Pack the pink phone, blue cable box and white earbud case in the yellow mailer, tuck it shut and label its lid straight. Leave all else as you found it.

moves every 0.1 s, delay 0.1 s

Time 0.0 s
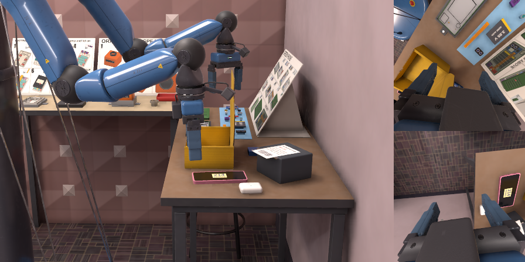C516 R497598542505600500494500600094e421561566 L523591687500600500586500551094e447557687

hold
R500497500 L500497500
R500490500e500491500 L500490500e500491500
R500481500e500482500 L500481500e500482500
R500477500e500478500 L500477500e500478500
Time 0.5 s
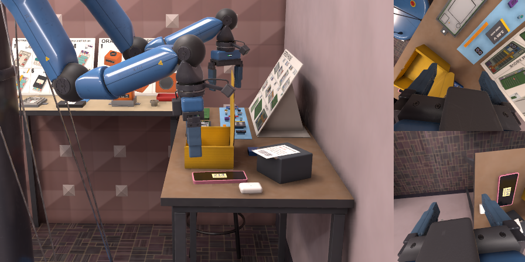C516 R497595542505600500494500600094e421559566 L523587687500600500586500551094e447556687

R499477500e500479500 L499477500e500479500
R499481500e499480500 L499481500e499480500
R500489500e499485500 L500489500e498486500
hold
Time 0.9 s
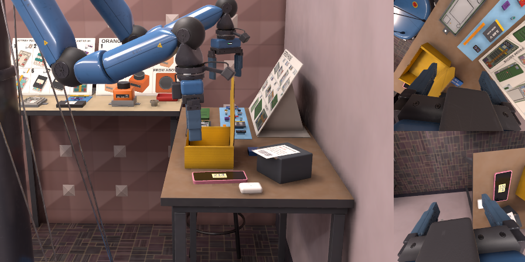C516 R497585542505600500494500600094e421550566 L523578687500600500586500551094e447546687

L500500500
hold
hold
hold
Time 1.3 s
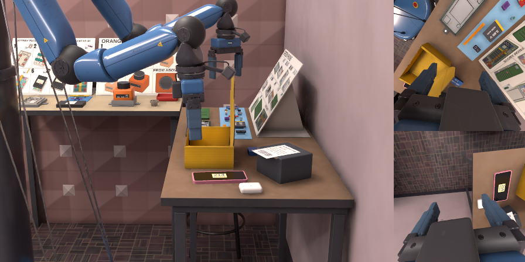C516 R497586542505600500494500600094e421549566 L523578687500600500586500551094e447545687

R504506511502493497500 L488504497500505497496
R509514523504486494500 L476509493499511495490
R512521532505480492500 L466514491499515493500
R515524538505477490500 L460516489499518491485
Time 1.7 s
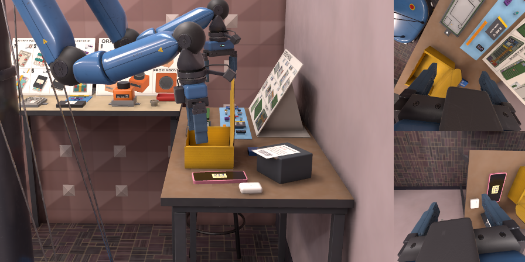C516 R500590548510599505479497598094e420549568 L516581685505600499591496542092e440549686

R516525541504476488500 L457517488499519491500
R516525539504477488500 L458517488500519492496
R513520531503481490500 L458518488500519493500
R510514522502486492500 L457518487500519495497
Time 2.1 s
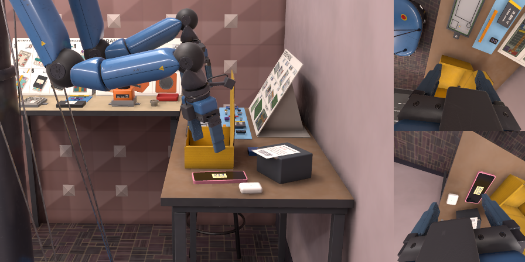C516 R507601565522596517446498584094e416551572 L498589680518598495598483514075e415557686

R505507512501493495500 L456518488500519498500
R501502504 L455518488501519502497
L453518488501520507500
L453518488501520511500
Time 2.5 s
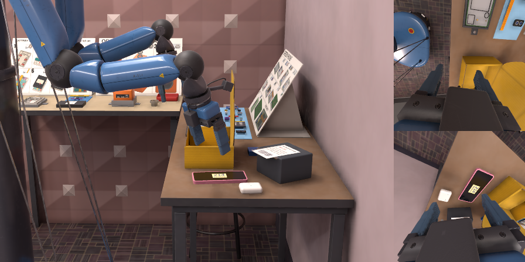C516 R509604570526595520439500579094e415552573 L478597675516598491597482485069e393559687

L453519488500519512500
L453519488500519511500
L453518489499520511500
L455516490498519510497
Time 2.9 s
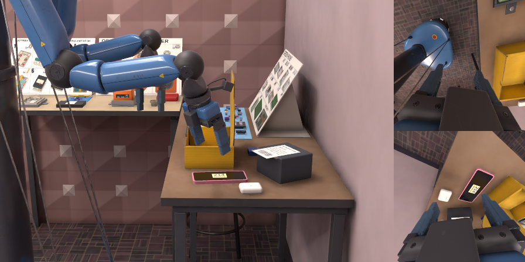C516 R509604570526595520439500579094e415552573 L457605670497599489590498456069e382558689

L463512492498515507497
L474509494498510505497
L487505496499505503497
L496501499500502501497
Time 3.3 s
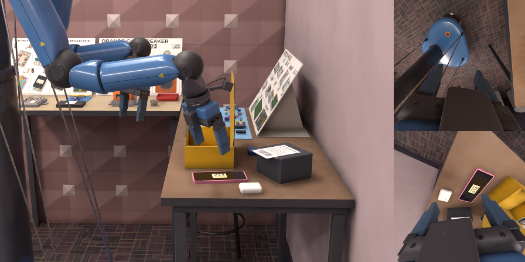C516 R508604570526594520439500579094e415552573 L443610667485598489579505438066e374556692

hold
hold
hold
L500500500
hold
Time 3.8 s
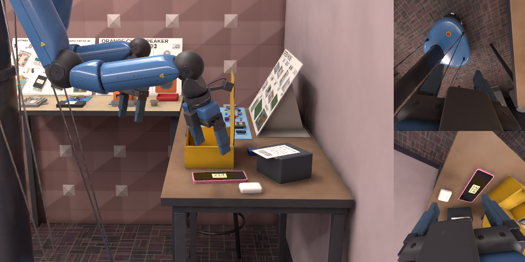C516 R509604570526595520439500579094e415552573 L442610666484598489578506438066e374556692

hold
hold
B501505496
B502513489
B503522481
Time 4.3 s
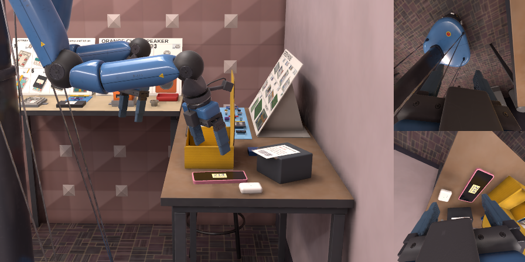C516 R508604569526594520439500579094e415552574 L443610667484598489578506437066e375556693

B505530474
B507539467
B509546460
R502500501500499500500 B510551455
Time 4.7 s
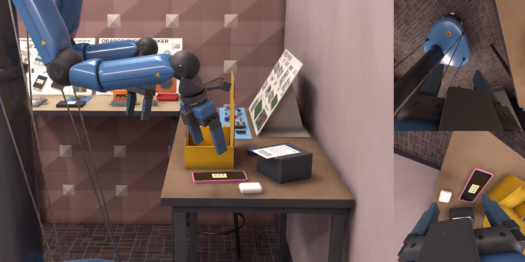C516 R507604571528594518446500584094e414552583 L449610673484598491573506432066e383556705

B511555451
R501500500500500500500 B511560448
B512562445
B513562445
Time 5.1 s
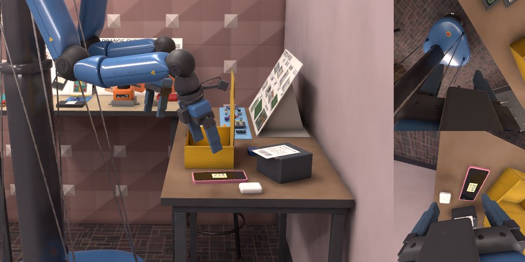C516 R505604574530594514458500591094e415552600 L463610684482598493562506422066e403556725

B513562445
B512561447
R500501499 B511558449
B510553453
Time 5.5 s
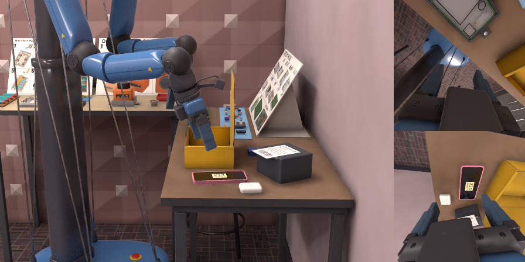C516 R504603579532594508474500597094e419552618 L481610694481598496548505412066e428556744

B509548458
B508542464
B506534470
B504526477
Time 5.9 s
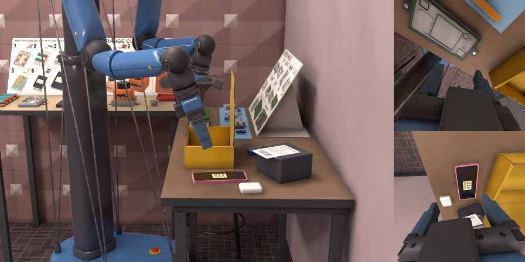C516 R504604582533594504487500599094e425552633 L496610699481598498536505407066e450556756

B502517485
B501508493
hold
hold
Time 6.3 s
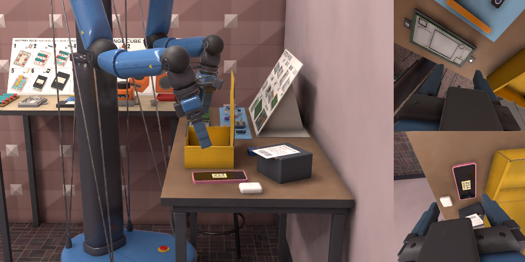C516 R504604584533595502492500600094e427552638 L502610701481598499531505405066e458556760

hold
hold
hold
hold
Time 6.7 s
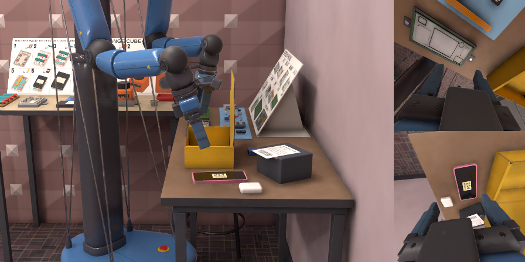C516 R503604583533594503492500600094e427552638 L501610700481598500531506405066e458556760

hold
hold
R505509502
R512518505500501500500
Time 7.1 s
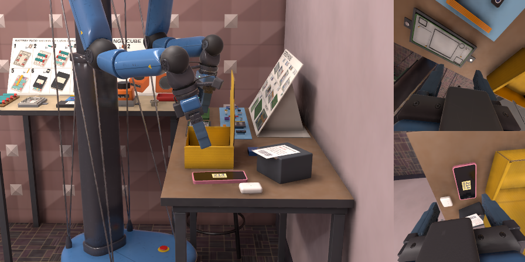C516 R503604583533594502492500600094e427552638 L501610701481598499531505405066e458556760

R516526509
R518531513500502500500
R516533514
R512530512
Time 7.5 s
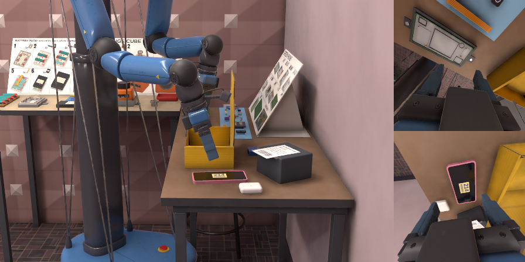C516 R510615587533595502494500600094e430551638 L501610700481598499531505405066e458556760

R506524508
R502518504
R500510501
hold
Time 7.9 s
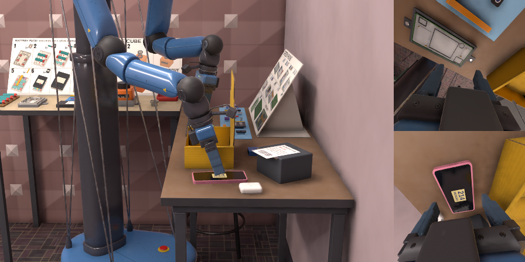C516 R513626591533594502494500600094e433550637 L501610700481598499531505405066e458556760

hold
hold
R502506500
R504512500
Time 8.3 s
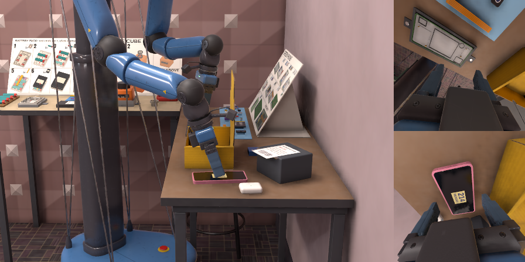C516 R513627591533594502494500600094e434550637 L501610700481598499531505405066e458556760

R505513501500499500500
R503511501
R502505500
hold
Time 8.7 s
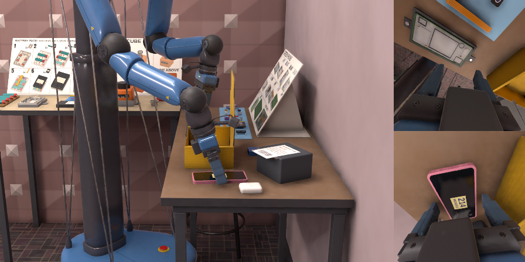C516 R515632591533594502493500600094e437548635 L501610700481598499531506405066e458556760

R500500501
R499500501500500500472
hold
hold
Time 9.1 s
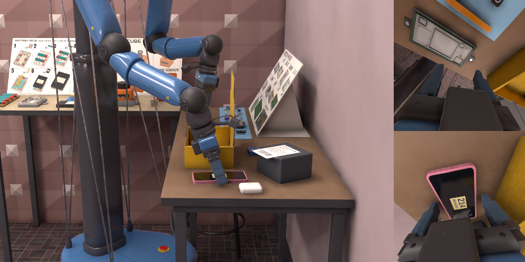C516 R515632591533594502493500600094e437548635 L501610700481598499531505405066e458556760

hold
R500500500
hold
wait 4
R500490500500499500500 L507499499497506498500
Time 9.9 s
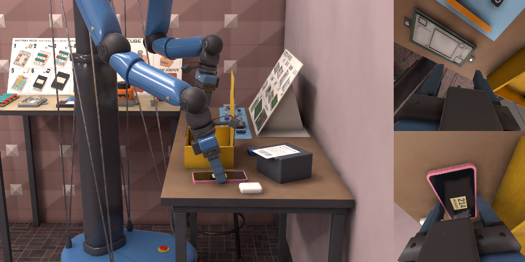C516 R515632591533594502493500600072e437548635 L501610700481598499531505405066e458556760

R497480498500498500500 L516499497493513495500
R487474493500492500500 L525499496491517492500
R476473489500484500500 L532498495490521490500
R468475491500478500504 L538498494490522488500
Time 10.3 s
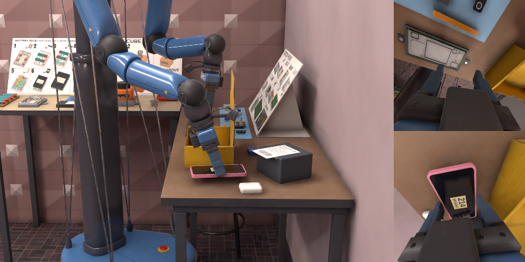C516 R513625590533594504487500599073e434549636 L508610699487599493515495401066e457556758

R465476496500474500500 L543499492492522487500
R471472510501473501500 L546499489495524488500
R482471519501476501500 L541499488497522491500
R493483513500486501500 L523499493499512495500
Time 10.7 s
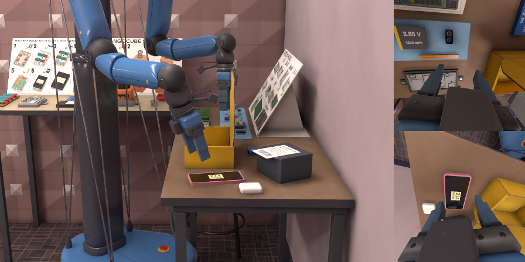C516 R499613589529594515453500588066e426552637 L526609695500599483478484404066e461557751

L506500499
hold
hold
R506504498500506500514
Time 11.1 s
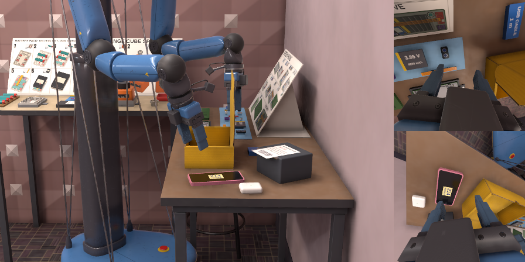C516 R498609592526595518442500582067e425553638 L532610694502598482467484407066e464558749

R515510496500513500524
R523516495500519501500 L501500500
R526520495500522501500
R522523494499522499500
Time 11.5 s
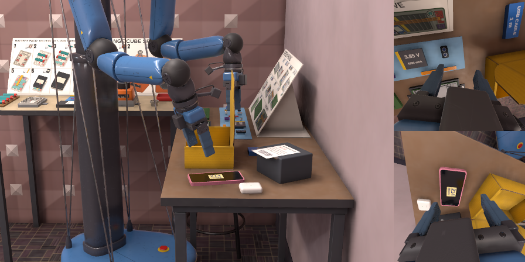C516 R503613591529595514458500591091e428552637 L532609694503598482467484407066e464558749

R515525495499519499500
R507523497500512499500
R502518499500505499500
R500510499
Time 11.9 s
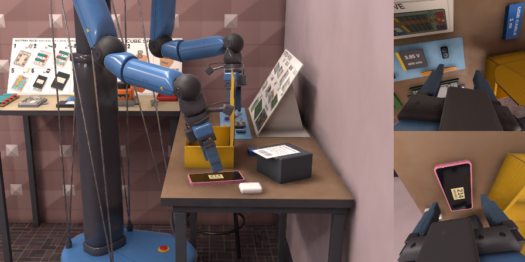C516 R510624589531595506483500599091e433550636 L532609694503598482467484407066e464558749

hold
R500500500
hold
R500501500
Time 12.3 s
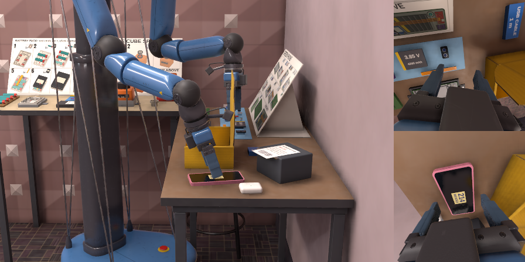C516 R510627589532595505484500599091e433549636 L532609694503598482467484407066e464558749

R501505500
R503508500
R504509501
R504508501
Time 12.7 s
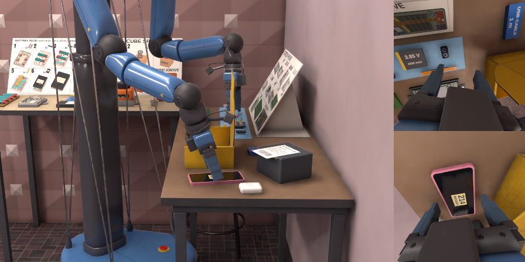C516 R511629589532595505484500599091e434549635 L532609694503598482467484407066e464558749

R503507501
R502506501
R501504501
hold
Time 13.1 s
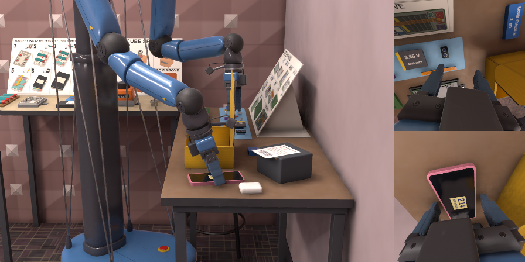C516 R513632589532595505484500599091e436547634 L532609694503598482467484407066e464558749

hold
R500500500500500500472
hold
R500499500
hold
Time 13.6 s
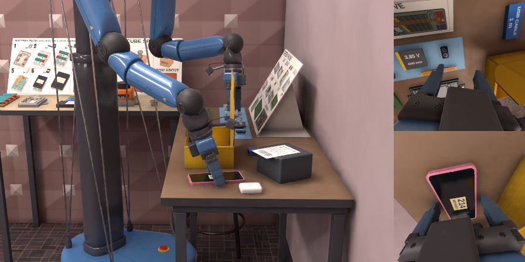C516 R513633589532595505484500599091e437547633 L532609694503598482467484407066e464558749

hold
hold
hold
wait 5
R499491500 L505500497500508498500
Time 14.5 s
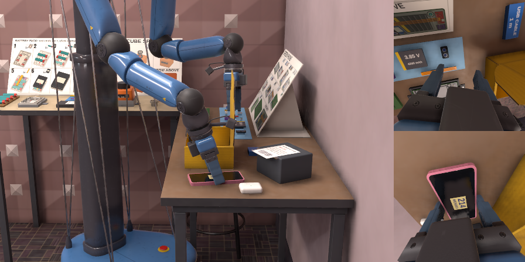C516 R513633589532595505484500599071e437547633 L532609694503598482467484407066e464558749

R497481499500498500500 L510500494499517495500
R489473496500493500500 L514500492498522492500
R479470494500487500500 L516500490498526491500
R471471496500480500500 L516499488499528490500
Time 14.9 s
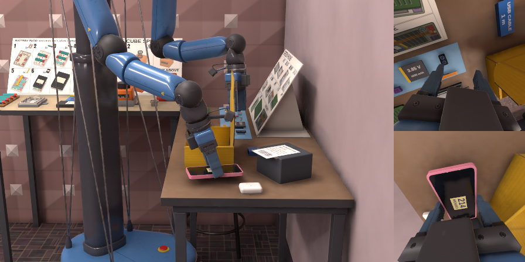C516 R511625588532595506479500598071e433549635 L536610691505598480447486416066e466558747

R470473501500475500500 L515499486500528490500
R478471514500474500500 L514499483502528493500
R489470527501474501500 L514500480504528496500
R500478539501474501500 L514501474506528499500
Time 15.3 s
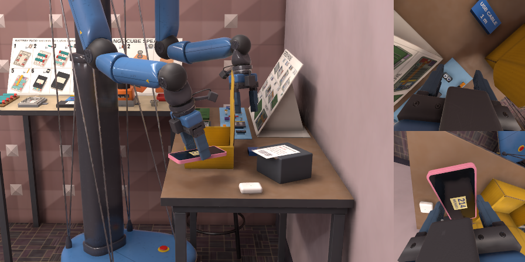C516 R499613590528595516448501585071e426552637 L542610685509597477416495447066e472559744

R508489547500473500500 L512503469507528501500
R510496550500472500500 L510503466506529503500
R510498549501473500500 L508503465505529504500
R509500549501473500500 L507503464505528504500
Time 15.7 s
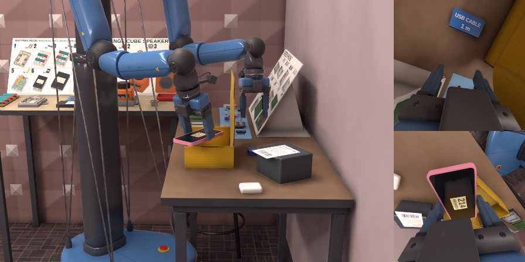C516 R501606609519595526418501558071e427554643 L548611672499599485401497488066e487558732

R509501549501473500500 L506503463504528504500
R509503547500474500500 L507503462503529505500
R508506543500476500500 L507503464502527505500
R506510532501482500500 L506502470501522505500
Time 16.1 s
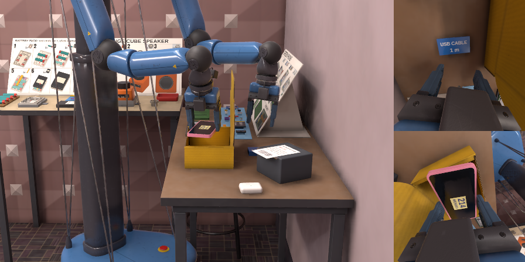C516 R505607630507595531402500520071e430554648 L551613655487599495406490531066e502551715

R504512519501490500500 L504501479500516504500
R502507509500496500500 L502500489500509502500
R500501502 L500500497
hold
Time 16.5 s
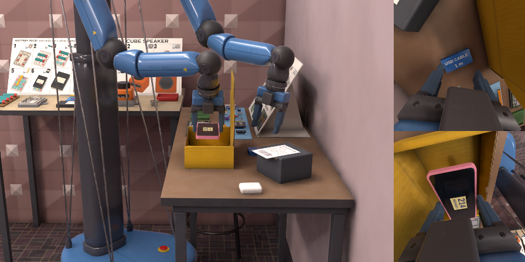C516 R507612640500595532400499502071e432553650 L553614645480598500417483554066e510543703

hold
hold
hold
R501512500
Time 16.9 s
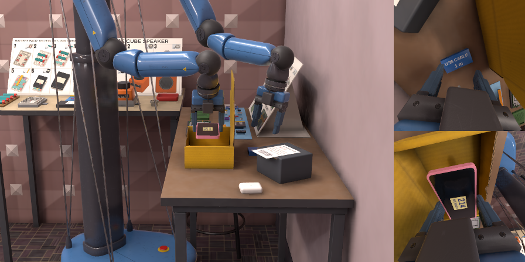C516 R507612640500595532400500502071e432553650 L553613645481598500417484554066e510543703

R501524500
R500531500500501500500
R501532500500502499500
R500526500
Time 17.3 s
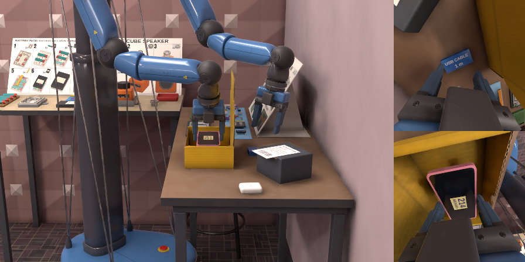C516 R507621640500595532400499503071e434552650 L553614645481598500417484554066e510543703

R500517500500501500500
R500511500
R500509500500501500511
R500505500
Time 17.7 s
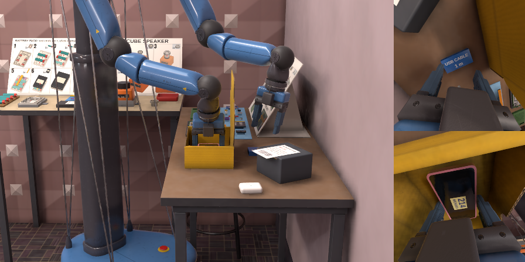C516 R508630640501595532400500504071e436551649 L553614645481598500417484554066e510543703

R500501500
hold
hold
hold
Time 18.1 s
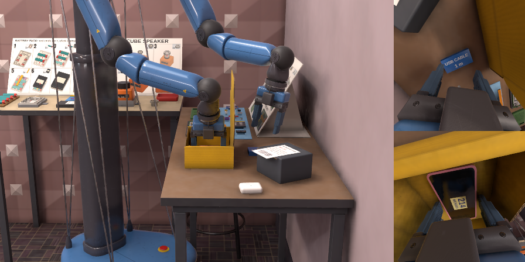C516 R508632640501595532400500505083e436551649 L553614645481598500417484554066e510543703

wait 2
R499485500500499499500 L500501500499507500500
R499470498499498499500 L500502500497515500500
R499459494499497497500 L500503500495521500500
R498452489498494494497 L500505500495524500500
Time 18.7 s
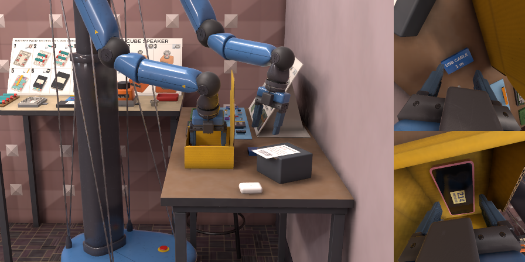C516 R508625639502595532400501503082e434552649 L553614645481598500424485563066e510543703

R496452482496489491500 L501505500495526499500
R495456475495485488500 L501505500495527499500
R495464468493482485500 L501505500495527500500
R494472464491480484492 L501505500495526500500
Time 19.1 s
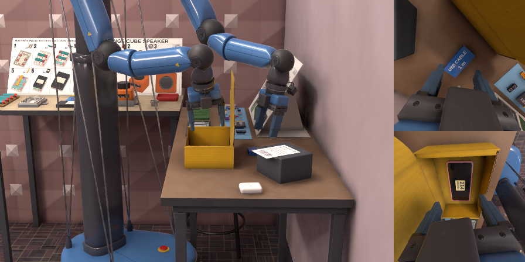C516 R506605632511596528402515488082e428554650 L553617645481598500454491588066e511542703

R494479462489479484500 L501507500495525500500
R495484461488479484497 L500509500495523500500
R498492459486480484500 L499513500496516500500
R500499456485481485495 L497517501498508500500
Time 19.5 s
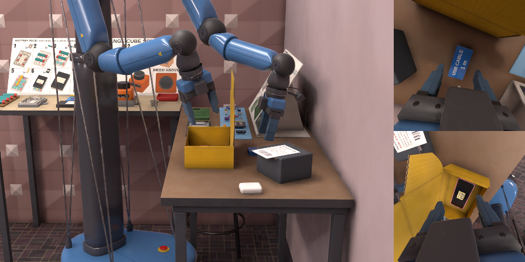C516 R504595615527594519417533455071e423556648 L553620645481598500491498600066e512541702

R501507453486479489500 L497512500
R502512451487477493500
R501515451490475497500
R499515454492475501500
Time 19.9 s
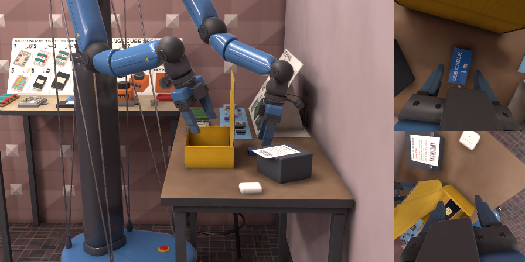C516 R504597595539591511443533425066e423554643 L552625645481598500498500600066e513541701

R499512463494479501500
R499509474496484500500
R499505487497491500500
hold
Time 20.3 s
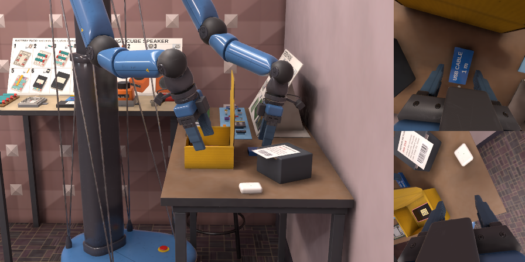C516 R504603578535592515470526408066e430548630 L553625645481598500498500600066e512541701

R499499500
hold
L500501500
L500507500500501500500
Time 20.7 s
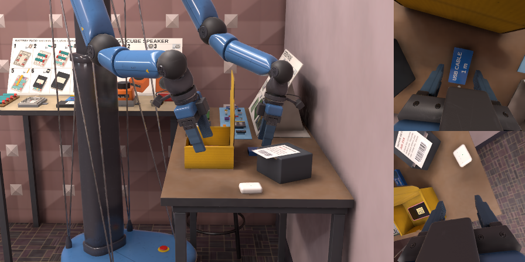C516 R503603577535593514473525407066e431548629 L552625645481598499498500600066e512541701

L499513501
L498513501
L498510501500500499500
L499508501
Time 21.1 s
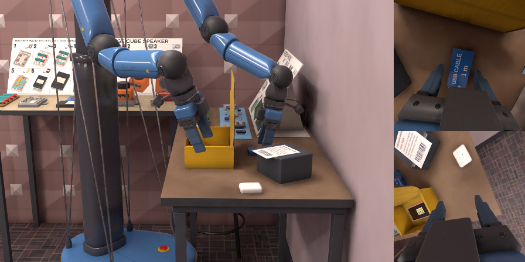C516 R503604577535593514473525407066e431548629 L552629646480598500499500600066e514539699

L499508501
L499504500500501500500
hold
hold
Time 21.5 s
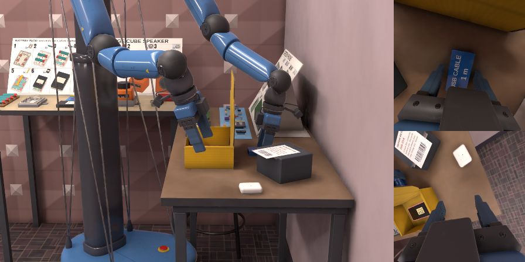C516 R503604577535593514473525407066e431548629 L552632646481598500499500600066e515538698

L500500500500500500471
hold
hold
hold
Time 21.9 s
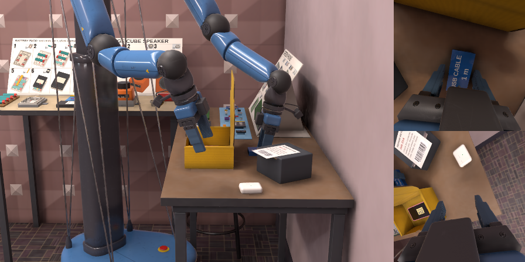C516 R503604577535593514473525407066e431548629 L552632646481598500500500600053e515538698

hold
hold
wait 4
R500500500498493499500 L500490502500499500500
R500500500495486498500 L499480506500498500500
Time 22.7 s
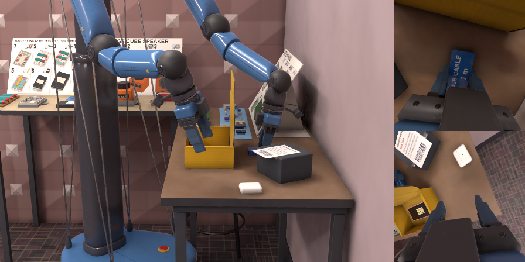C516 R503604577535593514473525407066e431548629 L552632646481598500500500600043e515538698

R500499501493481497500 L497475515500495500500
R500499501492479496500 L496472523500493500500
R500499501491477496500 L494472532500491501500
R499499501491475496500 L493473539500488501500
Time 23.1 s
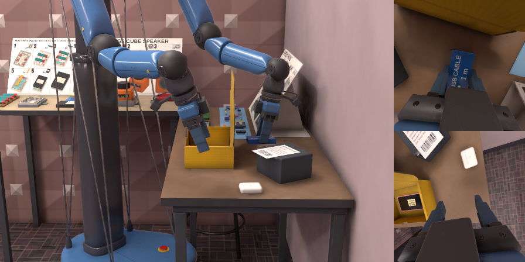C516 R504604577535593515499516401066e431548629 L551622651482598498493500600043e507547708

R500499501490474496500 L493476544500486500500
R500500500490474496500 L492479546501486500500
R499500500490474496500 L490482547501485501500
R499500500490474496500 L489483547500484501500
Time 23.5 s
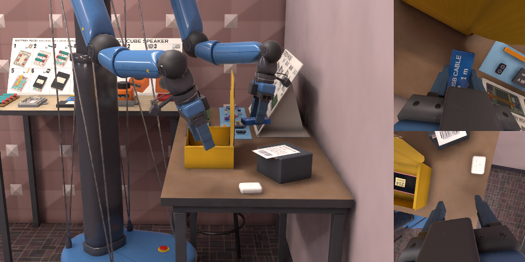C516 R504604577535593515538500408066e431548629 L548611670483598495474501596043e496555724

R500500500490474496500 L485485546500483501500
R500499500491475496500 L480488545501482501500
R500499500492478496500 L470493534501481500500
R499500500494483497500 L459498518501480500500
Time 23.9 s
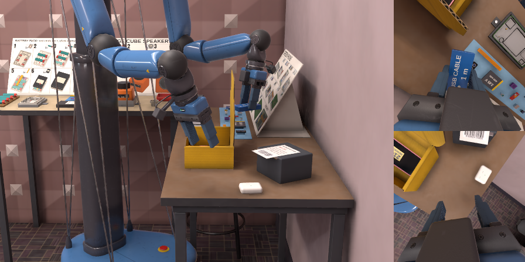C516 R504604577534593515570485431066e431548629 L541605690484598490450500586043e483559737

R499500500496489498500 L453500502500482500500
L451497490500485501500
L454495481500486501500
L458496473499485501500
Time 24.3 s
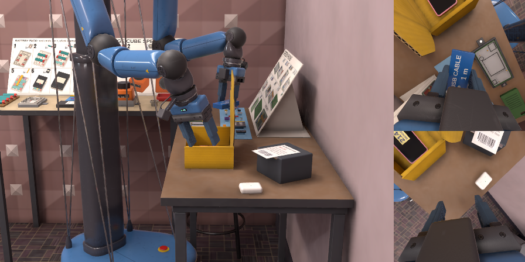C516 R503603577535593515581478445066e431548629 L522604693487598487428500570043e466558748

L467498465499482501500
L477500457499479501500
L488502451499478501500
L497504448499477500500
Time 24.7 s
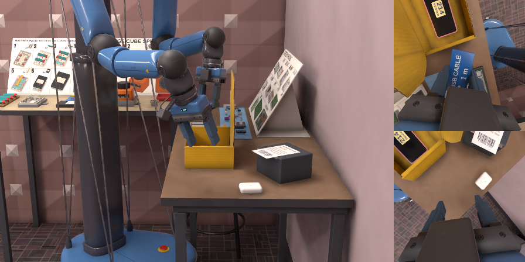C516 R503603577535593515581478445066e431548629 L507603678491598484412500548043e467558752

L503508448500477500500
L505512450500478500500
L505514461499482500500
L504516475499488500500
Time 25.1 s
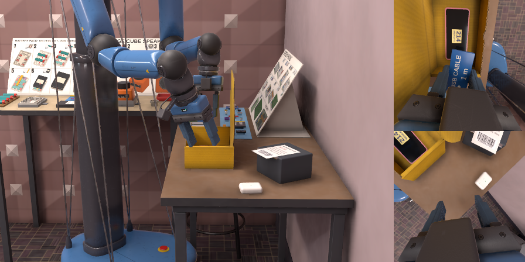C516 R503604577535593515581479445066e431548629 L507607656497598482401500515043e476559739

L502512488499494500500
L501505496
hold
L500499500
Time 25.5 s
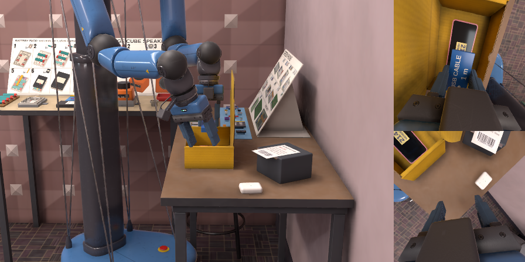C516 R503604577535593515581479445066e431548629 L508612649499598481400500504043e478559734

hold
L500506500
L501517500
L501526500
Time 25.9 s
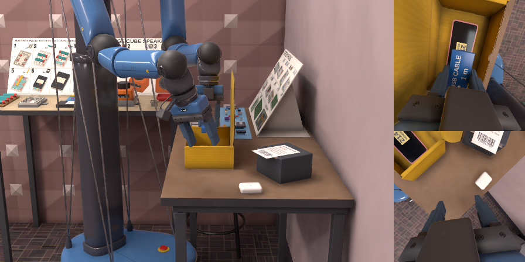C516 R503604577535593515581479445066e431548629 L508613649499598481400500504043e478559734

L501529500
L500525500
L500517500
L500511500
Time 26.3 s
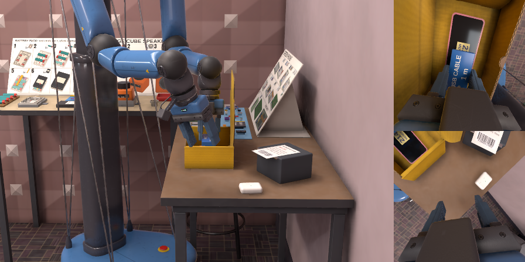C516 R503604577535593515581479445066e431548629 L508625649499598481400500504043e478559734

L500509501500500500512
L500507501
hold
L500500500
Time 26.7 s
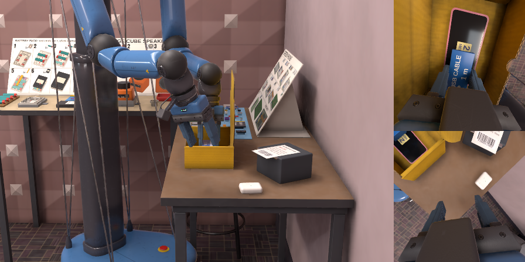C516 R503604577535593515581479445066e431548629 L508629649499598481400500504043e478559733

hold
hold
R497501496501508502500 L500485500
R493503491502517503500 L499468501
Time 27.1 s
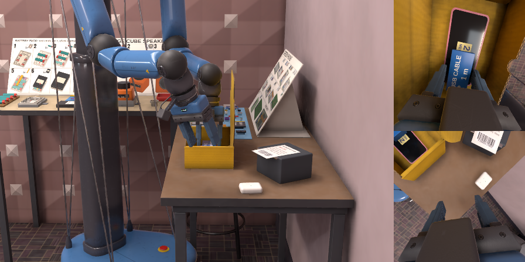C516 R503604577535593515581479445066e431548629 L508629649499598481400500504055e478559733

R490505488503523503500 L498456501499500499500
R489505486503527503500 L498450503498502498507
R489505485503529503500 L497452511495506493500
R489506485503529503500 L497460520492510489509
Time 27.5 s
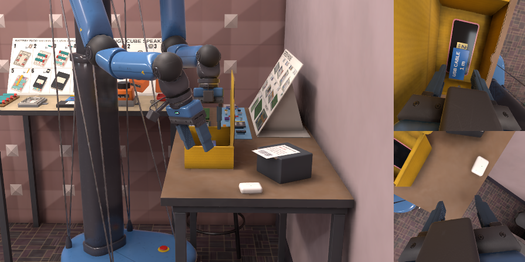C516 R500606572534594507559485421066e429549630 L508611650501598479400502505055e477559736

R488506485503529502500 L500473523491510488500
R488505485503529501500 L504486521493508489500
R489505485503529500500 L504495513496505493500
R489506484503529499500
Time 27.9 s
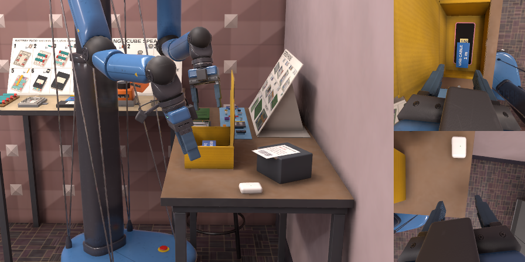C516 R494608565532595497519491402066e427550630 L508599658513594467403520517064e471559751

R489506483503529499500
R489506484503529498500
R489506485502529497500
R489505486502528497500 L500499501
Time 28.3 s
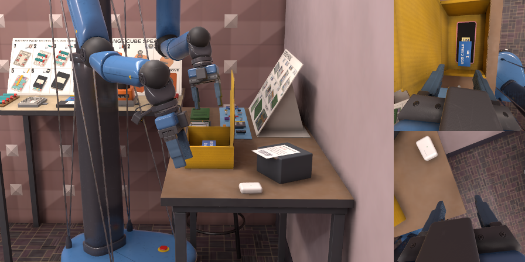C516 R490611558531594488475496403066e425550630 L508599659514593466404522519064e471558753

R490503489502523497500
R493502492501516497500
R497502495500508499500
R500501498500503500500
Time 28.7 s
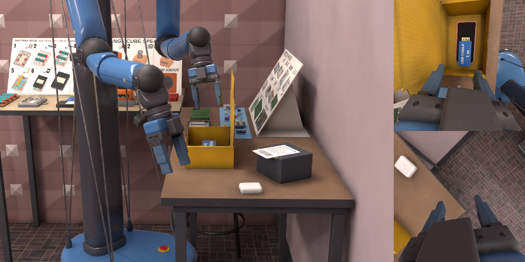C516 R485613553530593480443500418066e423551631 L508598659514593466404522519064e471558753

hold
hold
hold
hold
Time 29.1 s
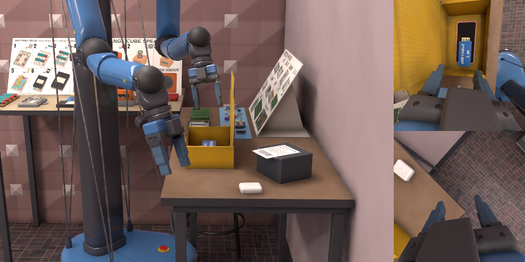C516 R485613553529593479441500419066e423551631 L509598659514593466404522519064e471558753

R500499500
R500499500
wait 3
B499496505
B498490514
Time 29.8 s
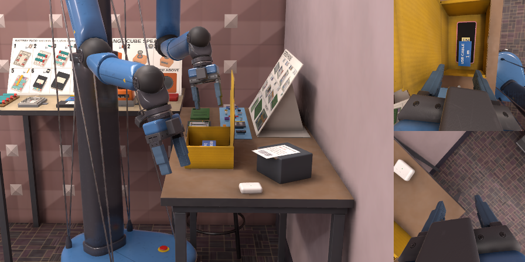C516 R485613553529593479441500419066e423551631 L508598659514593466404522519064e471558753

B496482523
R498500499 B495475531
B494469539
B494464547
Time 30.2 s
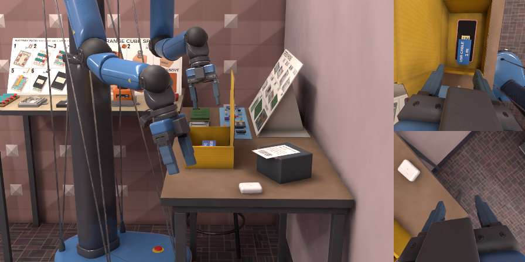C516 R491613553530593481446500416066e423551627 L506599661516593466403522512064e462558751

B493459554
B492455559
B492452563
B492450565
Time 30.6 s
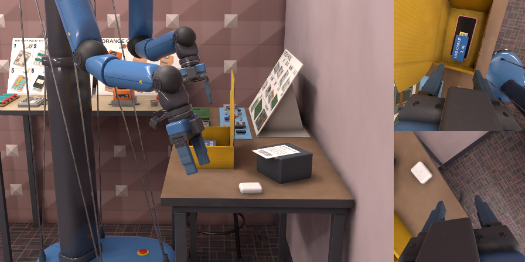C516 R501613555533593486461500408066e423551616 L500598664522593470402522497064e442558746

B492449566
B491449566
B492450564
B492453561
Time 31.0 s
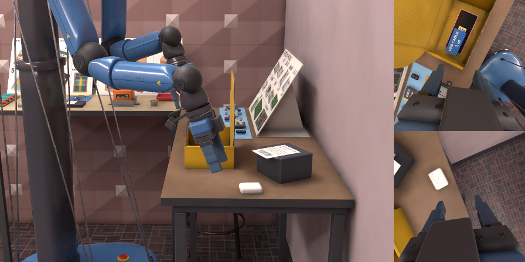C516 R515613559535593493480500402066e426551604 L491598665528593475405522477064e418558734

B493457556
B493462550
B494467544
B495473536
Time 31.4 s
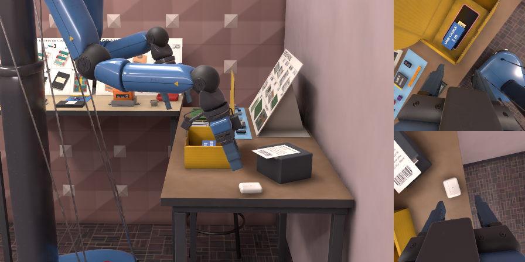C516 R525613564536593499497500400066e430551593 L484598665532593480411522461064e400558720

B496479527
B497486518
B498493509
hold
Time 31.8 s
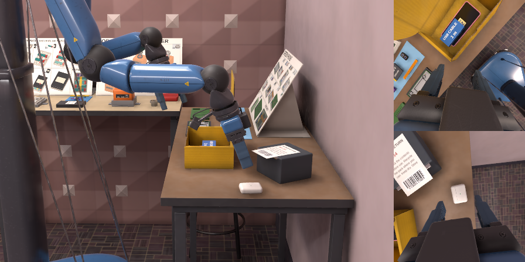C516 R531613567536593502506500400066e433551588 L480598664533593483414522453064e392558712

hold
hold
hold
hold
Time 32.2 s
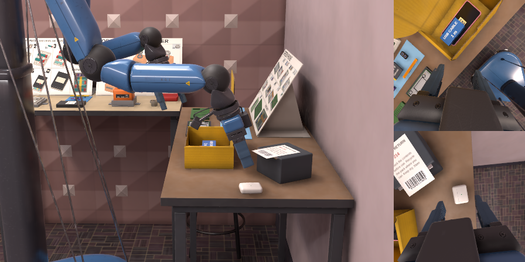C516 R531613568536593502506500400066e433551588 L480598665533593483415522453064e391558712

R500512498500499500500 L508501510
R501524498 L517503522
R502526499500499500500 L525504531
R501521500 L529505537
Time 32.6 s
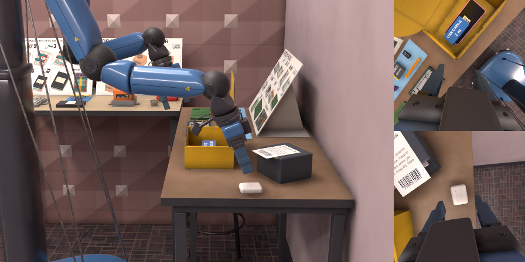C516 R531618567536593503507500400066e434550588 L484599669533593483415522453064e392558710

R500512500 L531506540
R499503500 L531505540
R499500500 L530504539
L529504537
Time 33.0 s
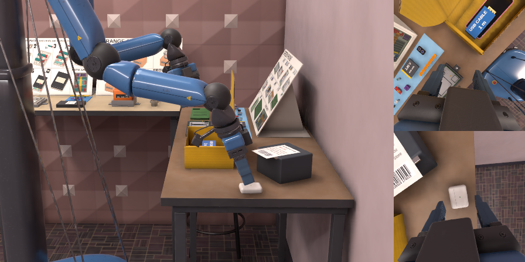C516 R531624567536593503508500400066e436550587 L497602686533593482414521453064e399559706

L524504531500499500500
L517503523
L509501512
hold
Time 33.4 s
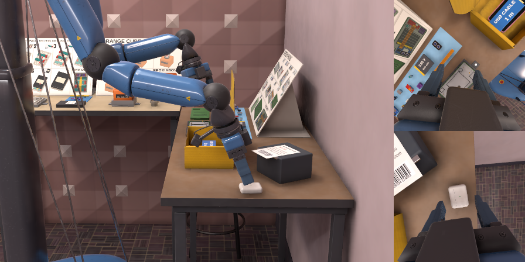C516 R531624568536593503508500400066e435550587 L508603700533593482415521452064e409559706

hold
hold
hold
hold
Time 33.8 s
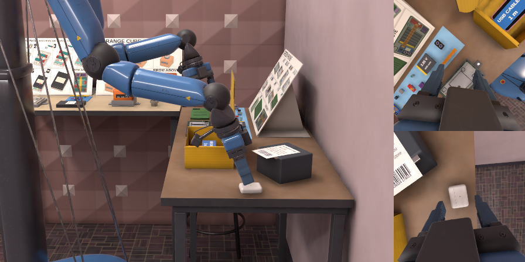C516 R531624567536593503508500400066e435550587 L508603700533593483415521452064e410559706

R501500500
R501500500
hold
hold
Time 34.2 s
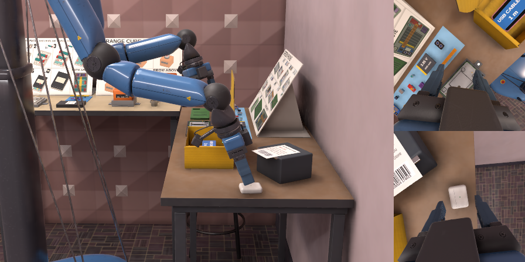C516 R531624567536593503508500400066e436549587 L508603700533593483415521452064e410559706

R503507501
R505513502
R505513502
R504510501
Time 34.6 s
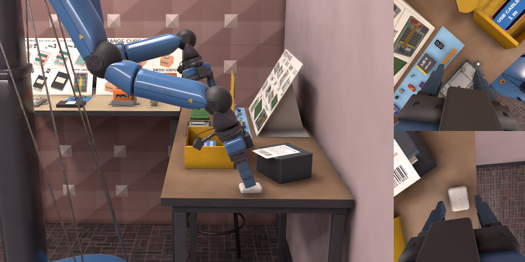C516 R532627568536593503508500400066e438548587 L508603700533593483415521452064e410559706

R503508501500501499500
R503507501
R502504500
hold
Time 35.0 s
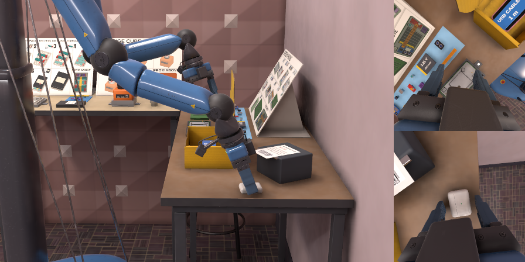C516 R534631568536593503507500400066e441546586 L508603700533593483415521452064e410559706

hold
R499500500500500500471
hold
hold
hold
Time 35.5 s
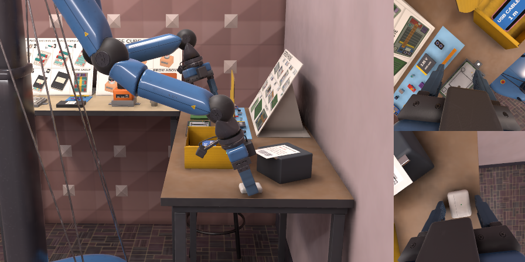C516 R534632568536593503507500400066e442546586 L508603700533593483415521452064e410559706

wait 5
R500499500500500500504
hold
hold
R500500500
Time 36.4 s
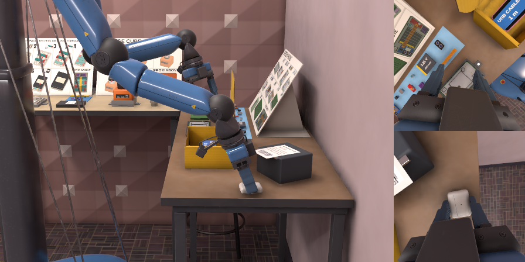C516 R534632568536593503507500400044e442546586 L508603700533593483415521452064e410559706

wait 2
R499489501
R496478504
R486472512
R476470521
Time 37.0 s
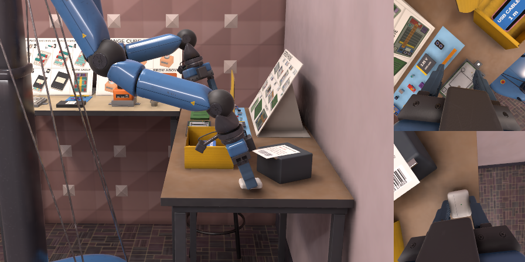C516 R534627569537593503507500400044e438548587 L509603700533593483415521452064e410559706

R468475529500501500500
R464482534500502501500
R465486537500502501500
R469486540500502500500
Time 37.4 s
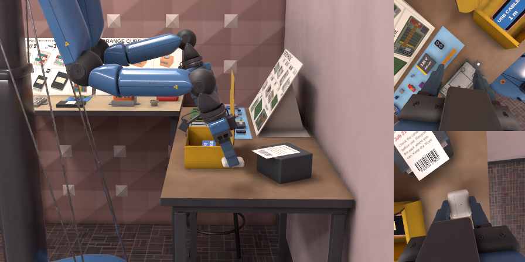C516 R521616581536593502505500400044e421556594 L508603700533593483415521452064e410559706

R476485543501502500500
R483484546501502500500
R488486550
R492489552500501501500
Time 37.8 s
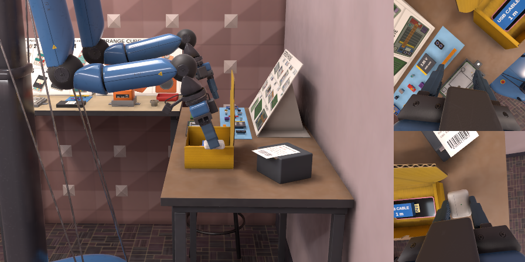C516 R510609599537593501502500400044e409558598 L508603700533593483415521452064e410559706

R495495551500502501500
R498500548501503500500
R499509535501503500500
R500514520
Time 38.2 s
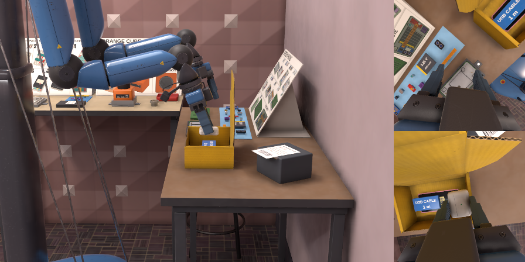C516 R508607621536593499499500400044e409558602 L508603700533593483415521452064e410559706

R500510508
hold
hold
R500500499
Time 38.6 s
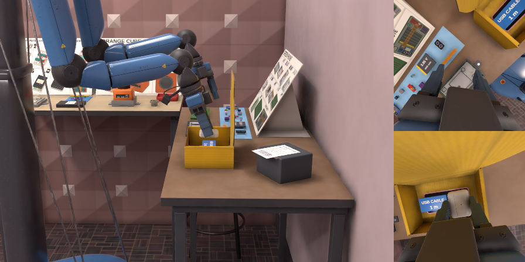C516 R508611627536593499497500400044e410558603 L508603700533593483415521452064e410559706

R500502500
R500511500
R499521500
R499527500500501500500
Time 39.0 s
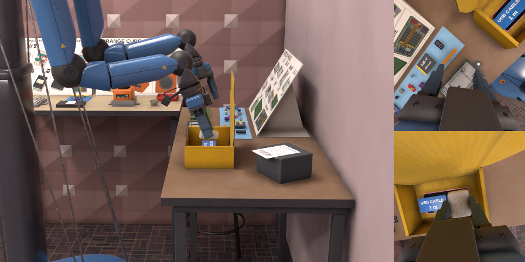C516 R508613627536593499497500400044e410558603 L508603700533593483415521452064e410559706

R499528501
R499522501
R499515501
R500510501
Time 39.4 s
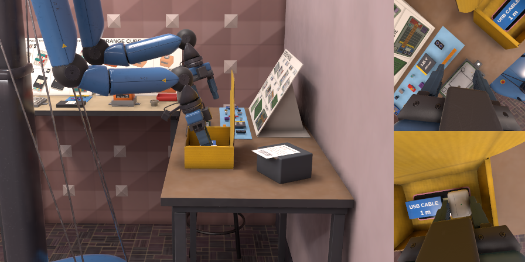C516 R507625627536593499496500400044e411558603 L508603700533593483415521452064e410559706

R500508500500500500511
R499505500
hold
hold
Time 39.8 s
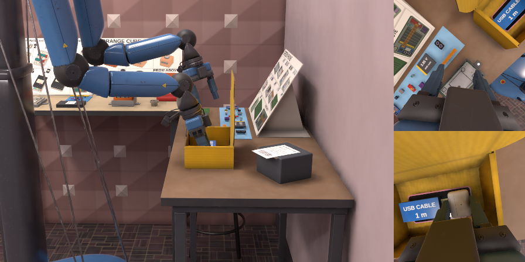C516 R507628627536593499496500400044e412558603 L508603700533593483415521452064e410559706

hold
hold
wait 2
R500486500 L508493493498507502488
R501472500500499500500 L518485485495514505475
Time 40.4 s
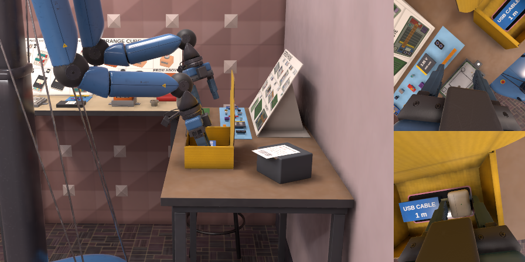C516 R507628627536593499496500400055e412558603 L508603700533593483415521452064e410559706

R501461502500496501500 L526479478491519508500
R502456503500493502494 L530476474489522508474
R503456505500486503500 L531475473487523507500
R504460507501479504489 L527477474486523505500
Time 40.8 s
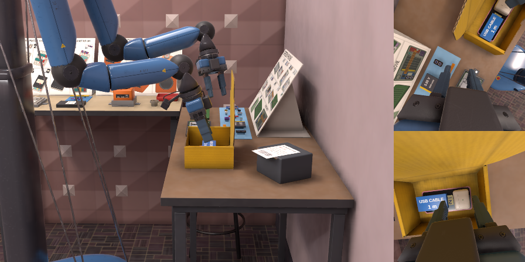C516 R508612628535594501502500400055e411558603 L519595691517592465403508475033e430555707

R504468502501475504500 L519483479488518503500
R502477495502473503497 L510490486491513502500
R499484483503473502500 L503495493495507501500
R497488472503473501500
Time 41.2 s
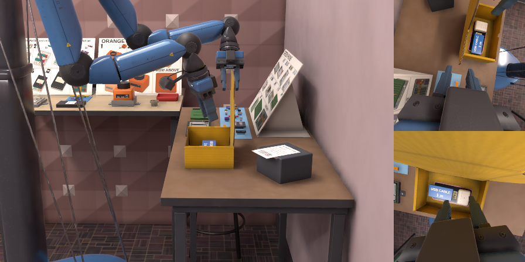C516 R509598628527595514537503407041e416557603 L528588682499585447400500503033e449546709

R496491462504473500500
R497493456505473499495
R502494454505473497500
R508495455505473496500 L501500500
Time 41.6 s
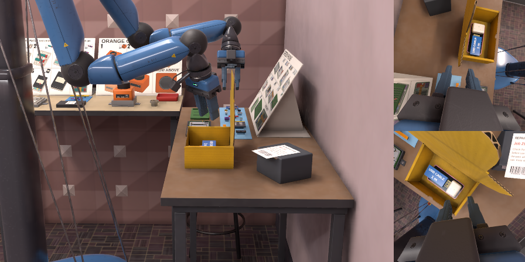C516 R508594613518594530572508431036e419556598 L527587682498584446400500504033e449546709

R515495458505474496500
R521493464506475495496
R525491478507475494500
R527491492507476493500
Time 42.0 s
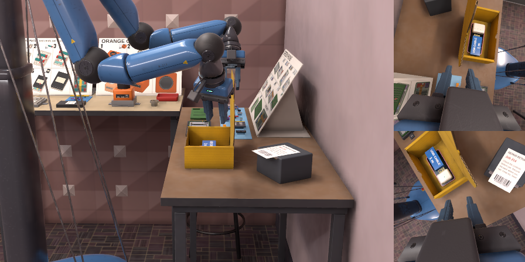C516 R514591594510589544593507465032e432552589 L528587682498584446400500504033e450546709

R522491504506481494500
R516492510504487495500
R509495508502493497500
hold
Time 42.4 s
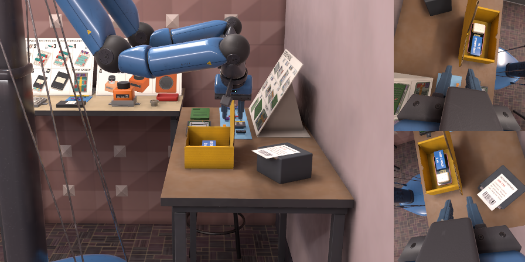C516 R524588594503584554600501494032e445544584 L528588681498584446400500504033e450546709

hold
hold
hold
hold
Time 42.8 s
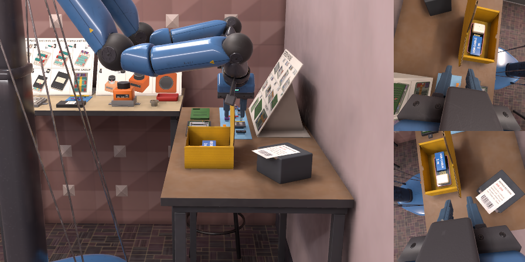C516 R524587595502584555600500496032e446543584 L528587682498584446400500504033e450546709

R500505503 L499505498
R500510506500499501500 L498510495500499500500
R500514509 L498514491
R501515510 L499515490
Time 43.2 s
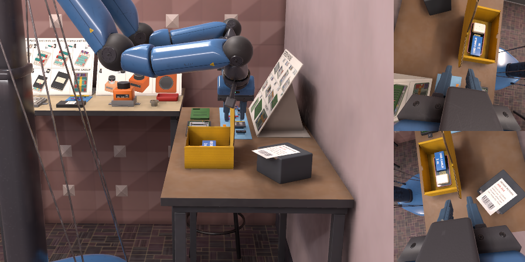C516 R524590596501584555600501497032e446543585 L528590681498584446400500504033e449546708

R500514509 L499515490
R500512508499500499468 L500512492500500500467
R500509506 L500508494
R500505504 L500505497
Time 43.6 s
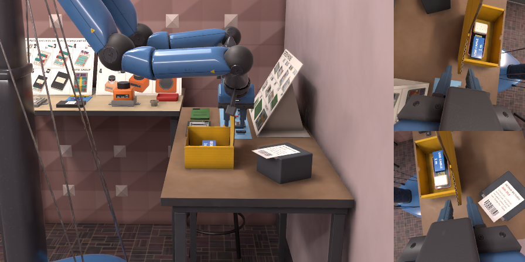C516 R525596600501584554600500497032e446544587 L527596676498584446400500503033e448546707

R500502502 L499503499
hold
hold
hold
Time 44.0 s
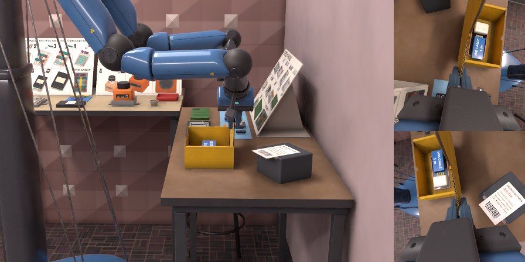C516 R525598601502584554600500497007e446544587 L527598676498584446400500503006e448546706

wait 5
R499499499
hold
hold
hold
R498499500500506500500 L497499500500494500500
R495499500500513500500 L495499500500488500500
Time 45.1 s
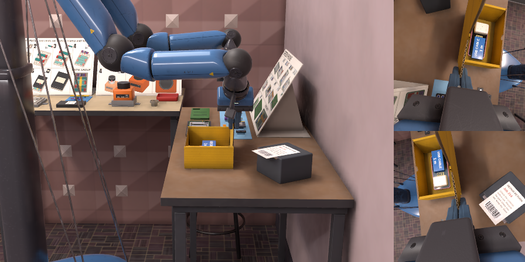C516 R524598601502584554600500497006e445544587 L527598675498584446400500504006e448546706

R491499501501518500500 L492499499500483500500
R489499502501521500500 L489499498500478500500
R489499504500524500500 L488499497499475500500
R489499505500526500500 L489500496499474500500
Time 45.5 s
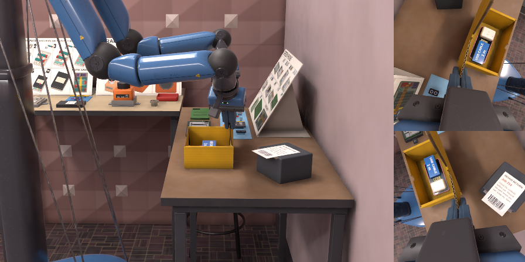C516 R522598601515584552596500472006e435550589 L524598675512584447402500478006e437552706

R489500507500527500500 L490500494500473500500
R491500509500527500500 L490500492500473500500
R492500510500527500500 L490500491500473500500
R492500510500527500500 L491500490500473500500
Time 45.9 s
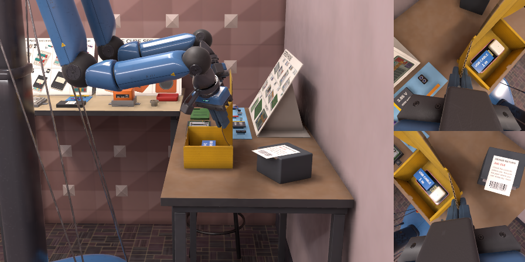C516 R517598603535584541576500436006e418556594 L520597674532584456419500441006e422557705

R493500511500527500500 L493500489500473499500
R494500512501526499500 L493500489500473499500
R494500512501526498500 L494500489499474499500
R495500512500525498500 L495501489499475498500
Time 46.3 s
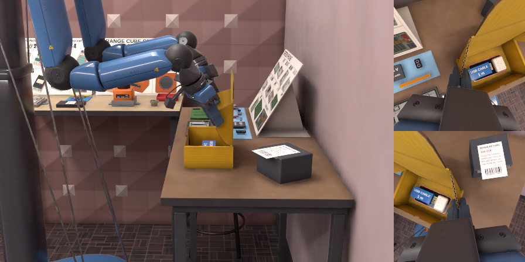C516 R514598608549584524544500410006e406559598 L516598670547584473450500413006e411559704

R495501512501523496500 L494502489499477496500
R495503511501522494500 L494503490499478494500
R494504509501519491500 L493505492499481492500
R493506507501514489500 L492506494498486490500
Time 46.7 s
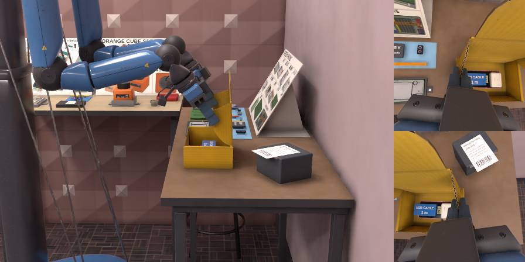C516 R512598612559580504508500400006e398559598 L514598665559580492485501401006e407559704

R491507505501509487500 L492508496498491487500
R491509504501505485500 L492509497499494485500
R491511502500502484500 L491511499499497484500
R491512500499500483500 L491512500499500483500
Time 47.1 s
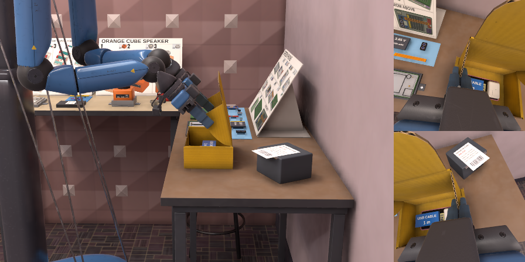C516 R508601614574567495492501400006e388559596 L510601663575567501502499400006e400559707

R492512500499498483500 L492512501500502483500
R493512500498498485500 L493512501501502485500
R495511500498498487500 L495511501501502487500
R496510500499498489500 L496510501500501489500
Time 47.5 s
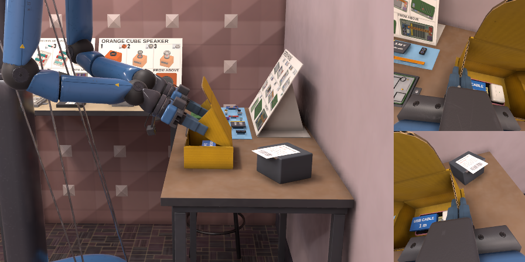C516 R505606614589545495493502400006e380557593 L507606664589545499500498400006e394559712

R497509500499499491500 L497509501500501491500
R498508500499499493500 L498507501501501493500
R499506501500499495500 L499505500501501495500
hold
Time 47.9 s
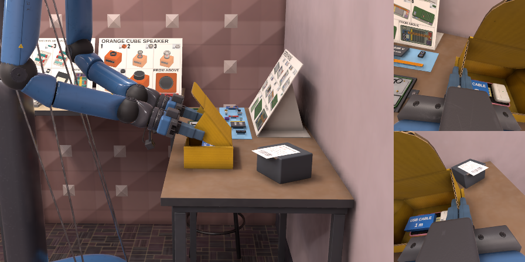C516 R503609614595531496496501400006e379557592 L505609664595531497497499400006e394558713

hold
hold
L501500500500500500510
hold
R500501500
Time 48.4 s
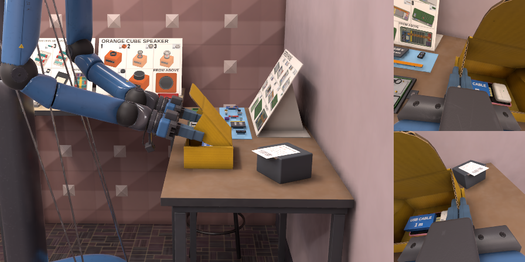C516 R503610614596529497496501400006e379557592 L505610664596529497497500400006e394559713

hold
hold
L500501501
hold
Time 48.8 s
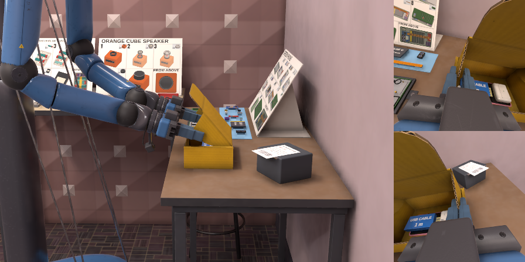C516 R503610614596529497496501400006e379557592 L505610664596529497497500400016e394559713

hold
L498499500
L493497500
L488496501
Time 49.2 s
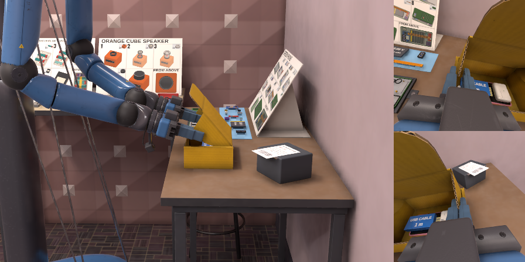C516 R503610614596529497496501400006e379557592 L504610664596529497497500400016e394559713

L483495501
L479491501501500501500
L476486504504501502500
L481481509508504504500
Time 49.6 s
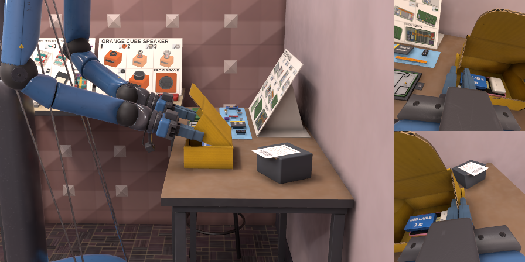C516 R503610614596529497496501400006e379557592 L496606664595530497497501400016e390558718

L494477514512506506500
L503474517515508507500
L508474517516509508526
L513476516515509507500
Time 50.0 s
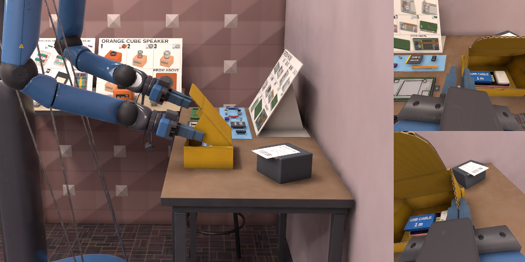C516 R503610614596529497496501400006e379557592 L493596671591540495486519403016e381555724

L516478515514509506500
L518477513515510507532
L520476508516512508500
L522476503516513508527
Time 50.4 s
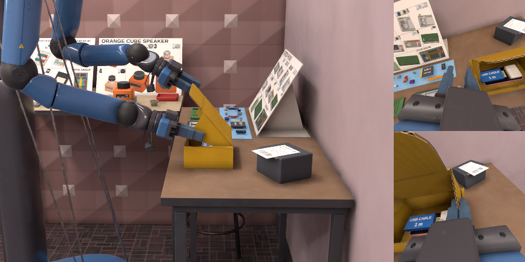C516 R503610614596529497496501400006e379557592 L501586677585551492469537413034e378555718

L524475491517515508500
L524473477518518509500
L518478464519520510500
L509486455518522509503
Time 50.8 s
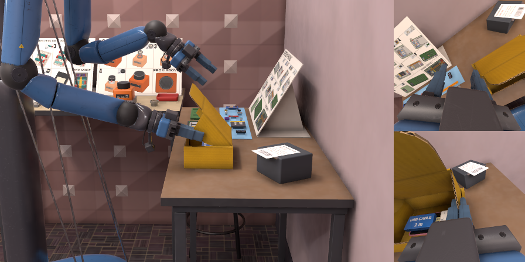C516 R503610614596529497496501400006e379557592 L511574670575565487444552435054e393559710

L501494451517523509500
L495499449516523509500
L491502450514523508500
L489504453512523507500
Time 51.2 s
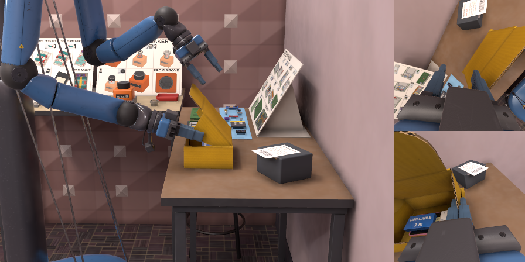C516 R503610614596529497496501400006e379557592 L510572648560578482421555474057e412558700

L490504461509519506500
L492503472505513504500
L491504485503508504500
L489505495501503504500
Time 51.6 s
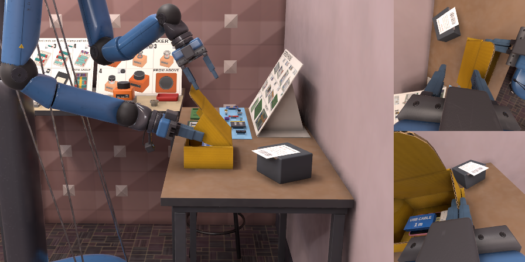C516 R503610614596529497496501400006e379557592 L506574633549585478414550502057e420556692

L487509500500500505500
L487512501500500506500
L488516501500500507500
L490520501500500507500
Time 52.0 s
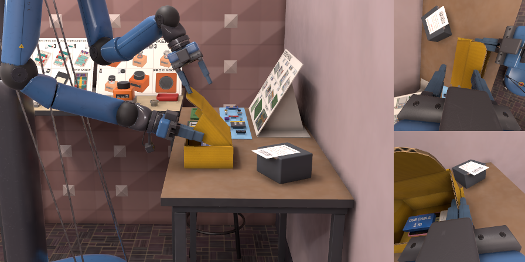C516 R503610614596529497496501400006e379557592 L501578633542588478410543503056e419556692

L493522501500500507500
L497523500500500507500
L501523500500500506500
L504521500500500506500
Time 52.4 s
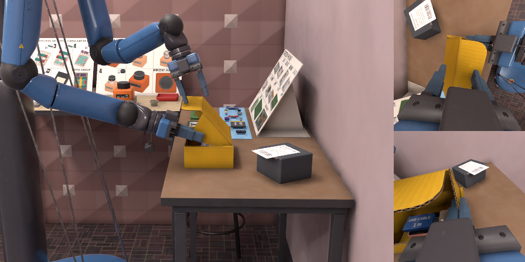C516 R503610614595530497496501400006e379557592 L499587633532592478406534503057e419557693

L507517500
L508513500500500499500
L509511500500500497500
L509509501500499497489
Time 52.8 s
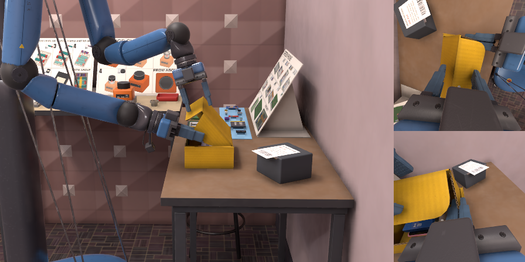C516 R503610614595530497496501400006e379557592 L501593633529593478405531504057e421556692

L506507501
L503506500
L502504500
hold
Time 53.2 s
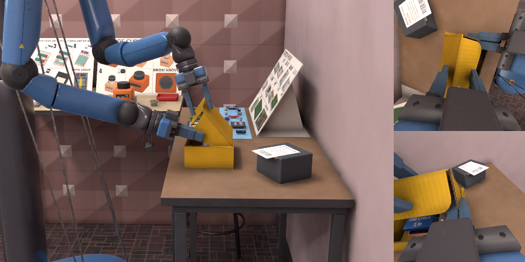C516 R503610614595530497496501400006e380557592 L503596633531593479405532503046e421556692

hold
hold
hold
R499500500500500500510
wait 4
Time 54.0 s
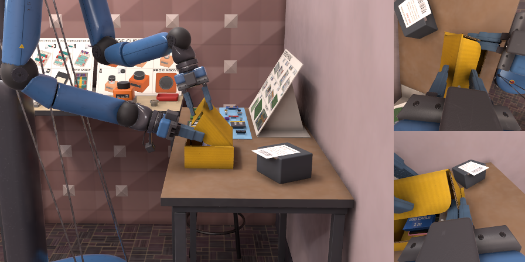C516 R503610614596529497496501400007e380557592 L503596633531593479405532503046e421556692

hold
hold
R501500500
R499500500
R495498500
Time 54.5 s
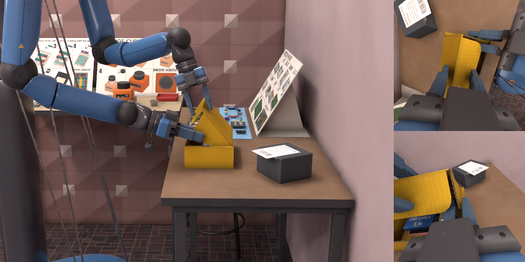C516 R503610614596529497496501400016e379557592 L503596633531593479405532503046e421556692

R490497500
R484495501
R479494500499499501500
R476494494496498504500
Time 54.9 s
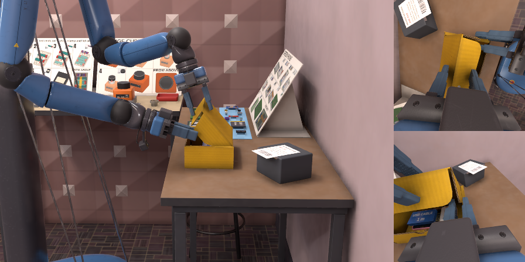C516 R497608614595530497496501400016e376556590 L503596633531593479405532503046e421556692

R478496490494496507500
R488499489494495507500
R497500490495496506500
R501501491495496505500
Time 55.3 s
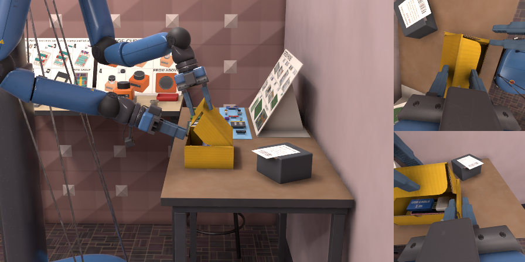C516 R490607610592538499502493400016e366553588 L503596633531593479405532503046e421556692

R501502491495496505500
R501501491495496505500
R500502491495496506500
R501502491495495507493
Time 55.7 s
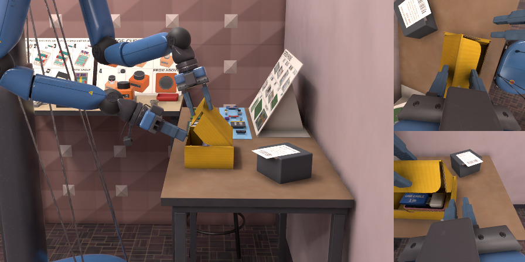C516 R490607606589546502509486401016e364553592 L503596633531593479405532503046e421556692

R506501491495493507500
R510500492494492507500
R511500493493492508500
R511501492493492508500
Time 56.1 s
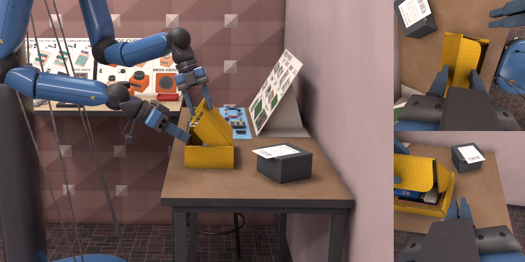C516 R493608602583555506521480404008e366554597 L503596633531593479405532503046e421556692

R521500493492488511500
R535498494490482515500
R545497498490478516500
R549498503491477516492
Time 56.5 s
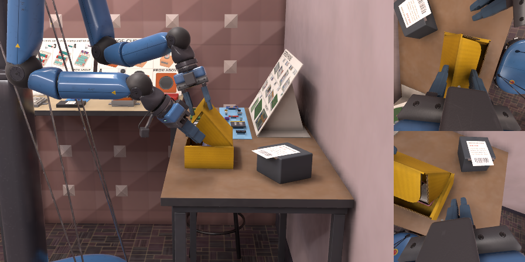C516 R504607600569570515545474415008e381558600 L502596633531593479405532503046e421556692

R547499510492476515500
R543500518494475514500
R535503523495475513500
R528507525497474512500
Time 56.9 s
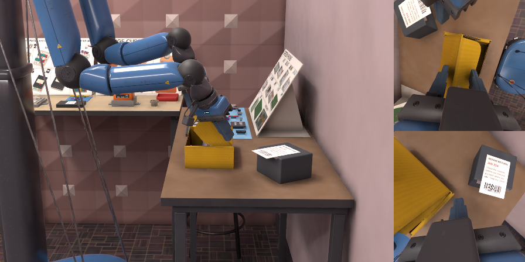C516 R524608605544585528578479441000e415557596 L503596633531593479405532503046e421556692

R520511527500474511500
R515513527501474510500
R509514527502477508500
R504516527503482506500
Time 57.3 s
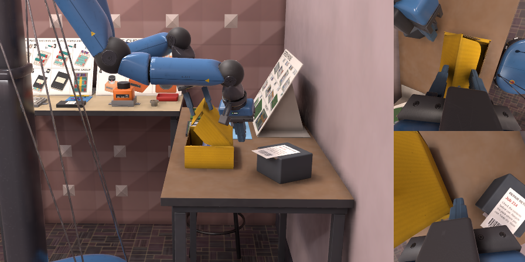C516 R533613617516590540597493477000e442547596 L503596633531593479405532503046e421556692

R499518525503485505500
R496516521502490503500
R494514516501495502500
R494509510
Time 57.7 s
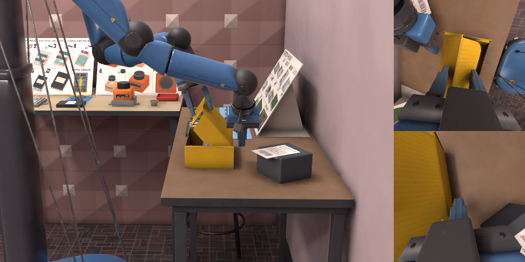C516 R532620627502589545600500496000e457536599 L503596633531593479405532503046e421556692

hold
hold
hold
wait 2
R501501500
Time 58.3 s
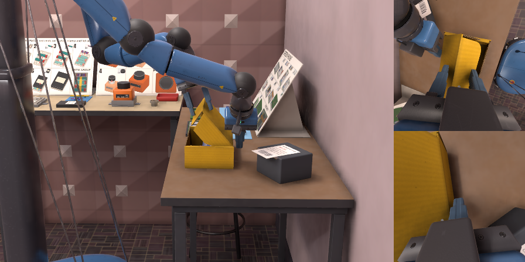C516 R531621629501589545600500497000e458535600 L503596633531593479405532503046e421556692

hold
hold
hold
R498500500501501500500
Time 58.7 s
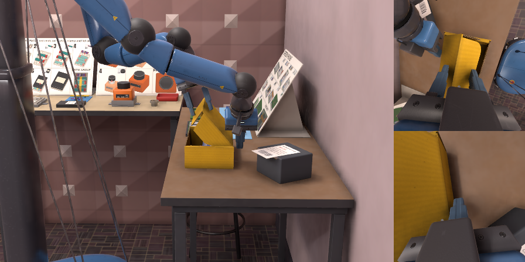C516 R531621629501589545600500497000e459535600 L503596633531593479405532503046e421556692

R497500499501503500500 L501501501499500500497
R496500499 L501506501499502499500
R495500500 L500510502500503499500
L498512503500502498500
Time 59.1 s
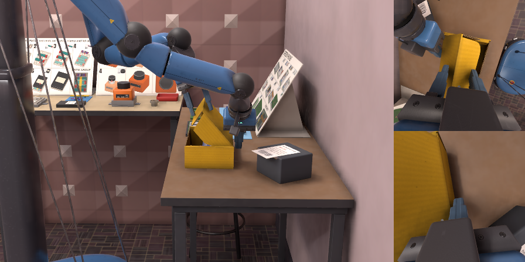C516 R530621629503589546600500494000e455537600 L503597633531592477405532504044e421556692

L497514503
R500501501500500500500 L497514502500500498500
L497514501500500497503
L498514501500499497500
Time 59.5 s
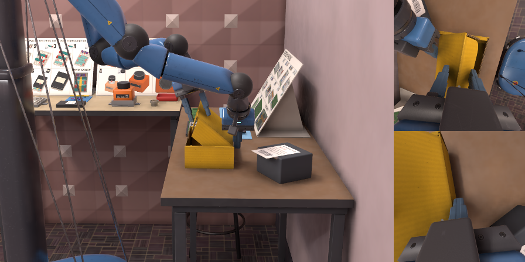C516 R530621629503589546600500494000e454538600 L501601633532592476406535506044e418557694

L499513501500499497504
L499513501500500497500
R500500500 L499513501
L498511500500500504500
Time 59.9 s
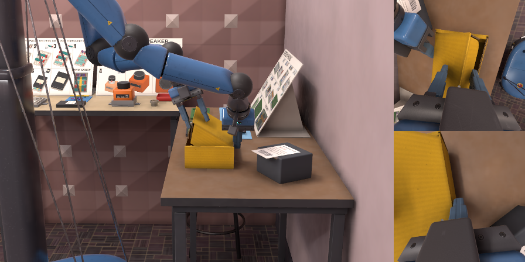C516 R529621629503589546600500494000e454538600 L500607633537590477408539506049e415558696

L496509501501500510500
L496509501501500513500
L495509501501500514503
L496509500501500515500
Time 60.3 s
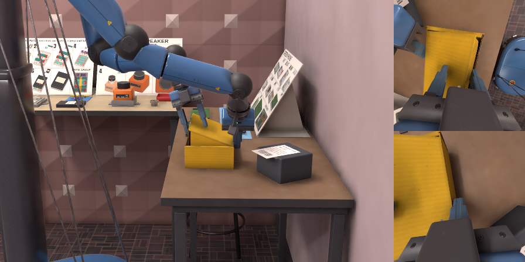C516 R529621629503589546600500494000e454539600 L498610634527594477404529506050e418557694

L496510500501500515500
L497508500501500515500
L499507501501500516500
L499505501501500515500
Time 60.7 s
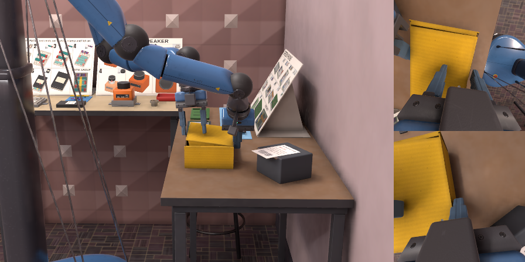C516 R529621629503589546600500494000e454539600 L496614634505598479400507506053e426554690

L500504501501499512500
R500500500 L500503500500499507500
hold
hold
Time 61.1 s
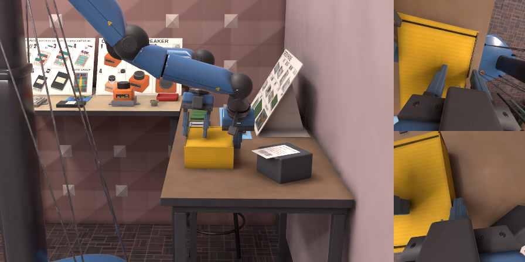C516 R530622629503589546600500494000e454539600 L496616634488597480401489506053e435551686

hold
hold
R502495497500501495500
R505490494500501489500 L500498501
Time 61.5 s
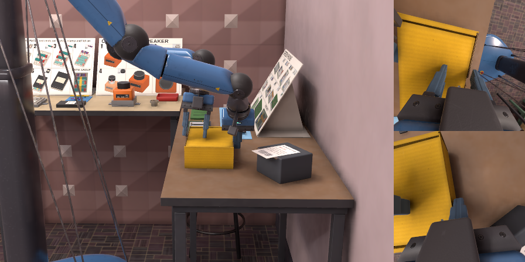C516 R529622629503589546600500494000e454539600 L496616634488597479401489506053e435551686

R505487491498503485500 L502490502
R507484488495506481500 L505480504499500499461
R507483484491509479500 L511476508498500498500
R507483481488511477500 L516478512497500497500
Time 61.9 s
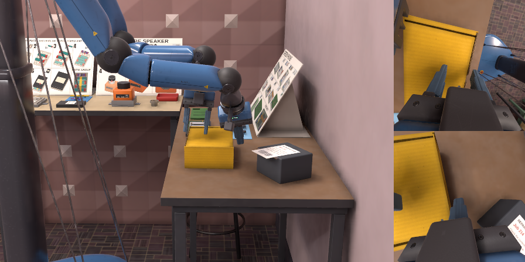C516 R532616625524588542597478489000e440548599 L497611635489597479401490506052e435551687

R507484478488513477500 L520482514495500496500
R505485474488514477528 L523486516495500496500
R503489470487514477500 L524490518495500495500
R501493466486513477536 L524492517495500495500
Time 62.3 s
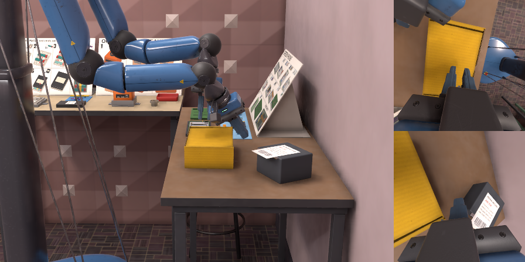C516 R535609615559579518581445480000e421556600 L506603641494596473400495506013e437551690

R499495464486510477500 L521494515496500496500
R497496463487508477500 L518495513497500497500
R496497464488505478500 L510498508498500498500
R495497465489501480500
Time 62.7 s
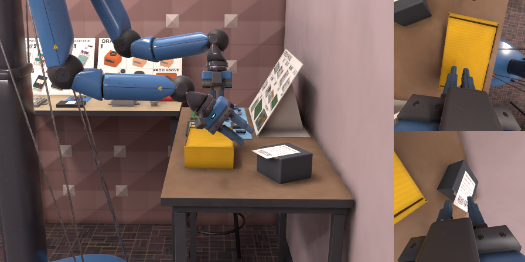C516 R535606599583556493554417483036e407558599 L515600648500594467400502507013e440550693

R495499468491497482500
R496499472492495484500
R497498480494495489500
R499499489497494494500
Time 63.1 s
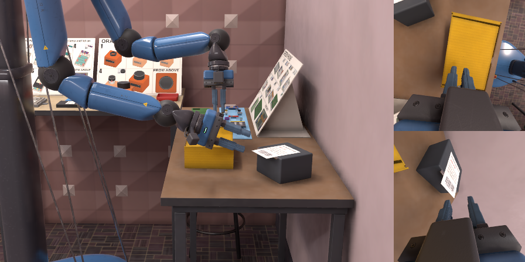C516 R533605586595529490529404497036e403559598 L516600648500594466400503506013e440550693

R500501494498493497500
R500502496498492498500
R501502498499489497500
R503504501499483497500
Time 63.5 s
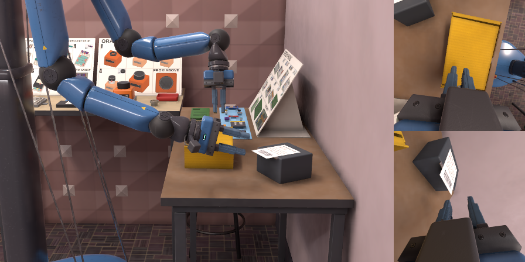C516 R533606582597522499522403504036e404559597 L516600648500594466400503506013e440550693

R505507505500478501500
R505508508500476505500
R505508509501479507500
R506508508501484507500
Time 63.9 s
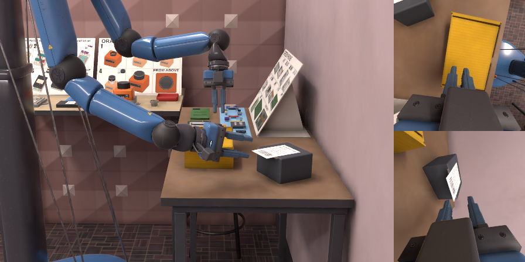C516 R534608584593523528521403511036e413557592 L516600648500594466400503506013e440550693

R505505506500491505500
hold
hold
R500499500500500500500
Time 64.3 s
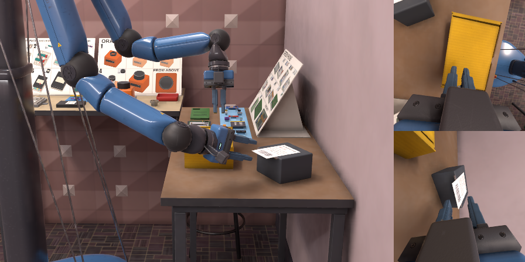C516 R536611587586529542526404513036e421555588 L516600648500594466400503506013e440550693

R500499500
R502500501
R507503504501500499500
R513505506
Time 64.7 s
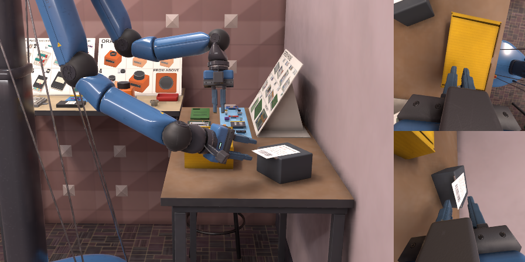C516 R536611587586529542526404513036e421555588 L516600648500594466400503506013e440550693

R515505508501500498500
R515504508501500498500
R512502506
R509501505500500500464
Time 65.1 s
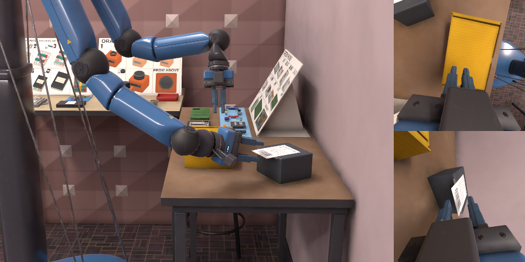C516 R543613590587526543523403511036e430552587 L516600648500594466400503506013e440550693

R505500503
R502499501
hold
R500500500
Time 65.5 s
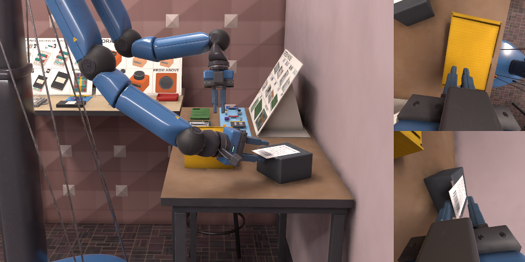C516 R545613591587526543524403511035e433551586 L516600648500594466400503506013e440550693

hold
hold
hold
hold
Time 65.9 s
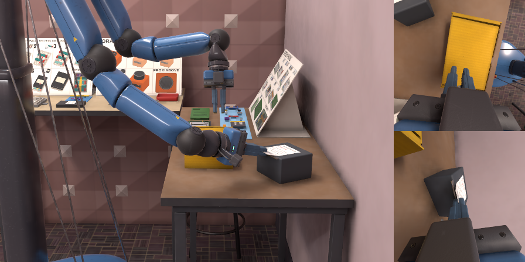C516 R545613591587526543524403511000e433551586 L516600648500594466400503506013e440550693

hold
R498491499500500499500
R494482497501500498500
R487476495503500495500
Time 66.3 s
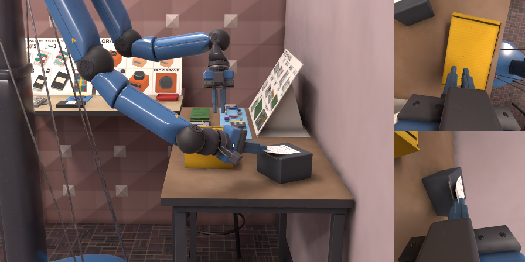C516 R545611591587525543523403511000e432551587 L516600648500594466400503506013e440550693

R480473495504500492500
R466479501503501493500
R453487508502503495500
R447493513502504497500
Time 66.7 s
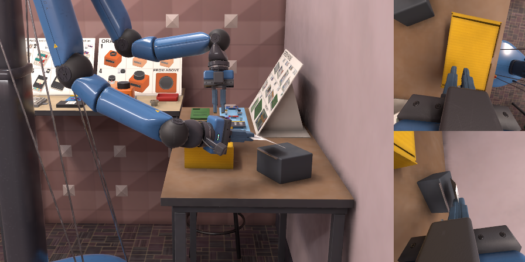C516 R533602590589516542515401507000e417556590 L516600648500594466400503506013e440550693

R447496515501504499500
R448499517500504500500
R450500520500505500500
R453501525500506500500
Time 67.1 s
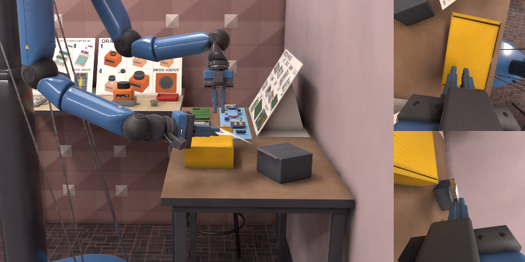C516 R510600597592515536514401505000e391559600 L516600648500594466400503506013e440550693

R458501527500507500500
R474501521500506499500
R490501513500504499500
R498500508500503500500
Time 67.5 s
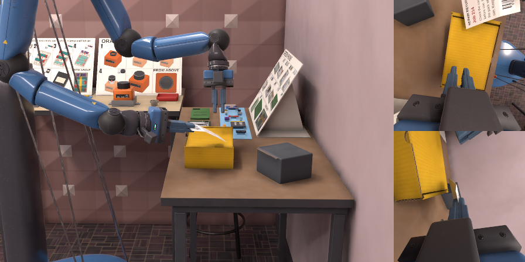C516 R496600607595515528514401504000e370555603 L516600648500594466400503506013e440550693

R499500508500502500500
R498501509500502500500
R498500509500503500500
R498499509500503499500
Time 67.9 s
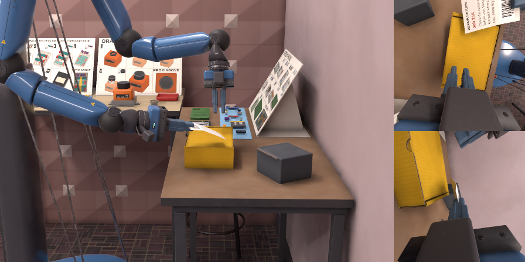C516 R495601611596515524515401504000e368555600 L516600648500594466400503506013e440550693

R497501509500502500500
R498500508500502500500
R499499509500503499500
R499501510500503500500
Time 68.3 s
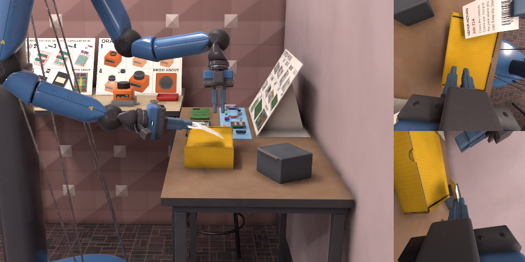C516 R494600615597515520514401503000e367554595 L516600648500594466400503506013e440550693

R500501510500502500500
R502500510500503500500
R503500510500503500500
R503500510500503499500
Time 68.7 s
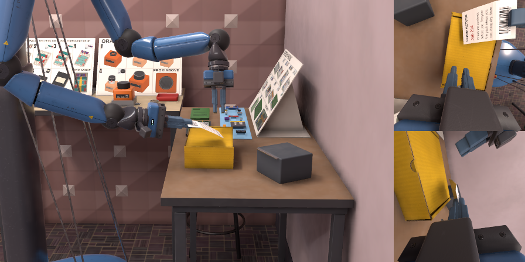C516 R495601619598515516514401503000e369555591 L516600648500594466400503506013e440550693

R503501509500503500500
R503501509500503500500
R503501509500503500500
R502501509500503500500
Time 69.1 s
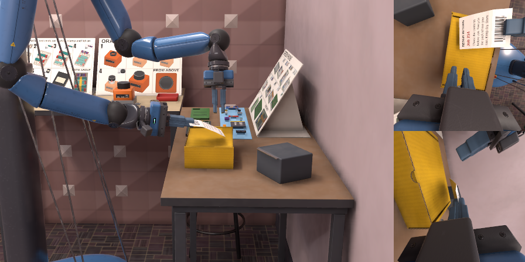C516 R496601623598514512514401502000e373556588 L516600648500594466400503506013e440550693

R502500509500503499500
R504500511500504499500
R508501524501508498500
R512503537501511497500
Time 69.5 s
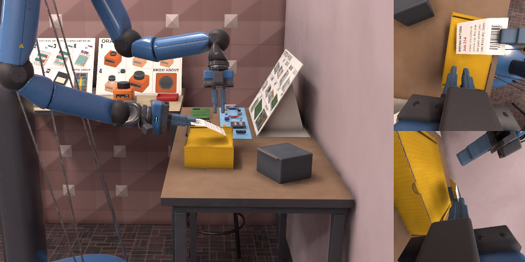C516 R498602628599513505513401501000e378557587 L516600648500594466400503506013e440550693

R510510532500509499500
R505517518500505502500
R501517507500502503500
R498514501
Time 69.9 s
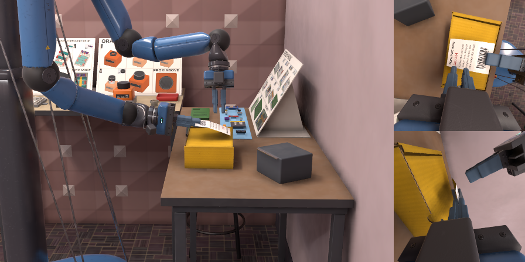C516 R501607640599512494512401499000e393559595 L516600648500594466400503506013e440550693

R496513499500500502500
R496512500
R498507501
hold
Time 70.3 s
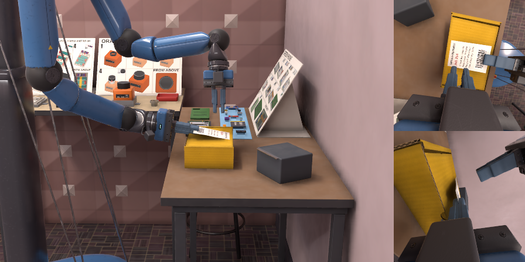C516 R500612640599514494514401499000e395559597 L516600648500594466400503506013e440550693

R500500500
hold
hold
hold
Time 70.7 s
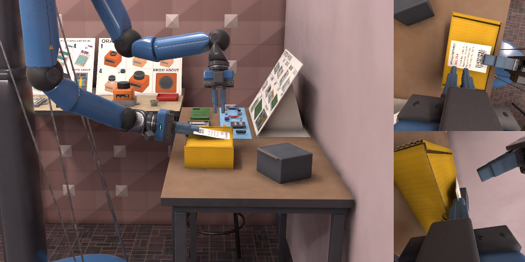C516 R500613640599514494514401499000e395559597 L516600648500594466400503506013e440550693

hold
R499500500
hold
hold
L503507486
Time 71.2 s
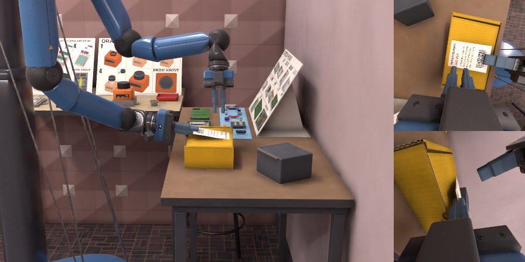C516 R500613640599514494514401499000e395559597 L516600648500594466400503506013e440550693

L506515474
L506521472500501499500
L504524477
L503523485
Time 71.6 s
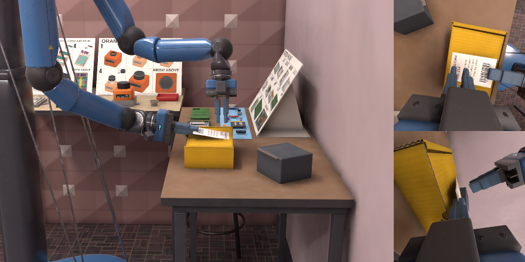C516 R500613640599514494514401499000e395559597 L518608638500594466400503507013e444547689

L501519492
L500514498499499502500
R500500500500500499514 L500509500
R500499500 L500504500500500501500
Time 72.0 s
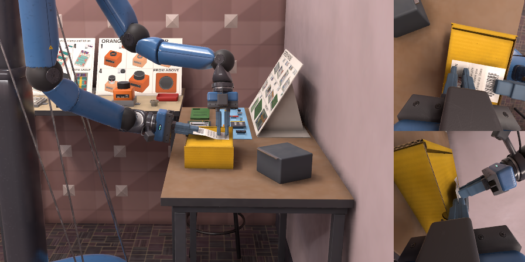C516 R500613640599514494514401499000e395559597 L519615635499594465400501507014e447545686

R500498500
R500497500 L499503500
R499497500
R495498500 L499503500500500498500
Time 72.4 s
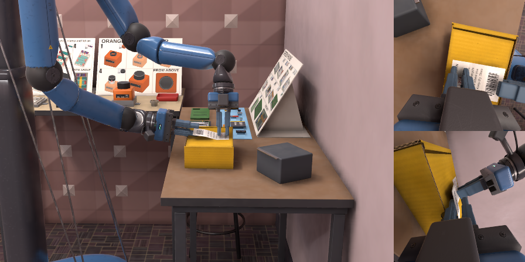C516 R500612640599513494513401499014e395559597 L519615635499594465400501507013e448544686

R490499500 L499503500500500496500
R484499499 L499503500500500497500
R481498496
R483497485
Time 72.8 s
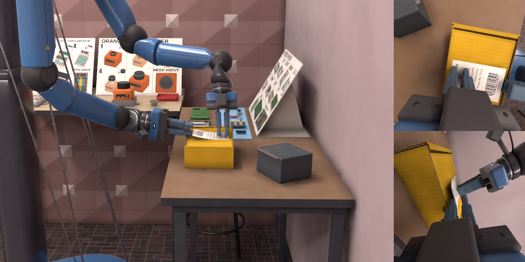C516 R494611639599514494514401499014e393559594 L519615635503594465400506507013e445546687

R488496473500500500540 L498502500
R492492463500500500540 L493498500500500501500
R494488457500500500540 L487494501500500502500
R495485457500500500540 L480495501500500502500
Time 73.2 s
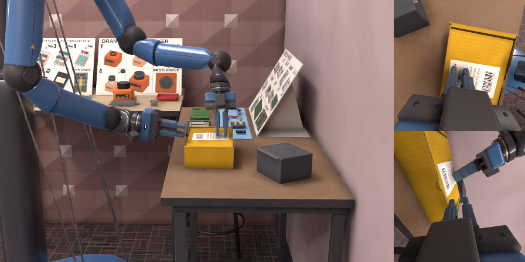C516 R489609626599514494514401499024e384557585 L517615635502594465400504507013e444547687

R496484461500500500529 L475502501
R497487470 L482506501500500502500
R498491480 L494506501500500502500
R500496489 L501505501500500499500
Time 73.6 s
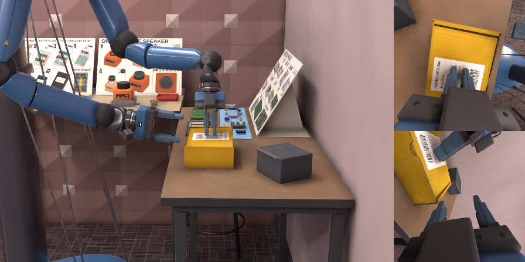C516 R487603611599514494514401499060e369554584 L509615636499594466400502507013e438550689

L501502501500500496500
L495498501
L488494501500500501500
L480496501500500502500
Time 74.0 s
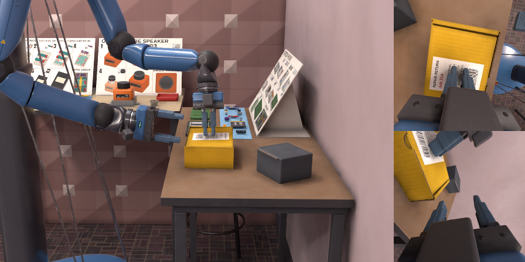C516 R488602609599514494514401499060e366553585 L507615636502594466400505507013e435551690

L475502502
L482506501
L494506500
L500504500
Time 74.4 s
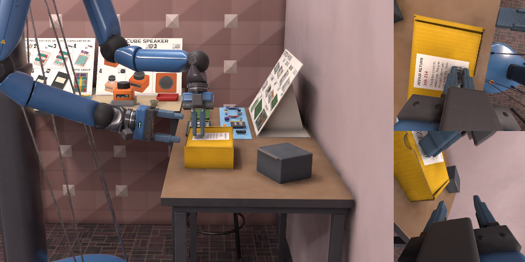C516 R487602609599514494514401499060e367553585 L500616636501594465400504507013e428554693

L501503500
hold
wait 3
R502500500
hold
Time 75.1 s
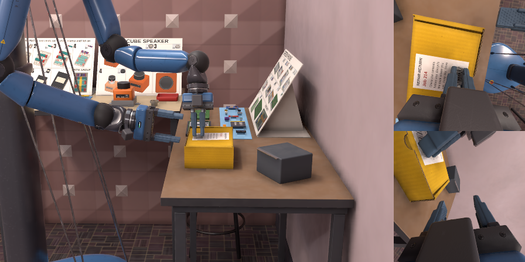C516 R487602609599514494514401499060e367553585 L500616636501594465400503507013e428554693

hold
R501500500
hold
R500499499 L501501501
R496494494 L501489504
R491489488 L501474510500500500540
R484485481 L501465522500500500540
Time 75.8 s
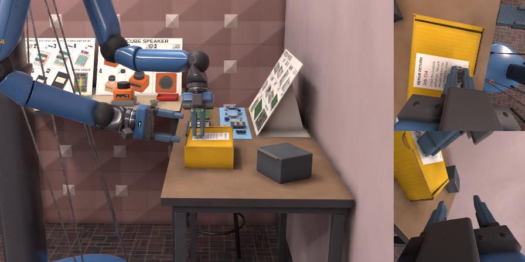C516 R487601608599514494514401499060e365553585 L500614637501594466400503507013e428554693

R480485477500500499500 L501464534500501500540
R482488480 L502469543500501500540
R488493486 L503476546500500500535
R495497492 L503484540
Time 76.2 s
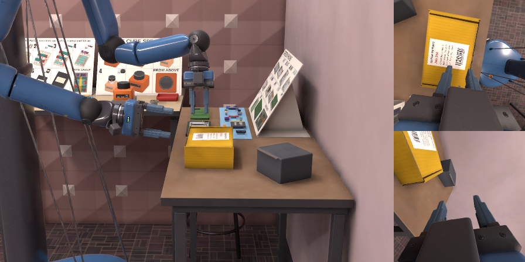C516 R480595599599514494514401499060e353548590 L501599651501594465400504507039e426556697

L503490530
L502495516
hold
hold
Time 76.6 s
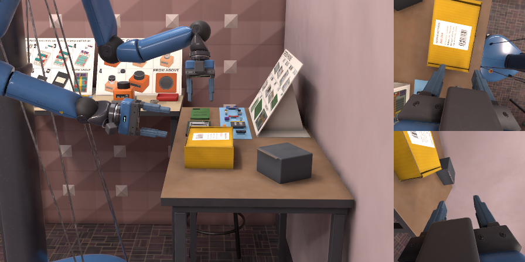C516 R479594598599514494514401499060e351547593 L502594664501594465400504507059e425556701

R499500500
hold
hold
hold
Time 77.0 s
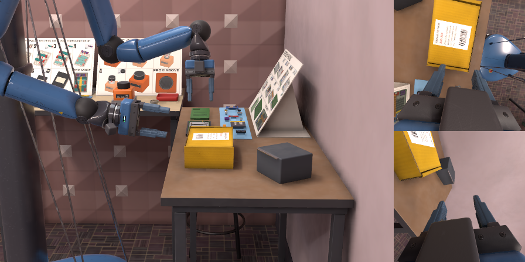C516 R478594597599514494514401499060e351547593 L502594664501594465400504507059e425556701

hold
hold
hold
hold
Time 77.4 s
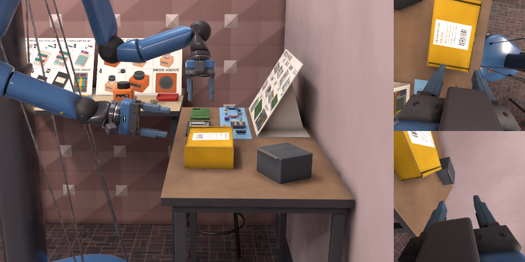C516 R478594598599514494514401499060e351547593 L502594664501594465400504507059e425556701

hold
hold
hold
hold
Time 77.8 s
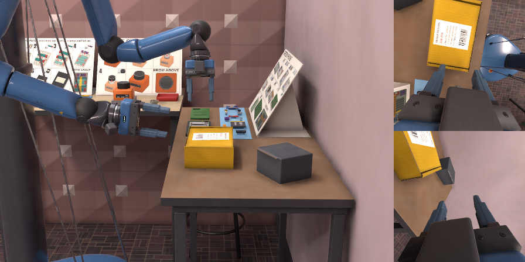C516 R478594598599514494514401499060e351547593 L502594664501594465400504507059e425556701

hold
hold
hold
hold
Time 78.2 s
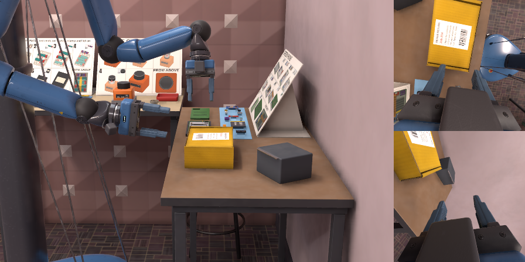C516 R478594598599514494514401499060e351547593 L502594664501594465400504507059e425556701

done
